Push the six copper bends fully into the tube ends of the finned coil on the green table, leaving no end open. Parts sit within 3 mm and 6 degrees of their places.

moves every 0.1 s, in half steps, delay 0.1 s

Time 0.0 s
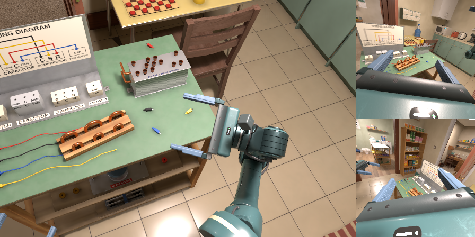C560 R512647331403507525520462590110e581713340 L428688283522508597597507478110e426753204

hold
B500499501
B500496503
B500492506
B499487509
B499483511
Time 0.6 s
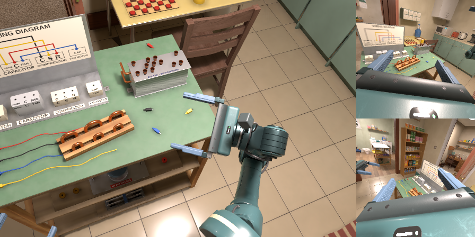C560 R513647333403507524519462590110e581713343 L429688283521508598598507479110e429753205

B499479514
B500476516
B500473519
B500470521
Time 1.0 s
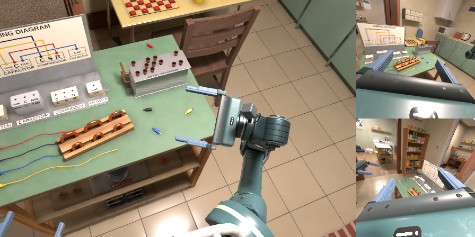C560 R515647338402507520516462591110e583713350 L433688285517508598598507483110e435753206

B499468523
B499466524
B499464525
B499462525
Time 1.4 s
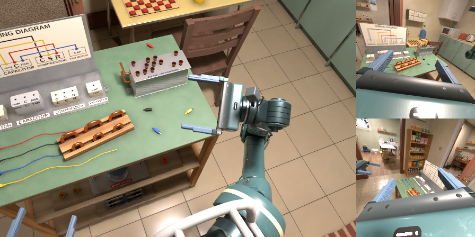C560 R517647346401507513510462592110e584713363 L440688288510508599599507489110e447753210

B500462526
B500462527
B499462527
B499462526
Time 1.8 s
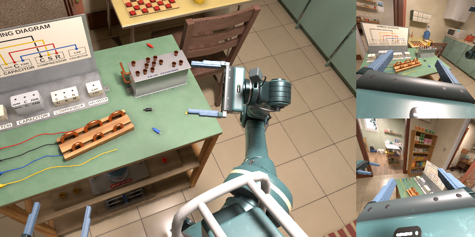C560 R520647358400507505501462592110e585713383 L448688293501508600600507498110e464753216

B499464525
B500466524
B500467522
B499469521
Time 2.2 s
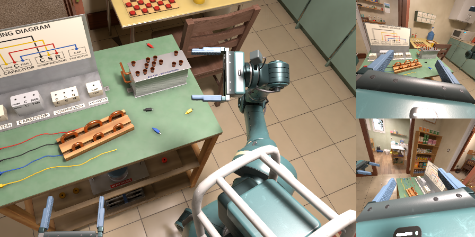C560 R522647368400507497495462592110e585713397 L455688298494508599600507506110e476753223

B499472519
B499476517
B500479515
B500483512
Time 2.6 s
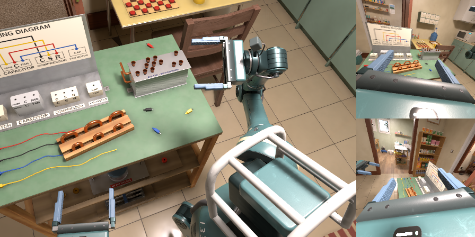C560 R523647376401507492489462592110e584713408 L460688302488508599599507511110e484753228

B500487509
B499491506
B500495504
hold
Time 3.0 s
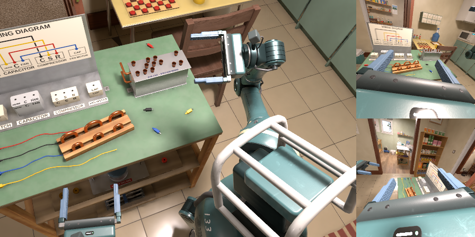C560 R523647379401507489487462592110e583713412 L462688304486508599599507514110e488753230

hold
hold
hold
hold
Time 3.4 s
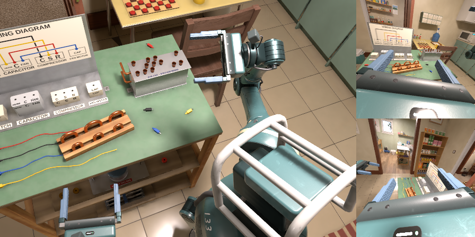C560 R522647379401507489487462592110e583713412 L461688304486508599599507514110e487753230

hold
R488522504
R476548510498498496500
R461572517497496491500
R455586520495494487489
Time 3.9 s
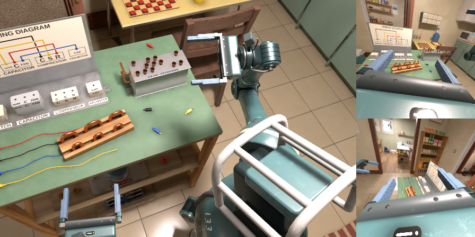C560 R519654380401509488485463592110e580723408 L461688304486508599599507514110e487753230

R452594520494494481500
R452594523493492478479
R455594522493492478500e502550465
R456596525493492478480
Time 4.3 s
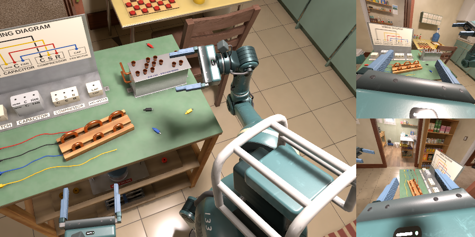C560 R509674385404521481475470592086e580736400 L462688304486508599599507514110e487753230

R456596525493492478500
R456594525495492479480
R456594525496492478500
R457594526496492478481e499514487
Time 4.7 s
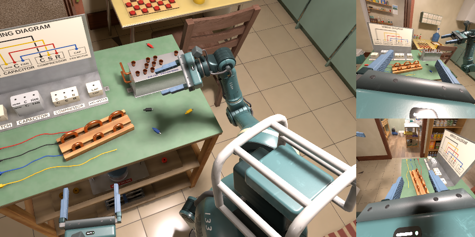C560 R500692390409533475467478592061e582741395 L462688304486508599599507514110e488753230

R458594522496492478500e494512488
R457596516498492479481e494508491
R459596510498492479500e492506494
R458596505498492479493e485506494
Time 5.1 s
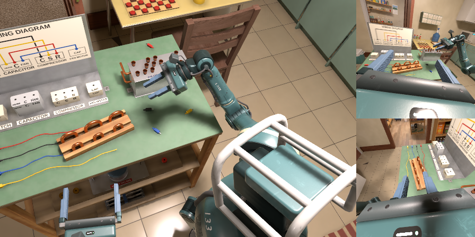C560 R490712395417547468458487590034e581744393 L461688304486508599599507514110e488753230

R456594496498492479500e477506494
R456594489499492477500e474506492
R457592482499494480500
R458586480500494483500
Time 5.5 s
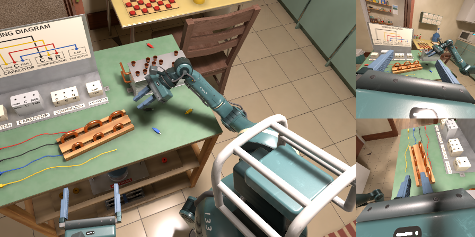C560 R480736394430560462450497587027e575745391 L461687304486508599599507514110e487753230

R465572480501496488500
R474552485
R487528491
R497510498500500500500
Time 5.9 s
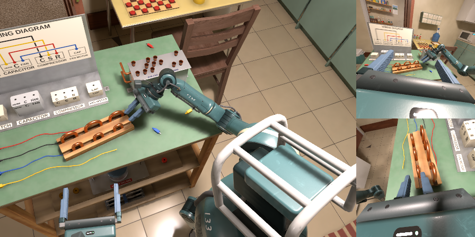C560 R473750390435565460448500585027e572747388 L461688304486508599599507514110e487753230

hold
hold
R486510495
R471524489499500502497
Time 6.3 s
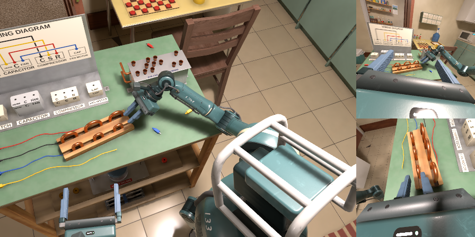C560 R472750390435565460448500585027e571747388 L462688304486508599599507514110e488753230

R460536484497498500500
R457540482e467510477
R464534482499500502500
R476522486
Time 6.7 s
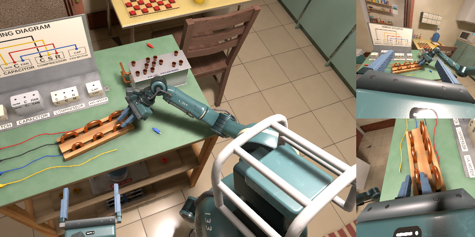C560 R465757387435564459447501585024e566748385 L461688304486508599599507514110e488753230

R489512492
hold
hold
hold
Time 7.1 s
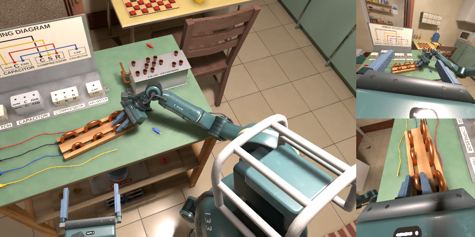C560 R461760385434563459448501585024e564749383 L462688304486508599599507514110e488753230

R500500503
R498500503500500500477
R498500503
hold
hold
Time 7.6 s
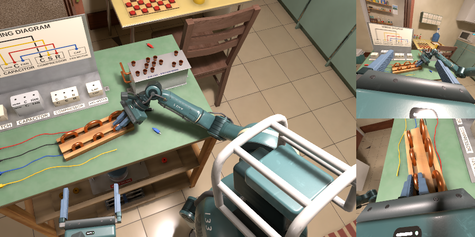C560 R461760385434563459447501585012e564749383 L461688304486508599599507514110e488753230

R500496500
R500474500
R500450503
R509430518
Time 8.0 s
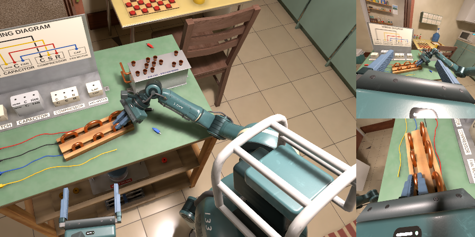C560 R461755386434563459448501585012e563748385 L461688304486508599599507514110e488753230

R519420535500502500500e494474530
R527420553500504500500e499470533
R533426562500506500500e505468535
R536432567500508500500e508466535
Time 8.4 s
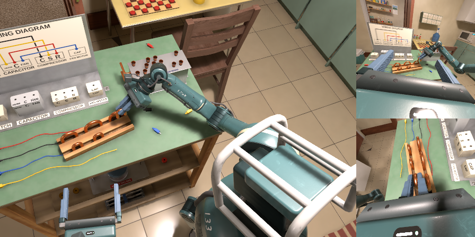C560 R467738396433563461450501587012e563741392 L461688304486508599599507514110e487753230

R537434570500508500500e509464536
R539438571501506498500e509462536
R539442573501506498500e509460533
R541444575500506500500e510460531
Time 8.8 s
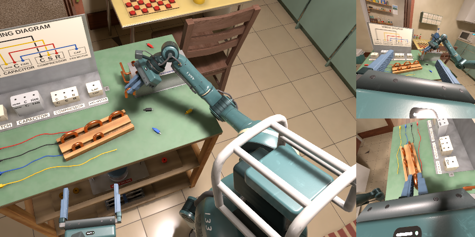C560 R475725411432564465454500589012e565733399 L461688304486508599599507514110e487753230

R541448577500508500500e511458530
R541452577500508500500e509458528
R543454579501506498500e511456527
R546464581501506498500e512458525
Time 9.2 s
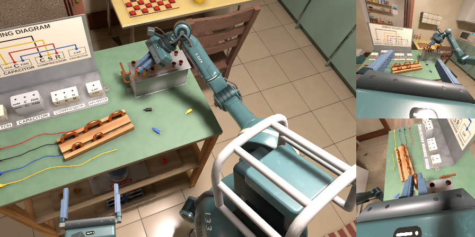C560 R484714428430564468459501591012e567724406 L462688304486508599599507514110e488753230

R543478579500506500500
R533504562500506500500
R520524538
R509522516
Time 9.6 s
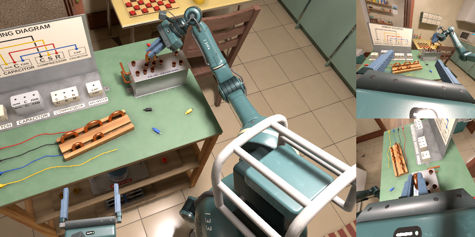C560 R491713441429564471462501593012e570719409 L462688304486508599599507514110e487753230

R502508504
hold
hold
R471510482
R444522468502500501500
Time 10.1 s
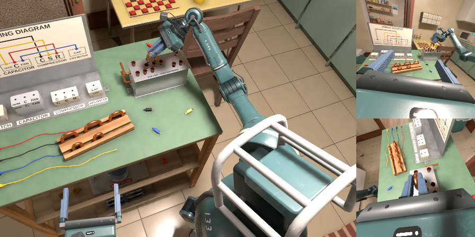C560 R492714442429564471462500593012e571719409 L461688304486508599599507514110e487753230

R446538470
R465546480
R485532490
R495510497
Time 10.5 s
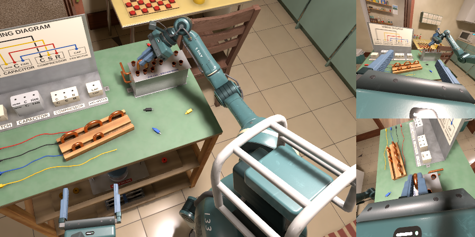C560 R481723436429564471462500593012e567724406 L462688304486508599599507514110e487753230

hold
hold
R502510501e496508495
R502518501
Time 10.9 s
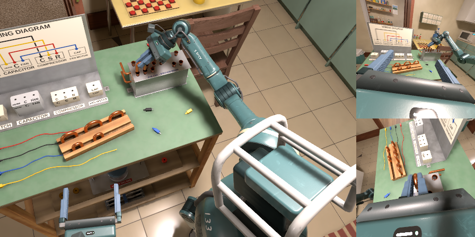C560 R481723436429564471462500593012e567724406 L461688304486508599599507514110e487753230

R500518500
R500512500
R500512500
R500512500
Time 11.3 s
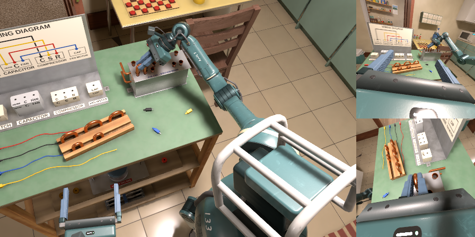C560 R481727436429564472462500593012e567727404 L461688304486508599599507514110e487753230

R501516498
R500522500501500498500
R498528499
R498532499
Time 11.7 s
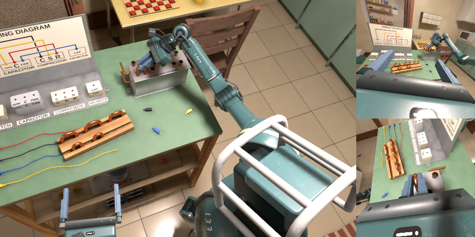C560 R481728436428563472463498593012e568728404 L462687303486508599599507514110e487753230

R498536499
R498536499
R498538499
hold
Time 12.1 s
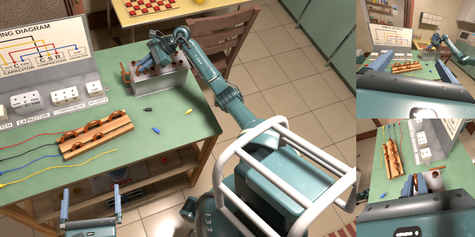C560 R481729436427563473463498593012e569728404 L462687303486508599599507514110e487753230

hold
R498526499499500494500
R501514498
R501506498498500496500
R501498498
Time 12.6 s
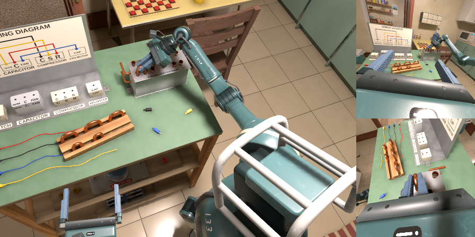C560 R481729436427562472463498593012e569729404 L462688303486508599599507514110e487753230

hold
R501498498498498499500
hold
hold
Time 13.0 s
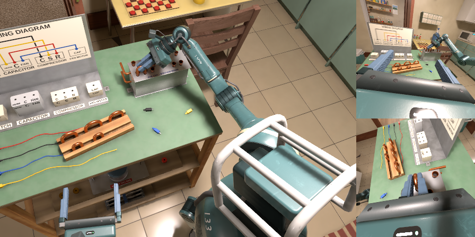C560 R481729436427563472463499593012e569728404 L461688304486508599599507514110e487753230

R501498498500500500510
R501498498500500500506
hold
hold
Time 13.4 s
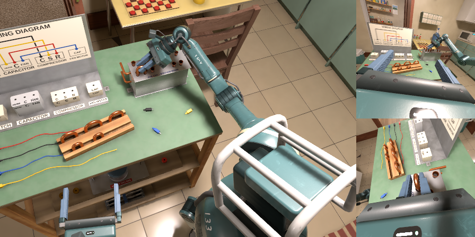C560 R481729436427563472463499593018e569728404 L462687304486508599599507514110e487753230

R500494500
R498474499
R496454492
R484458460500498500500e483498496
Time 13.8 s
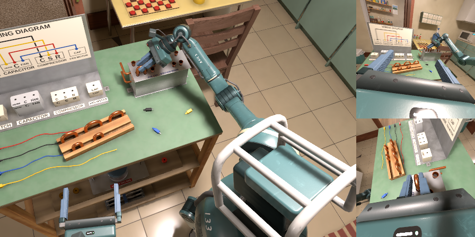C560 R481725436427563472463499593018e568726405 L461688304486508599599507514110e487753230

R471476426500496500503e481518485
R464502409498494499500e484530477
R460520407497492500503e487536474
R460532407499492502500e486538471
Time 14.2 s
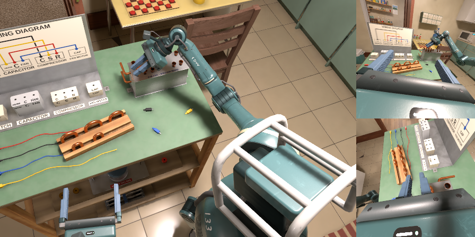C560 R475722420429563469460499592021e565731401 L461687304486508599599507514110e488753230

R461538409499492502500e486538468
R458544413499492502500e484534467
R458550417498492499505e482532466
R458554420500492500500e481530465
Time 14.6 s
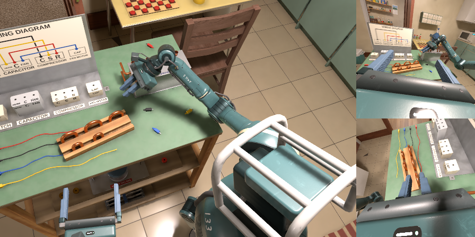C560 R466731401430562464454500589026e561739393 L462687304486508599599507514110e487753230

R458558424500492500500e482530463
R457564429500492500500
R457568439499492502500
R465560456499494502500
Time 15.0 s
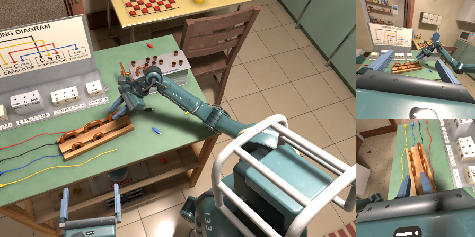C560 R458742386432562461450500587026e558744387 L462688304486508599599507514110e487753230

R473548472
R485526487
hold
R500500500
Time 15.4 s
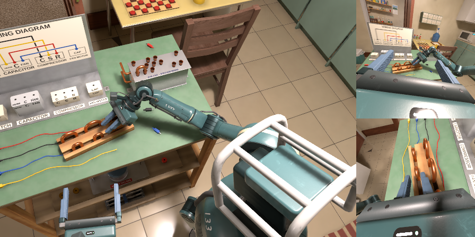C560 R452752379433562459448500585026e556746383 L461688304486508599599507514110e487753230

hold
R498502499
R489508495
R479518488498500499497
R469526481
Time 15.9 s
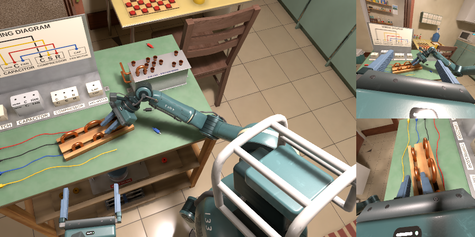C560 R451753379433562459448500585026e555747382 L462687304486508599599507514110e487753230

R466532479
R471526482
R481518489
R491508496e491502489
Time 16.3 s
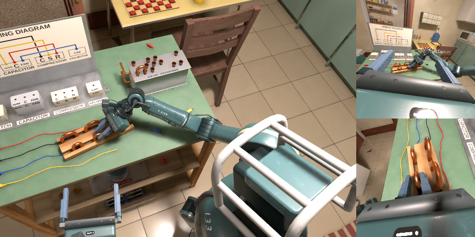C560 R444759374433562458448501585023e550747379 L461688304486508599599507514110e487753230

hold
R500502500
hold
hold
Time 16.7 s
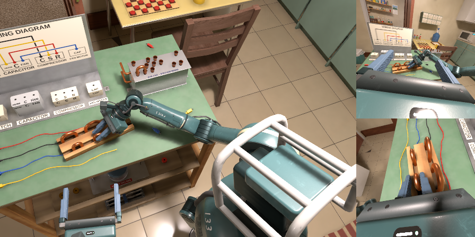C560 R443760374433562458448501585023e550747378 L461688304486508599599507514110e488753230

hold
R499500502500500500477
hold
hold
hold
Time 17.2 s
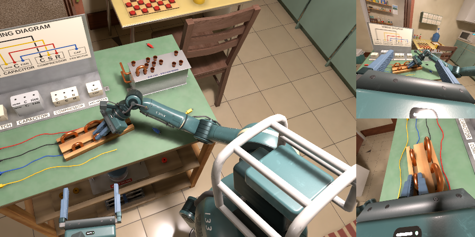C560 R443760374433562458448501585012e549747378 L461688304486508599599507514110e488753230

R500494500
R500472500
R500444503
R508422513500508500500
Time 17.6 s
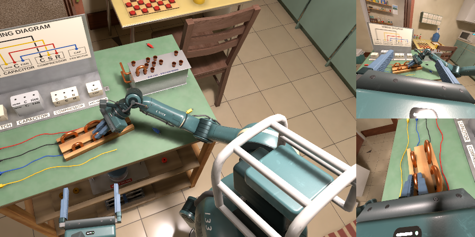C560 R443756374433562458448501585012e549746378 L461688304486508599599507514110e488753230

R516412526500520500500e501486520
R519424535500530500500e510496514
R521444536500536500500e513500509
R523458538500538500500e517504507
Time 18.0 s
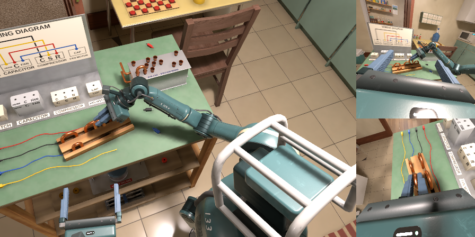C560 R447738381426562473466501594012e550744383 L461688304486508599599507514110e487753230

R523462540500538500500e513502506
R525464542500538500500e511502505
R525466542501538498500
R526468543501538498500
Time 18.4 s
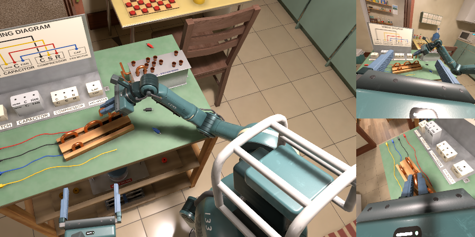C560 R452731389422562492490501600012e553744384 L461688304486508599599507514110e488753230

R525470544500538500500
R527472545500538500500
R530472545502538501500
R530474545502538501500e506486519
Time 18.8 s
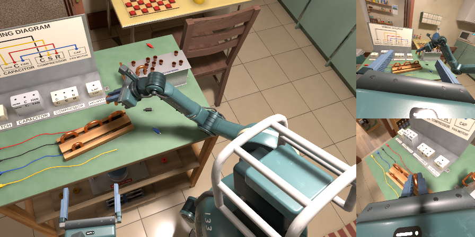C560 R459724399423562517522501598012e554743386 L461688304486508599599507514110e488753230

R528476547500538500500e514474536
R530476548500538500500e518464544
R531478546500538500500e520460545
R531480546500538500500e518458544
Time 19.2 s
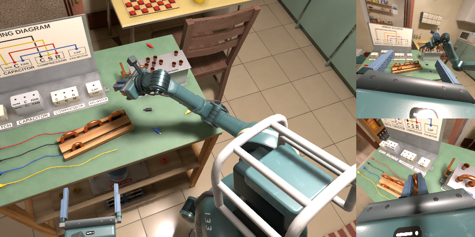C560 R465719410431562538549501587012e557736394 L462687304486508599599507514110e488753230

R530482548500538500500e516456540
R532482549500538500500e514454536
R533482547500538500500e512452535
R533484547500538500500e510452531
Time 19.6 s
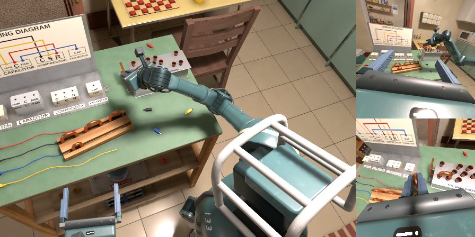C560 R472715420445562556572501570012e561726402 L462688304486508599599507514110e488753230

R533486547500538500500e508452527
R535488548500538500500e507454525
R535490548500538500500e507454522
R532492549500538500500e503454519
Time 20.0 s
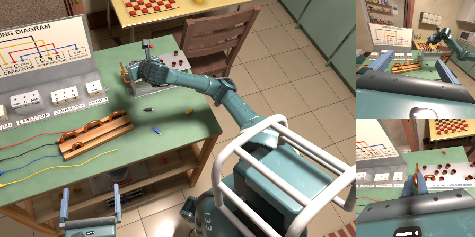C560 R479713430463562569589501547012e562716408 L461688304486508599599507514110e488753230

R533492547500538500500e503456517
R535494548500538500500e502458514
R535498548500536500500e502462511
R535502548500536500500e499464509
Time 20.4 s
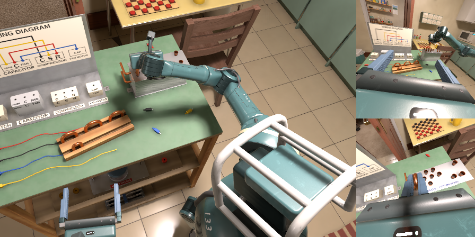C560 R485712440481562576597501523012e563709410 L461687304486508599599507514110e487753230

R534506546500538500500e497464508
R536518550500538500500e498470506
R537530552500534500500e504478505
R527544538500524500500e511482505
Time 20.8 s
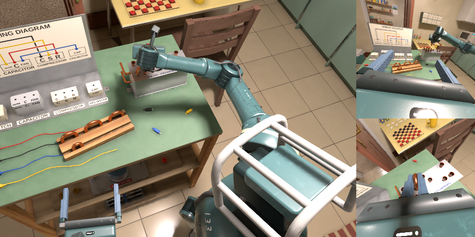C560 R493715451504563578600501495012e563702412 L461688304486508599599507514110e487753230

R515548520500512500500e511484505
R506532509500504500500
hold
hold
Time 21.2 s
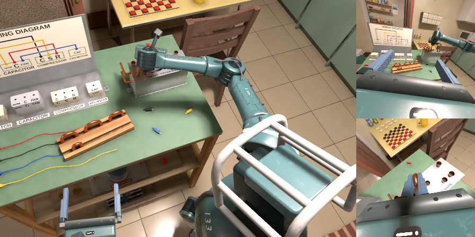C560 R496723455510563577599501486012e565699413 L461688304486508599599507514110e487753230

hold
hold
R502512501e506496502
R503524502e508492503
R503522502e508490503
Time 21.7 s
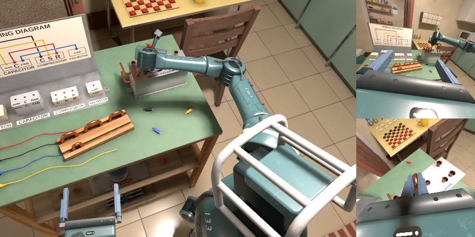C560 R496725455510563577599501486012e565699413 L461688304486508599599507514110e487753230

R502516501e506494502
R500512500e504496501
R499512502e500498500
R499514502e503502500
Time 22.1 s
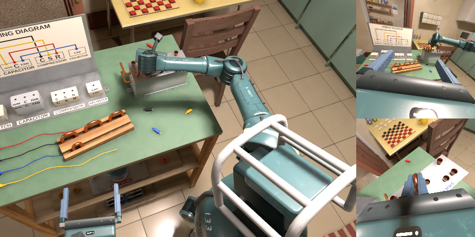C560 R497728456510563577599501486012e566697414 L461688304486508599599507514110e488753230

R500518500e503506500
R500528500499498502500e504506501
R499534502
R497538500
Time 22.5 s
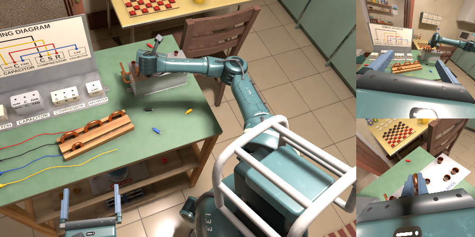C560 R497730456509562578599503487012e566698414 L462687303486508599599507514110e488753230

R497540500
R498536499
hold
hold
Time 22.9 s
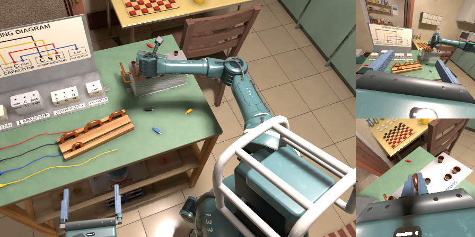C560 R497731456509561579599503486012e566698414 L462687303486508599599507514110e488753230

R500524500495498497500
R498514499496500495500
R498504499498500496500
R498498499e497490500
Re502488501
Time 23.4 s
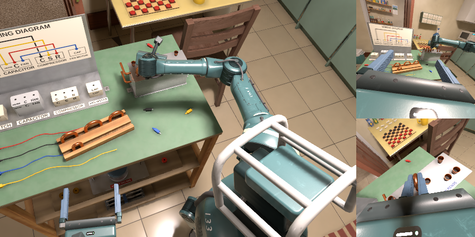C560 R497731456510561579599502486012e566698414 L462688304486508599599507514110e487753230

R498496499
hold
hold
R500496497502500501510
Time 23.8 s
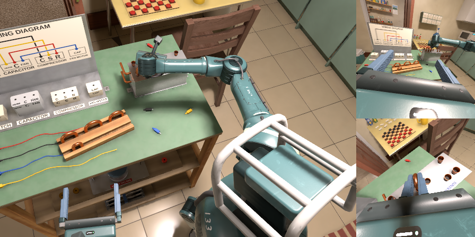C560 R497731456510562578599501486012e566697414 L461687304486508599599507514110e487753230

R500496497502500501506
hold
R502502501
R500488500
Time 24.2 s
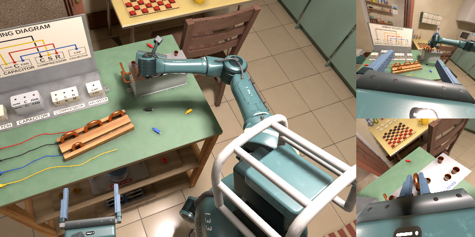C560 R496730455510561579599502486018e566697414 L461687304486508599599507514110e488753230

R498462496e499478502
R484452477500494500500e494468501
R465464449500482500500
R454482434501472498500
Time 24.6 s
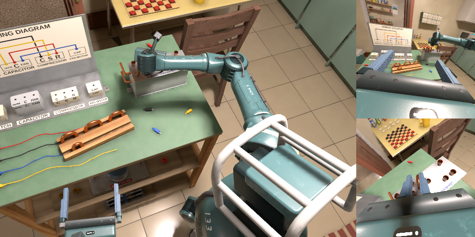C560 R493722450505561579600502493018e565692414 L462687304486508599599507514110e488753230

R457494439500468497500
R462500449498464499500
R466504454499462502500
R469506454500462500500
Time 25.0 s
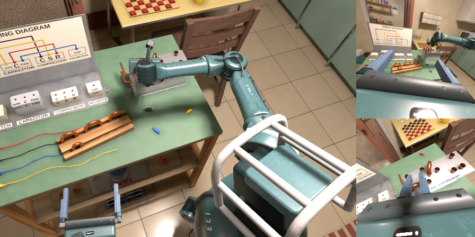C560 R484722438484561578598501519018e565692414 L462688304486508599599507514110e488753230

R467508453500462500500
R464510453500462500503
R466510454500462500500
R466510454498464499500
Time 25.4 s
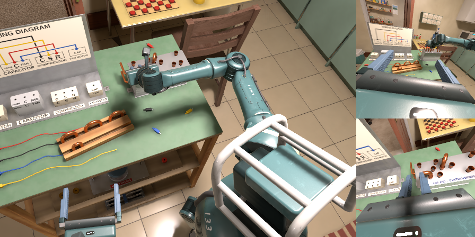C560 R477723428463561570589501546021e568693414 L461688304486508599599507514110e488753230

R467510453498464499500e504498501
R465512452500462500500e510498502
R467512453500462500500e510500502
R468512456500462500500
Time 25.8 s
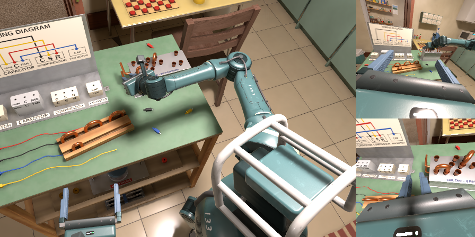C560 R470726417446561557573501568021e569693415 L462688304486508599599507514110e488753229

R466512454500462500500
R467514453500462500503
R467516453500462500500
R469516454500462500500
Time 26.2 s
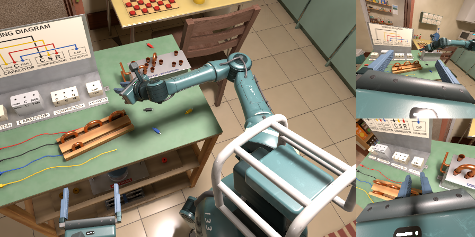C560 R463729407432561540551501586024e569695415 L462688304486508599599507514110e488753230

R469516454498462499500
R469518454498462499500
R468518456500464500500
R466518454500464500500e487500498
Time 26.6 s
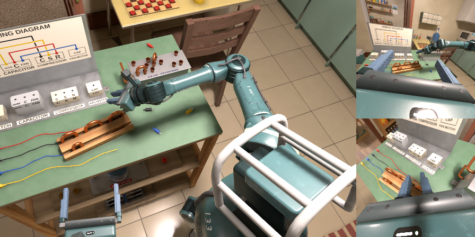C560 R456732397423561519525501597024e568696414 L462688304486508599599507514110e488753230

R469518454500462500500e481494496
R469520454500462500503
R469520457500462500500
R469522457501462498500
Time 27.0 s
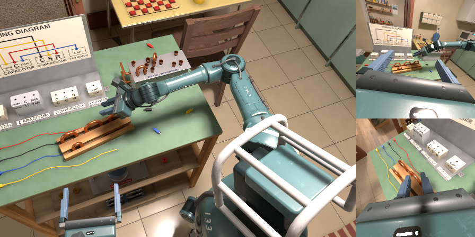C560 R449736387421561497497501600027e563695413 L462688304486508599599507514110e488753230

R469524457501462498500
R469526457500462500500
R471526458500462500500
R469530457500462500500
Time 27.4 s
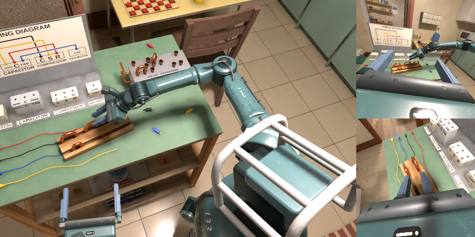C560 R443742378425562476470501595027e555697410 L462688304486508599599507514110e488753230

R465536456501462498500
R466544457501468498500
R469544464500478500500
R477534477
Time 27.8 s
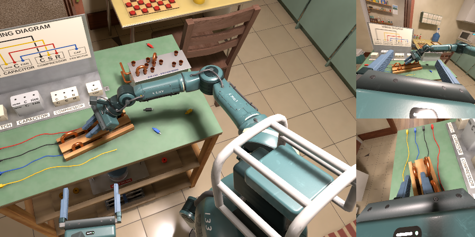C560 R436749370432562460450501587027e547703406 L461688304486508599599507514110e488753230

R490516490500496500500
hold
hold
hold
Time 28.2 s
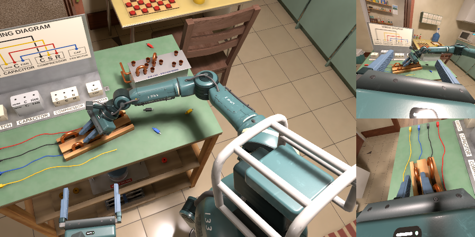C560 R434752368434562458447501585027e543706403 L462688304486508599599507514110e488753230

R482518487500500500497
R464536478500500500495
R461542473
R468530480
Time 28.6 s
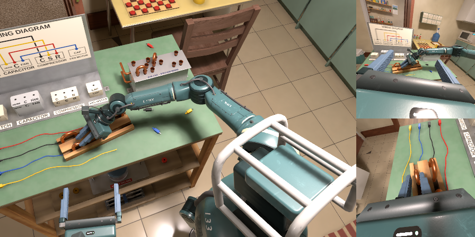C560 R428758364434562458447501585022e537710398 L461688304486508599599507514110e488753230

R482518487
hold
hold
hold
R499500502
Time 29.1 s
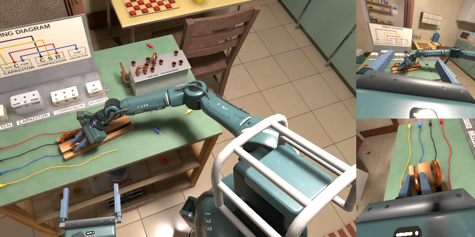C560 R426760363434562458447501585022e535711395 L462688304486508599599507514110e488753230

R498500503500500500478
R498500503
hold
R500500500
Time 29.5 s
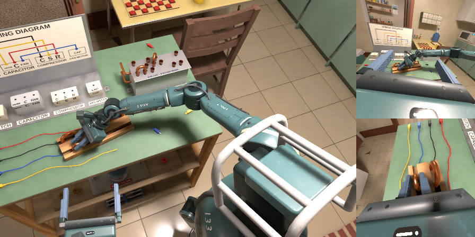C560 R425760363434562458447501585022e535712395 L461688304486508599599507514110e488753230

hold
hold
hold
hold
R500496500
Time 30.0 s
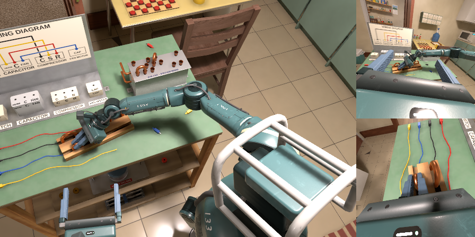C560 R425760363434562458447501585012e535712395 L461688304486508599599507514110e488753230

R500474500
R500448503
R510422514502504501500
R521410526500510500500
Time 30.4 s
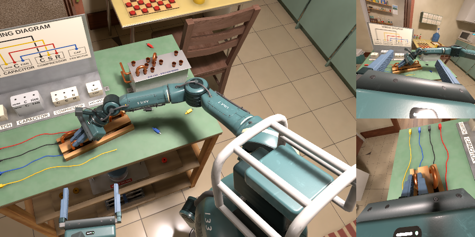C560 R426753364433562459448501585012e535709396 L461688304486508599599507514110e488753230

R534412543499520502500
R543424557500528500500
R551432567500532500500
R556440570500534500500e569442538
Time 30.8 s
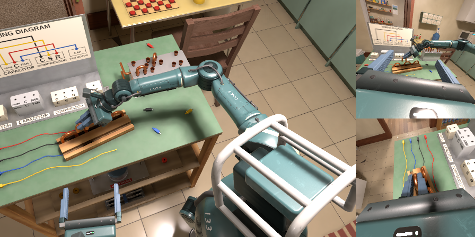C560 R435733376426562473465500594012e548693408 L461688304486508599599507514110e488753230

R558448574500536500500
R560452578498536499500
R563458581498536499500
R562460582500536500500
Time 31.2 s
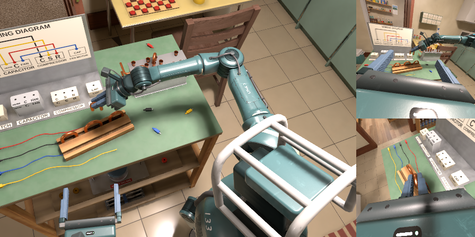C560 R446724390422562490488501599012e560686412 L461688304486508599599507514110e488753230

R562466582500536500500
R564468583500536500500e565490508
R567474586501536498500e563486505
R569476587500536497500
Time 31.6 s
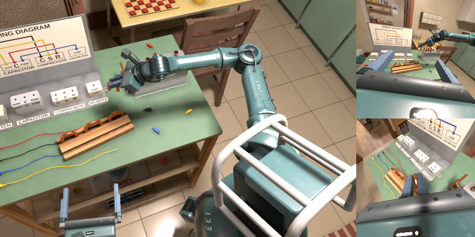C560 R462716411423562514518500598012e578683416 L462688304486508599599507514110e488753230

R569482587498536499500
R569488587500536500500
R570496588501536498500
R572504586501536498500
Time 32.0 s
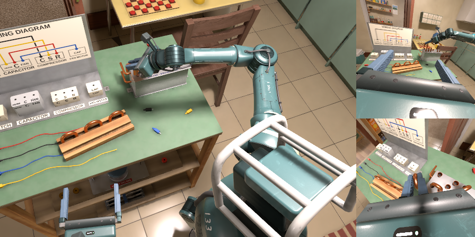C560 R477713430430563534544500590012e590684415 L462687304486508599599507514110e487753230

R567520583500532500500
R559536573500526500500
R539548549500516500500
R520550524
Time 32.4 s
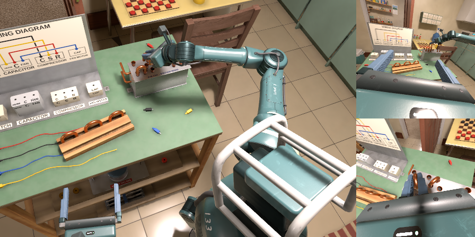C560 R489720445438563546560501580012e598687414 L462688304486508599599507514110e487753230

R507532507501502498500
hold
R498500499500500500500
hold
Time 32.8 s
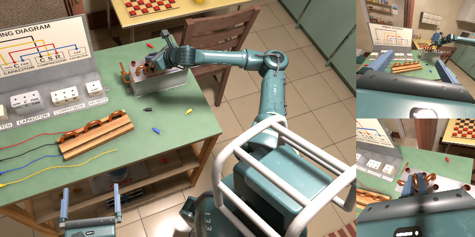C560 R490724446438563547561500579012e599688414 L461688304486508599599507514110e487753230

R498502499
R498508496
R496516495499500502500
R498516496
R498514499
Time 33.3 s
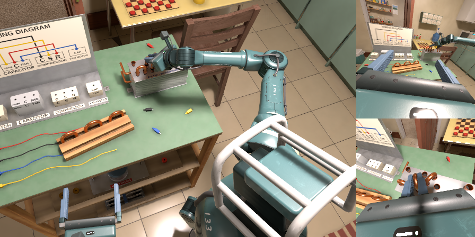C560 R490727445438563547561501579012e598688414 L461688304486508599599507514110e487753230

R500512500e498496499
R500514500e498496499
R498518499e498498499
R498524499
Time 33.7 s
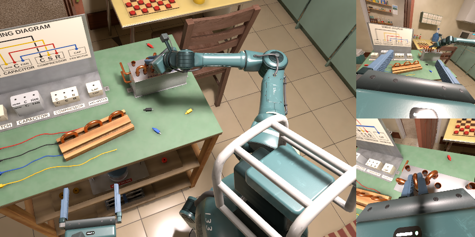C560 R490728445438563547561501579012e598688414 L462687304486508599599507514110e488753230

R497530500
R497534500
R497538500
R497540500
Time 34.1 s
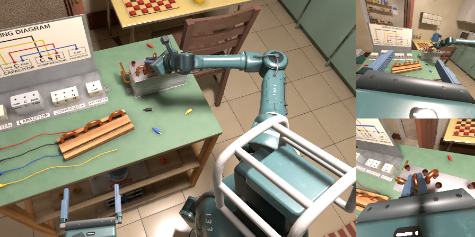C560 R490730445437561548561501579012e598688414 L462687303486508599599507514110e488753230

R498538499
hold
hold
hold
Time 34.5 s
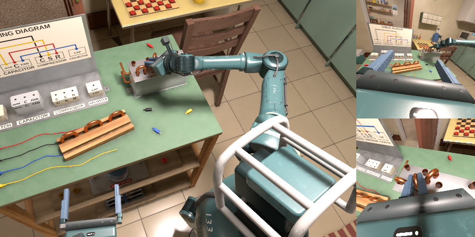C560 R490730445436560549561501579012e598688414 L462687303486508599599507514110e488753230

R497544500
R497548500
hold
hold
R498534499495500494500
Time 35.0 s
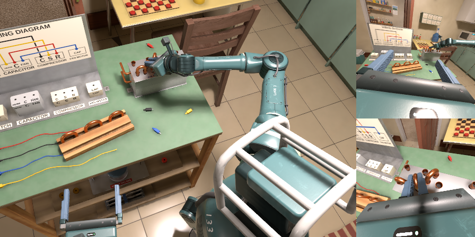C560 R490730445436559549561501579012e599689414 L462687303486508599599507514110e488753230

R500520500496500495500
R498508499497498498500
R498498499498498499500
R498496499
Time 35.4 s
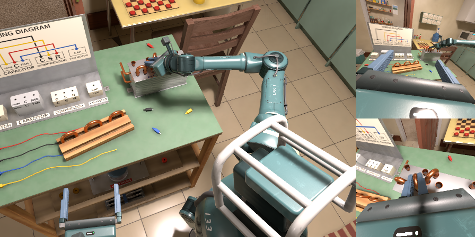C560 R490730445436560548561501579012e599689414 L462688304486508599599507514110e487753230

R498496499500500500500
hold
hold
R500496500500500503510
R500496500500500503506
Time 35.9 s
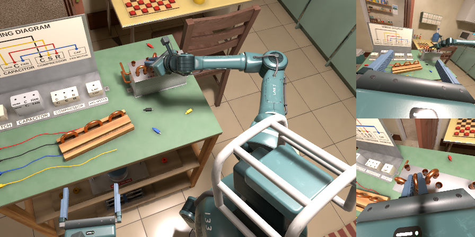C560 R490730445436560548561501579012e599689414 L461687304486508599599507514110e487753230

hold
R501502498
R501498498
R501474498
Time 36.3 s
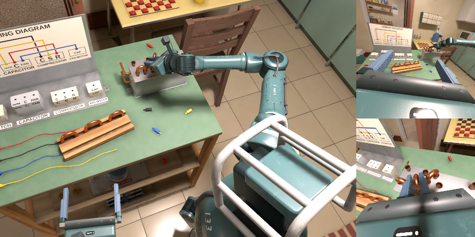C560 R490729445436559548561501579018e599688414 L461687304486508599599507514110e487753230

R497450493500498500500
R488450468500486497500
R480466445500472497500
R476490437498464499500
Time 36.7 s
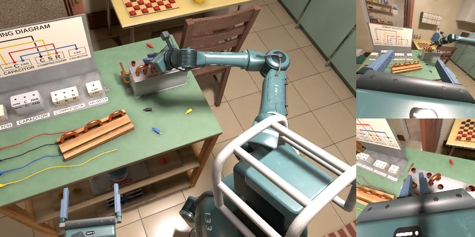C560 R487720438432560541552501585018e600687414 L461687304486508599599507514110e487753230

R475508441500462500503
R474518446501462498500
R476524447500462497500
R477530450498462499500
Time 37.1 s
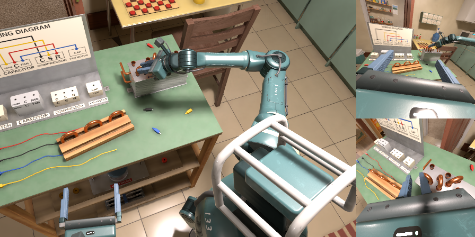C560 R482723426423561521526501596021e599688414 L461688304486508599599507514110e488753230

R475532451498460499503
R474536453500460497500e477496506 Le500500500
R475538456501460498500
R474538460501460498500
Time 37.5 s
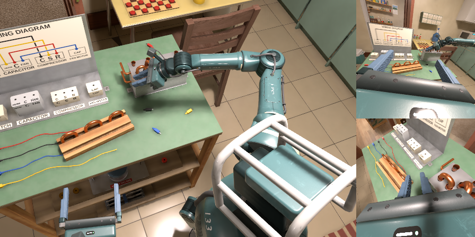C560 R477730416421561497497501600024e595688415 L461688304486508599599507514110e487753230

R476544461500460497500
R475544463501460498500
R474544465501462498503
R474546467500462500500
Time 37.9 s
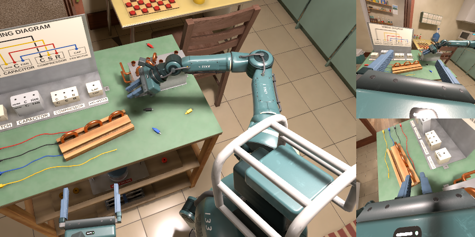C560 R471739408426563475469501595027e585691416 L462687304486508599599507514110e487753230

R476548471500462500500
R476550476501470498500
R476544478501480498500
R486528488500490500500
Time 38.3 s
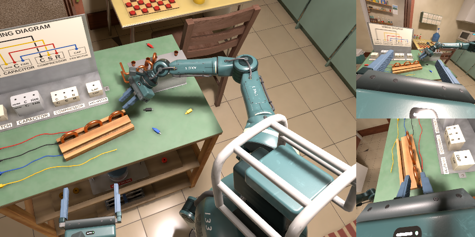C560 R466750402434563460449501586027e575698415 L461688304486508599599507514110e487753230

hold
R500500500
hold
hold
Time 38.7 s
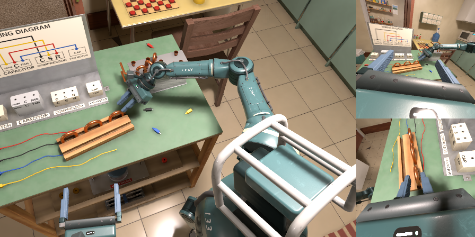C560 R465751402434563459448501585027e574699415 L461688304486508599599507514110e487753230

hold
R485516490501500498497
R469530481
R466534479
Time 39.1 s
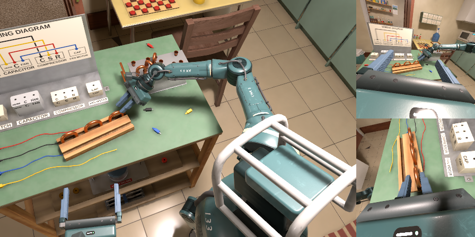C560 R462754400435563459447501585024e570700414 L462688304486508599599507514110e488753230

R473526483
R487514491
R495504497
hold
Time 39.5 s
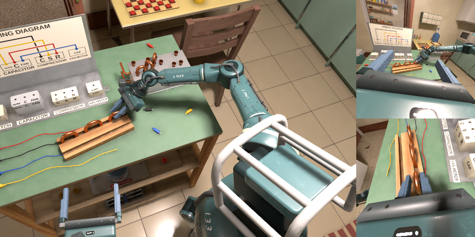C560 R458757398434563459448501585024e566702413 L462688304486508599599507514110e488753230

hold
R499500502
R499500502500500500476
R499500502
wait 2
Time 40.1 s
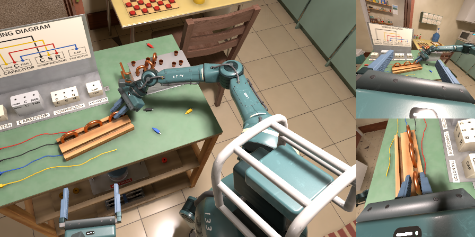C560 R458758398434563459448501585024e566702413 L461688304486508599599507514110e488753230

hold
hold
hold
hold
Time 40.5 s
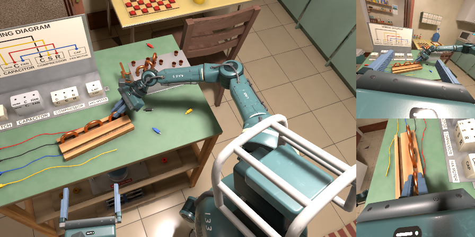C560 R458758398434563459448501585012e566702413 L462688304486508599599507514110e488753230

R500496500
R500474500
R502448501500502500500
R509424508502504501500
R517410517500508500500
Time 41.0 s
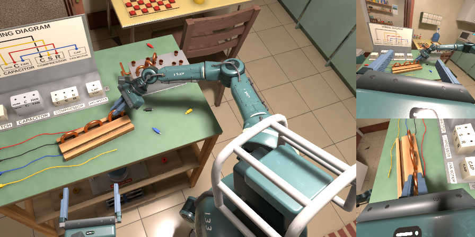C560 R458750398434563460449501586012e568698414 L461688304486508599599507514110e488753230

R529408532500514500500e544450511
R538416543500520500500
R548424553500524500500
R555432558500524500500
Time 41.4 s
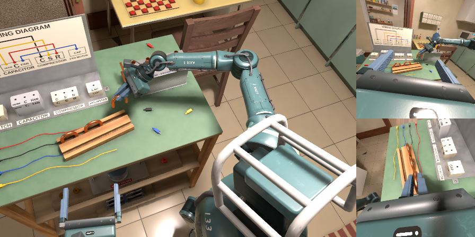C560 R464733404430563467457500590012e576690416 L461688304486508599599507514110e488753230

R559438563500524500500
R559444566500524500500
R562452568500524500500
R566458570500526500500
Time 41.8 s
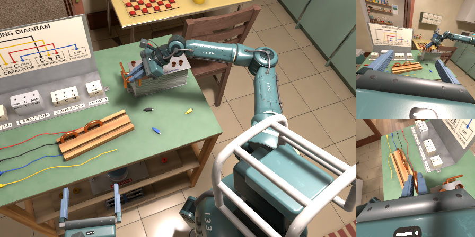C560 R476719418425563480474500597012e591686415 L462688304486508599599507514110e488753230

R568464574501526498500
R570470575501524498500
R571480576498524499500
R571494576498526499500
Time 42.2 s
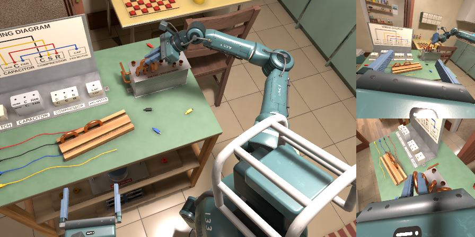C560 R493711435423564496495500600012e606687412 L461688304486508599599507514110e488753230

R568516574500524500500
R560538564501520498500
R539550542501512498500
R516550519500506500500
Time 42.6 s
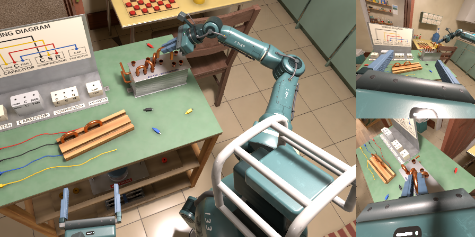C560 R505714449424564507510501599012e613688410 L462688304486508599599507514110e488753230

R504532505
hold
hold
hold
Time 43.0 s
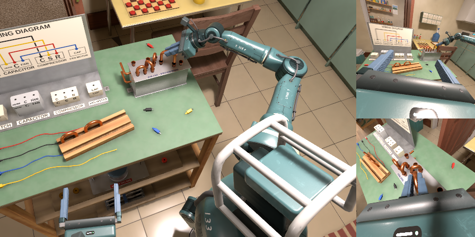C560 R508721451424564510513501599012e614689409 L461688304486508599599507514110e488753230

hold
hold
hold
R498500499
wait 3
R500508500
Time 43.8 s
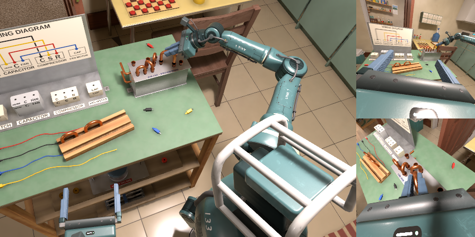C560 R507721451424564509513501599012e614689409 L461688304486508599599507514110e488753230

R498514499
R498516499
R500512500
R500512500
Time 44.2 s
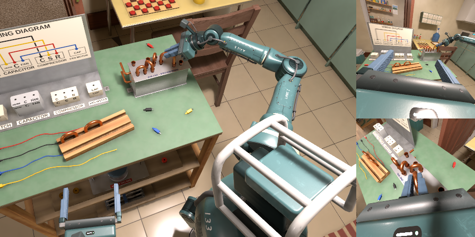C560 R507724451424564510513501599012e614689409 L461688304486508599599507514110e488753230

R500512500
R498516499
R498522499
R498530499
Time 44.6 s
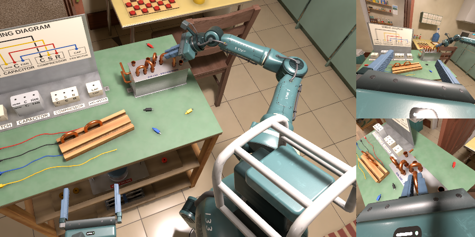C560 R507725451423563510513500599012e615689409 L462687303486508599599507514110e488753230

R498534499
R498538499
R498540499
hold
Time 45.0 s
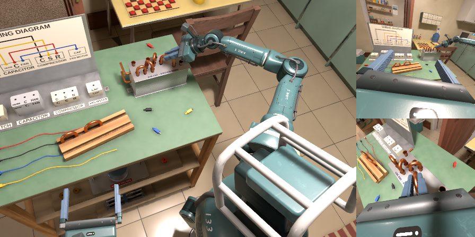C560 R507727451422562511514500599012e615689409 L462687303486508599599507514110e488753230

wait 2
R498526499497500493500
R498514499498500496500
R498506499498498499500
R498498499
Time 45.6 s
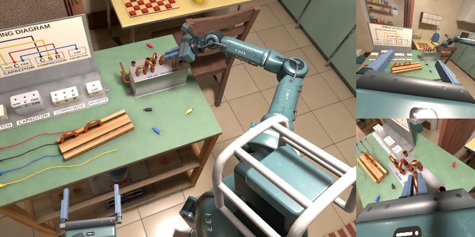C560 R507727451422562511514500599012e615689409 L462688303486508599599507514110e488753230

hold
hold
hold
R498498499499500502510
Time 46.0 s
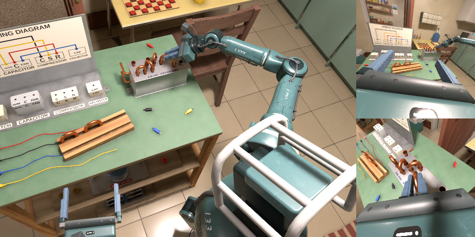C560 R507727451422562510513500599012e615689409 L462687304486508599599507514110e487753230

R498498499499500502507
R501500498500500500500
hold
R502486501
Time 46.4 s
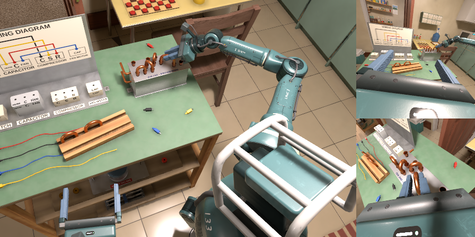C560 R507727451422562510513501599019e615689409 L461687304486508599599507514110e488753230

R500462500
R483454483500498500500
R454466454500494500500
R432484433500488500500
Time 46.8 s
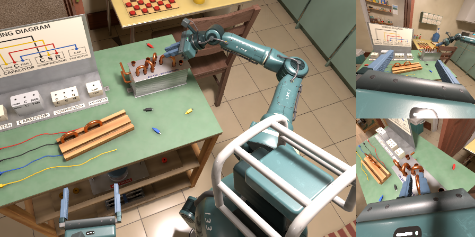C560 R505719448422562509512501599019e613688410 L462687304486508599599507514110e488753230

R425500426500480500500
R426512424500476500503
R426520424500476500500
R425526426500476500500
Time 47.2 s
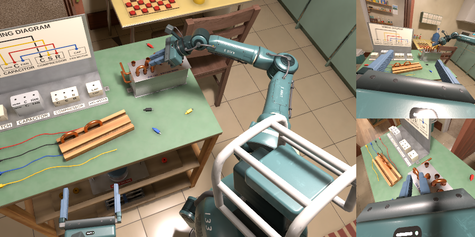C560 R489720432422562498498501600022e602688413 L462688304486508599599507514110e488753230

R427530427500474500500e438502515
R428532428499474502500e433502512
R430532429499476502500
R430538429500476500504
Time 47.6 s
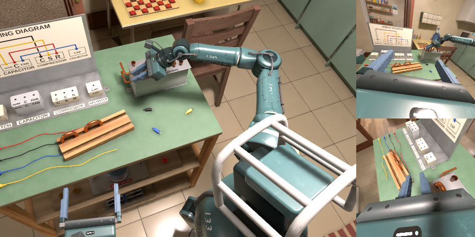C560 R473726416423562483479501598022e588690416 L462688304486508599599507514110e488753230

R430540432500476500500
R431544435500476500500
R432548436500476500500
R436552438500478500500
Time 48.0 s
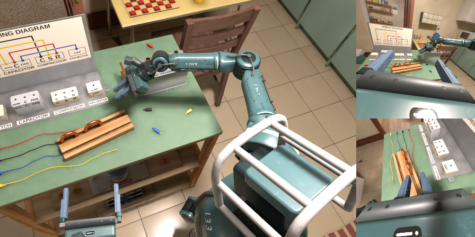C560 R460734404427562471464501593026e575693415 L462688304486508599599507514110e488753230

R438556442500480500500
R447558453500484500500
R460550467500490500500
R477534481
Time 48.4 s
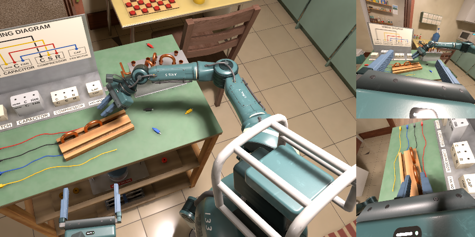C560 R446747391433562459449501586026e556702410 L461688304486508599599507514110e488753230

R490514493
R500504500502500501500
hold
R500500500
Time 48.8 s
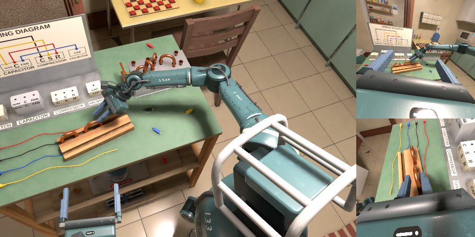C560 R444750389433562459448501586026e554703409 L462688304486508599599507514110e488753230

R492506494500500500497
R479520485500500500497
R470528479
R471528482
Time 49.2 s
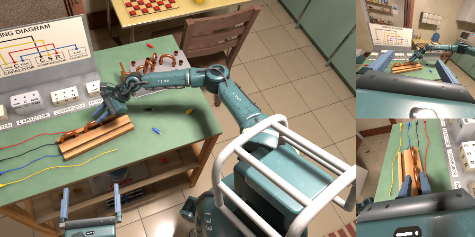C560 R441753387433562459448501585023e550705407 L462688304486508599599507514110e488753230

R479520488
Re489500495
hold
hold
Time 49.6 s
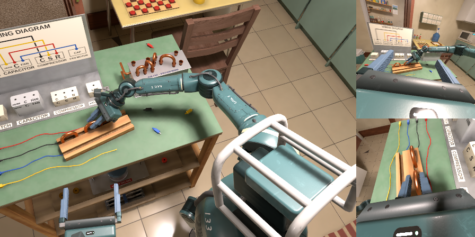C560 R437757385433562459448501586023e547707405 L461688304486508599599507514110e488753230

hold
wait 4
R500502503
R500502503500498500478
R499500502
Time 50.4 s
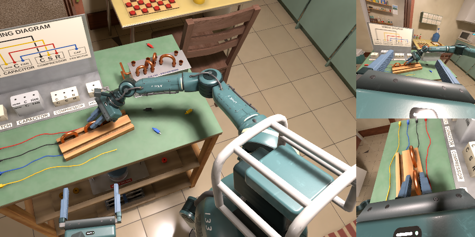C560 R437757385433562459448500585020e547707405 L462688304486508599599507514110e488753230

hold
hold
R500494500
R500470500
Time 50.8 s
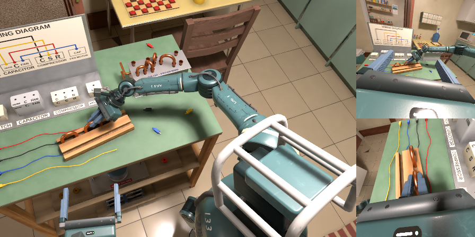C560 R437757385433562459448501585012e547707405 L461688304486508599599507514110e488753230

R504444505
R519424525500502500500
R536418547
R547420562498504499500
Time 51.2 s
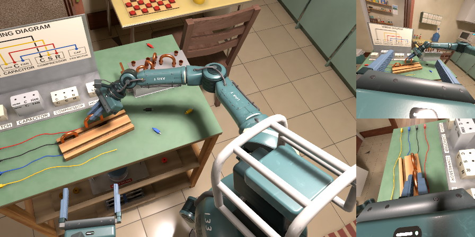C560 R441742390433562459448500586012e552699409 L461688304486508599599507514110e488753230

R552428568498506499500
R553434574500506500500
R555436575500506500500e549470517
R557440576500506500500e549468514
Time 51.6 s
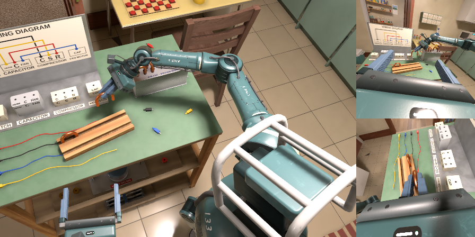C560 R451729404432562462452501588012e561694413 L462688304486508599599507514110e488753230

R558442577501506498500e546474510
R560446578501506498500
R560448578500506500500
R562452582500506500500
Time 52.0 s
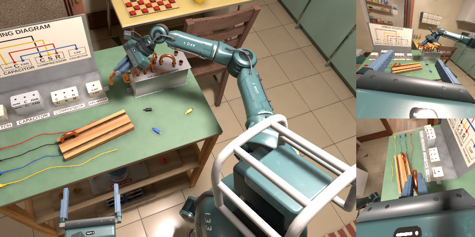C560 R464716420430563465456500590012e572689415 L461688304486508599599507514110e487753230

R562456582
R564462583501506498500
R563468585501506498500
R564486586500506500500
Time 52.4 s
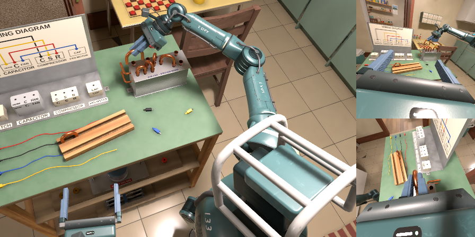C560 R479706441429563469460500592012e578686416 L462688304486508599599507514110e487753230

R561506581500504500500
R543532557501504498500
R521544529
R508532510
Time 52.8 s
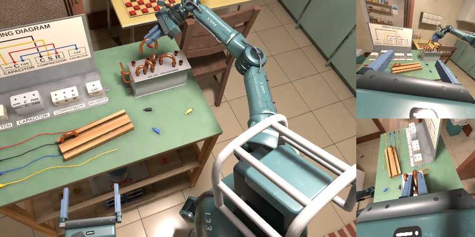C560 R489711454428563471462500593012e579687416 L462688304486508599599507514110e487753230

R502512501
hold
hold
R474508489
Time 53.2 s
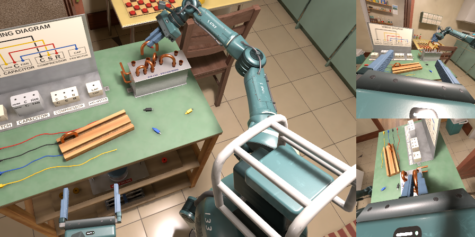C560 R489713454428563471462500593012e579688416 L461688304486508599599507514110e487753230

R452516479
R452530479502502501500
R469536486
R487526494
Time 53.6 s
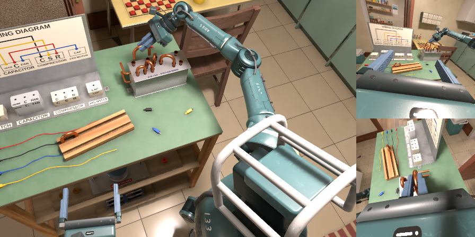C560 R481718450428563472463499593012e576689416 L461688304486508599599507514110e487753230

hold
R498500499
hold
R500500500
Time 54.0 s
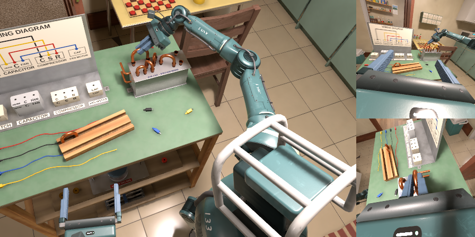C560 R480720450428563472463499593012e575691416 L461688304486508599599507514110e487753230

R500508500e503498500
R500516500e503498500
R502518501
R502514501
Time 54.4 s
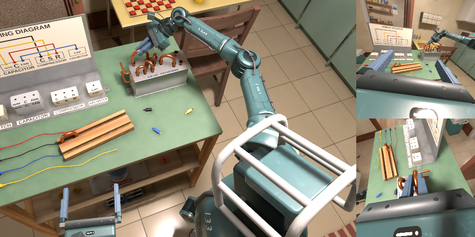C560 R480722450427563472463499593012e576691416 L461688304486508599599507514110e488753230

R500512500
R498514499
R498518499
R497524498
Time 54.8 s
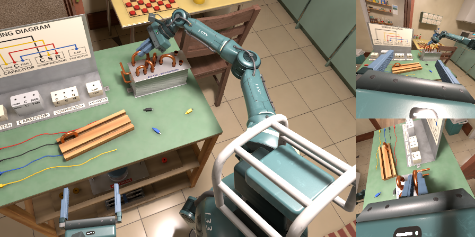C560 R480724450427562472463498593012e576691416 L462687304486508599599507514110e488753230

R497532498
R497534498
R495538497
R497538498
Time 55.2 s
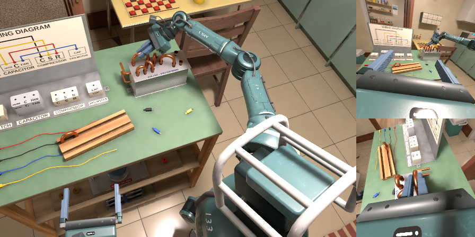C560 R480726450426561472464498593012e576693416 L462687303486508599599507514110e488753230

R495538497
hold
hold
R495544497
R495548497
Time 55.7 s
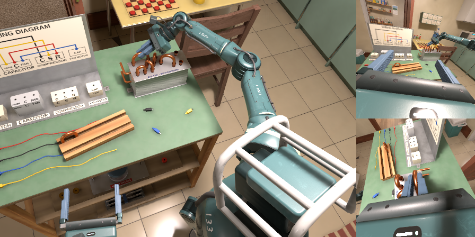C560 R480726450425561473464498593012e576693416 L462687303486508599599507514110e488753230

hold
hold
R497534498500498493500
R498518499499498494500
R498508499498498496500
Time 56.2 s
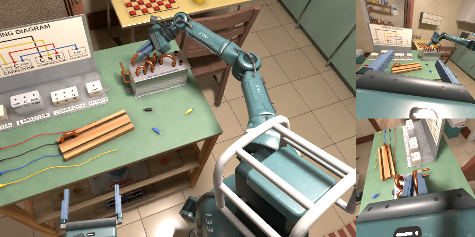C560 R480726450425560472464497593012e576693415 L462687303486508599599507514110e488753229

R500498497498498499500
R500496497
hold
hold
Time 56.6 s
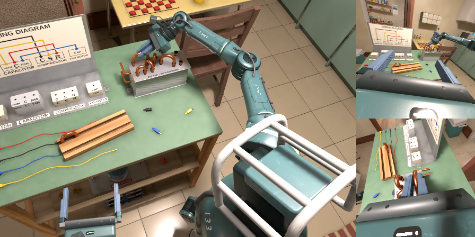C560 R480726450426560472463498593012e577693416 L461688304486508599599507514110e488753230

R500496497499500502510
R501496498499500502507
hold
R502502501498500499500
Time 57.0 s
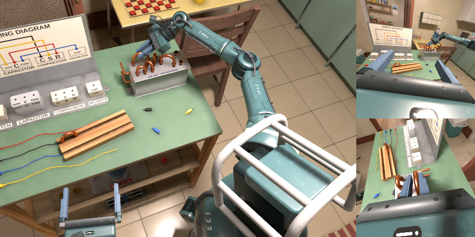C560 R480725450425560471463498593019e577693416 L462687304486508599599507514110e488753229

R500488500
R498462496
R483452476
R458466444500498500500
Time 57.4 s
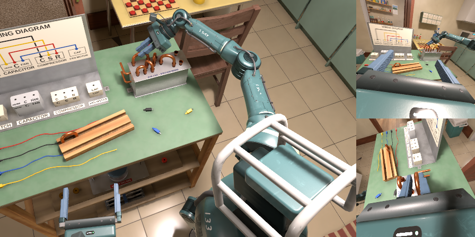C560 R480720449426560471463499593019e577691416 L461687304486508599599507514110e488753230

R443490421500496500500
R437506412500494500500
R438516411500494500503e480500498
R437522412500494500500e473498496
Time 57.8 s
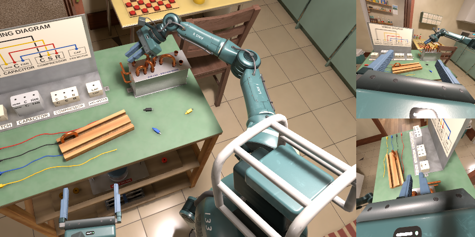C560 R468718432427560469460499592019e574690415 L462687304486508599599507514110e488753229

R437524415500494500500
R436530414498494499500
R437532415498494499500
R439536416501494498500
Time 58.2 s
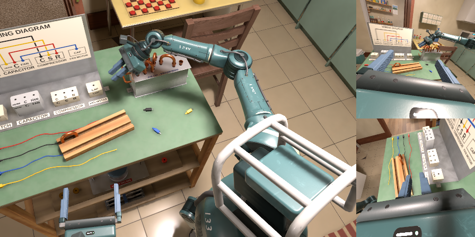C560 R454724413429561465456500590022e564692414 L461688304486508599599507514110e488753230

R438538418500494500504
R439540419500494500500
R440546422500494500500
R439548423500494500500
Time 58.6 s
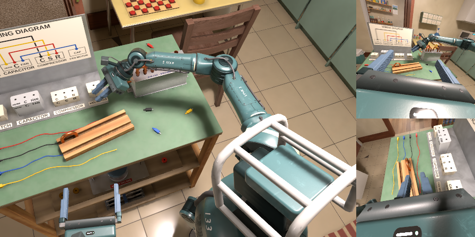C560 R441733396431561462452500588026e552695409 L461688304486508599599507514110e488753230

R438554428500494500500
R439558433500494500500
R448558445
R460552460
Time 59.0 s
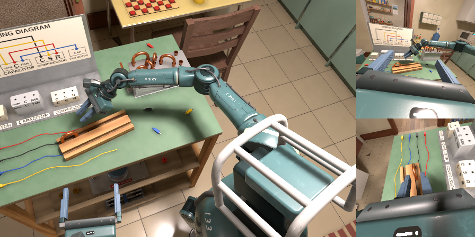C560 R429743382433561459448501586026e541700402 L461688304486508599599507514110e488753230

R476536478500500500500
R490516493
hold
R500500500
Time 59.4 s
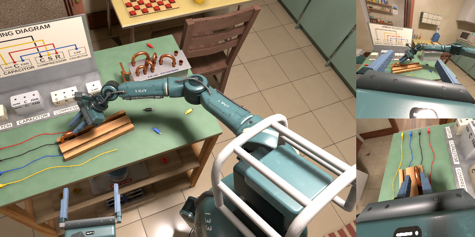C560 R423751376433561458448501585026e534705397 L461688304486508599599507514110e488753230

R500500500
R492508494
R478522487
R468530480501498498497
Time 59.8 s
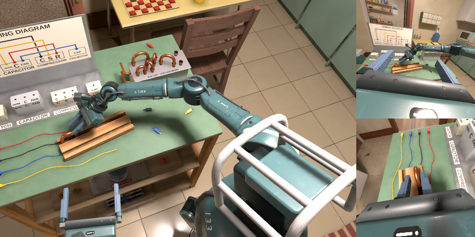C560 R422752375433561459448501585026e533705396 L462687304486508599599507514110e488753230

R468530480
R479520485500500500500
R492510494
hold
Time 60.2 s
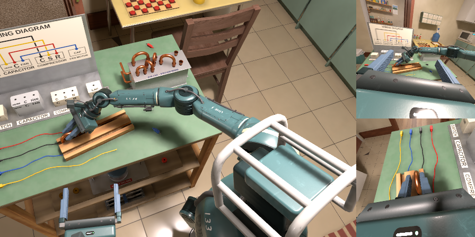C560 R416757372434562458447501585023e526709387 L461688304486508599599507514110e488753230

R500500500
hold
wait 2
R499500502
R498500503500500500478
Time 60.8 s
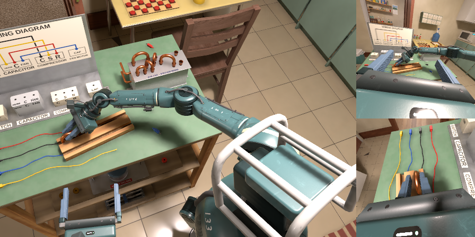C560 R416758372433562458447501585023e526709387 L462688304486508599599507514110e488753230

hold
hold
hold
R500496500
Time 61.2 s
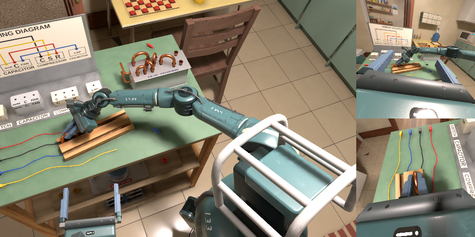C560 R416757372433562458447501585012e526709387 L462688304486508599599507514110e488753230

R500472500
R504444505
R524430524500506500500e535452551
R550430544500512500500
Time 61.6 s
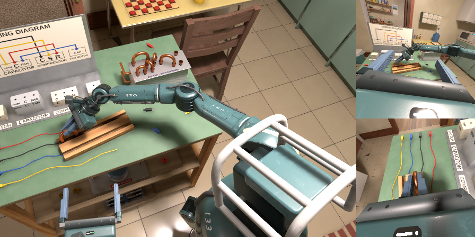C560 R417750373433562459448501585012e527706389 L461688304486508599599507514110e488753230

R567434558500520500500
R570442561500528500500
R569450558500536500500
R569456558500538500500
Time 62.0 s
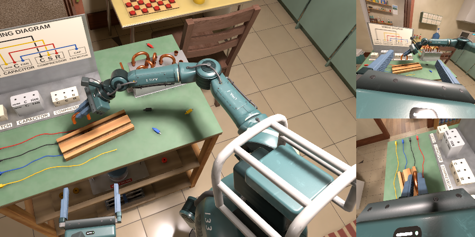C560 R433735387426562474468500595012e547689407 L461688304486508599599507514110e487753230

R569458558500538500500
R571460559498538499500e571438520
R570460561498538499500
R570462564498538499500
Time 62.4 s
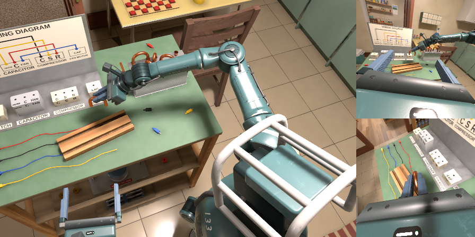C560 R446728398422562493492500600012e560679412 L461688304486508599599507514110e488753230

R570466564500540500500
R573466563500540500500
R573466563500540500500
R573468563500538500500e562498502
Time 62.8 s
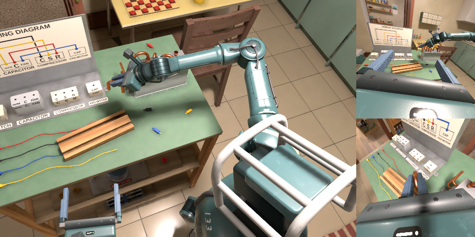C560 R464719413424562519524501597012e579676415 L462688304486508599599507514110e488753230

R573470563500538500500
R575470564498540499500
R575474564498540499500
R576476565500538500500
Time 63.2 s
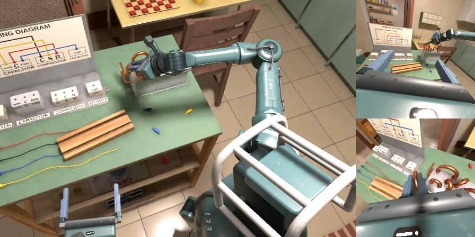C560 R480713427433563539551501586012e591677415 L462688304486508599599507514110e487753230

R576478565500538500500
R576482565500538500500
R578484564501538498500
R579490565501538498500
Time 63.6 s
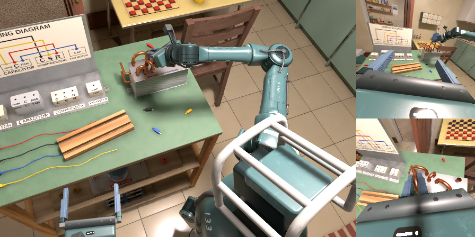C560 R497709441446563557573501568012e601681413 L461688304486508599599507514110e487753230

R579496565500540500500
R579506565500538500500
R578524564498534499500
R571544559500528500500
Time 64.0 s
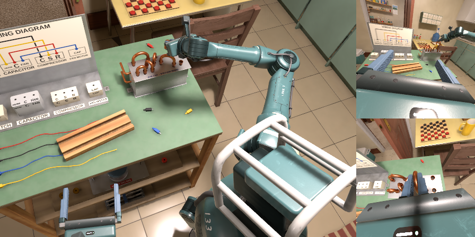C560 R514711455464563569589501546012e608685412 L461688304486508599599507514110e487753230

R549554539501518498500
R522554518501508498500
R505534503
R502512501
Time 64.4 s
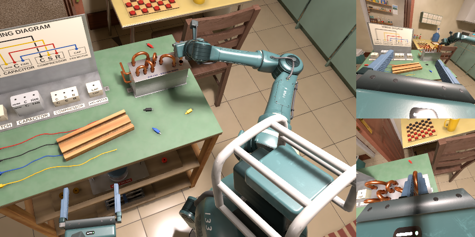C560 R520720461470563572593500538012e611687411 L461688304486508599599507514110e487753230

hold
hold
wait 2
R500510500
R500520503
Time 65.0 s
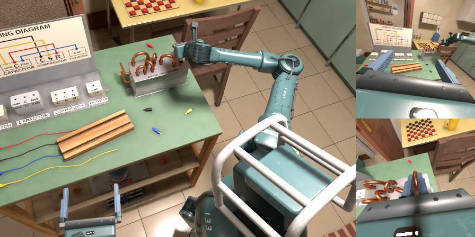C560 R520721461470563572592500538012e611688411 L461688304486508599599507514110e487753230

R500522503499500502500
R502516501
R500512500
R500512500
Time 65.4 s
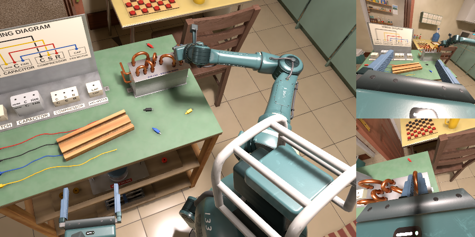C560 R520725461470563571592501538012e611688410 L461688304486508599599507514110e487753230

R498516499
R498522499500498500500
R497528500
R500532500
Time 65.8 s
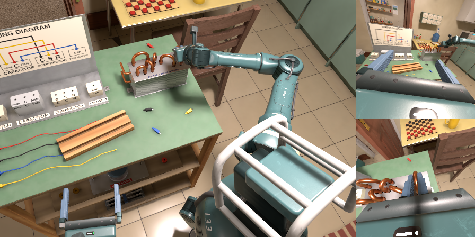C560 R521726461469562572592501538012e611688410 L462687303486508599599507514110e487753230

R500536500
R500536500
R500538500
hold
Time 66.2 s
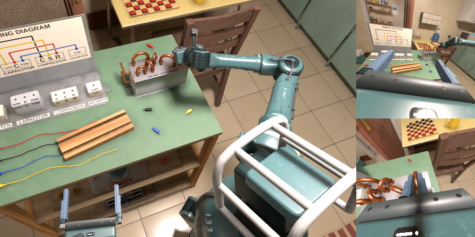C560 R520728461469560573592501538012e611688410 L462687303486508599599507514110e488753230

hold
R500526500495500497500
R500514500497500498500
R500506500
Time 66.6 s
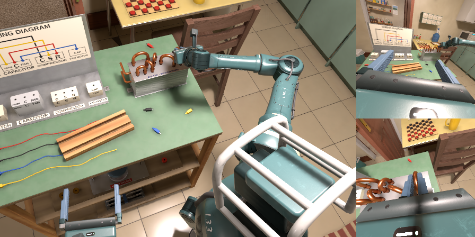C560 R520728461469560574592501538012e611689410 L462688303486508599599507514110e487753230

R500498500498500499500
hold
R500496500
hold
R500496500500500500500
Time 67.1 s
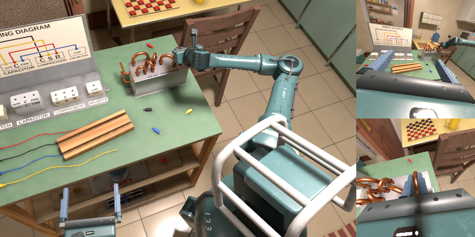C560 R520728461469561573592501538012e611689410 L461687304486508599599507514110e487753230

hold
R500500500
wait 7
R500500500500500500510
R500500500500500500507
hold
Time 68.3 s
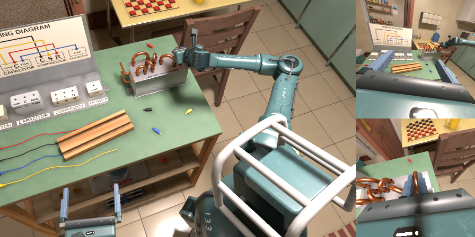C560 R520727461469560573592501538016e611688410 L461688304486508599599507514110e487753230

R500482500
R500452500500500500512
R508434481
R519434452500500500528
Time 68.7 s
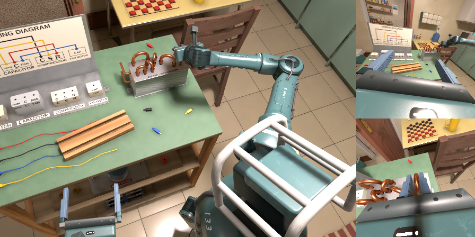C560 R520721461469560573592501538027e612688410 L461688304486508599599507514110e487753230

R529436430
R534438419
R531446424
R525456439
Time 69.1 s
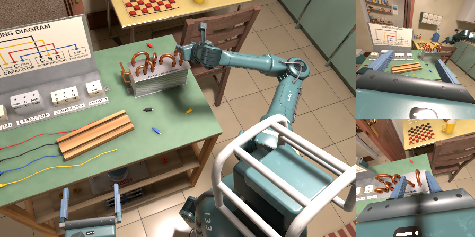C560 R526708448469560573592501539050e617689408 L462688304486508599599507514110e487753230

R516470463
hold
R501498498
hold
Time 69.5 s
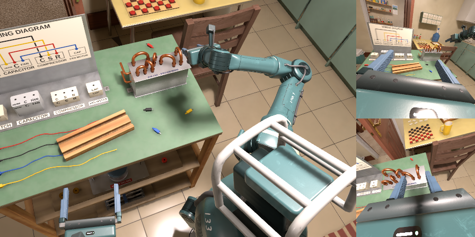C560 R530702439469560573592501539050e618690407 L462688304486508599599507514110e487753230

hold
hold
hold
hold
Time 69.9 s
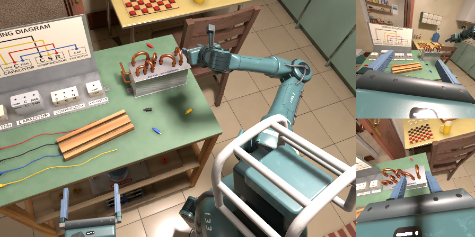C560 R530702439469560573592501539050e618690407 L461688304486508599599507514110e487753230

hold
hold
hold
hold
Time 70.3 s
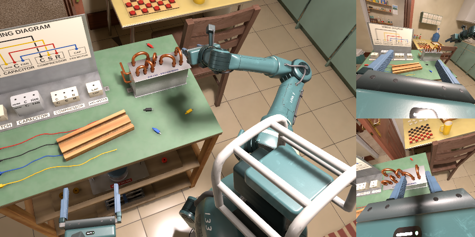C560 R530702439469560573592501539050e618690407 L461688304486508599599507514110e487753230

done
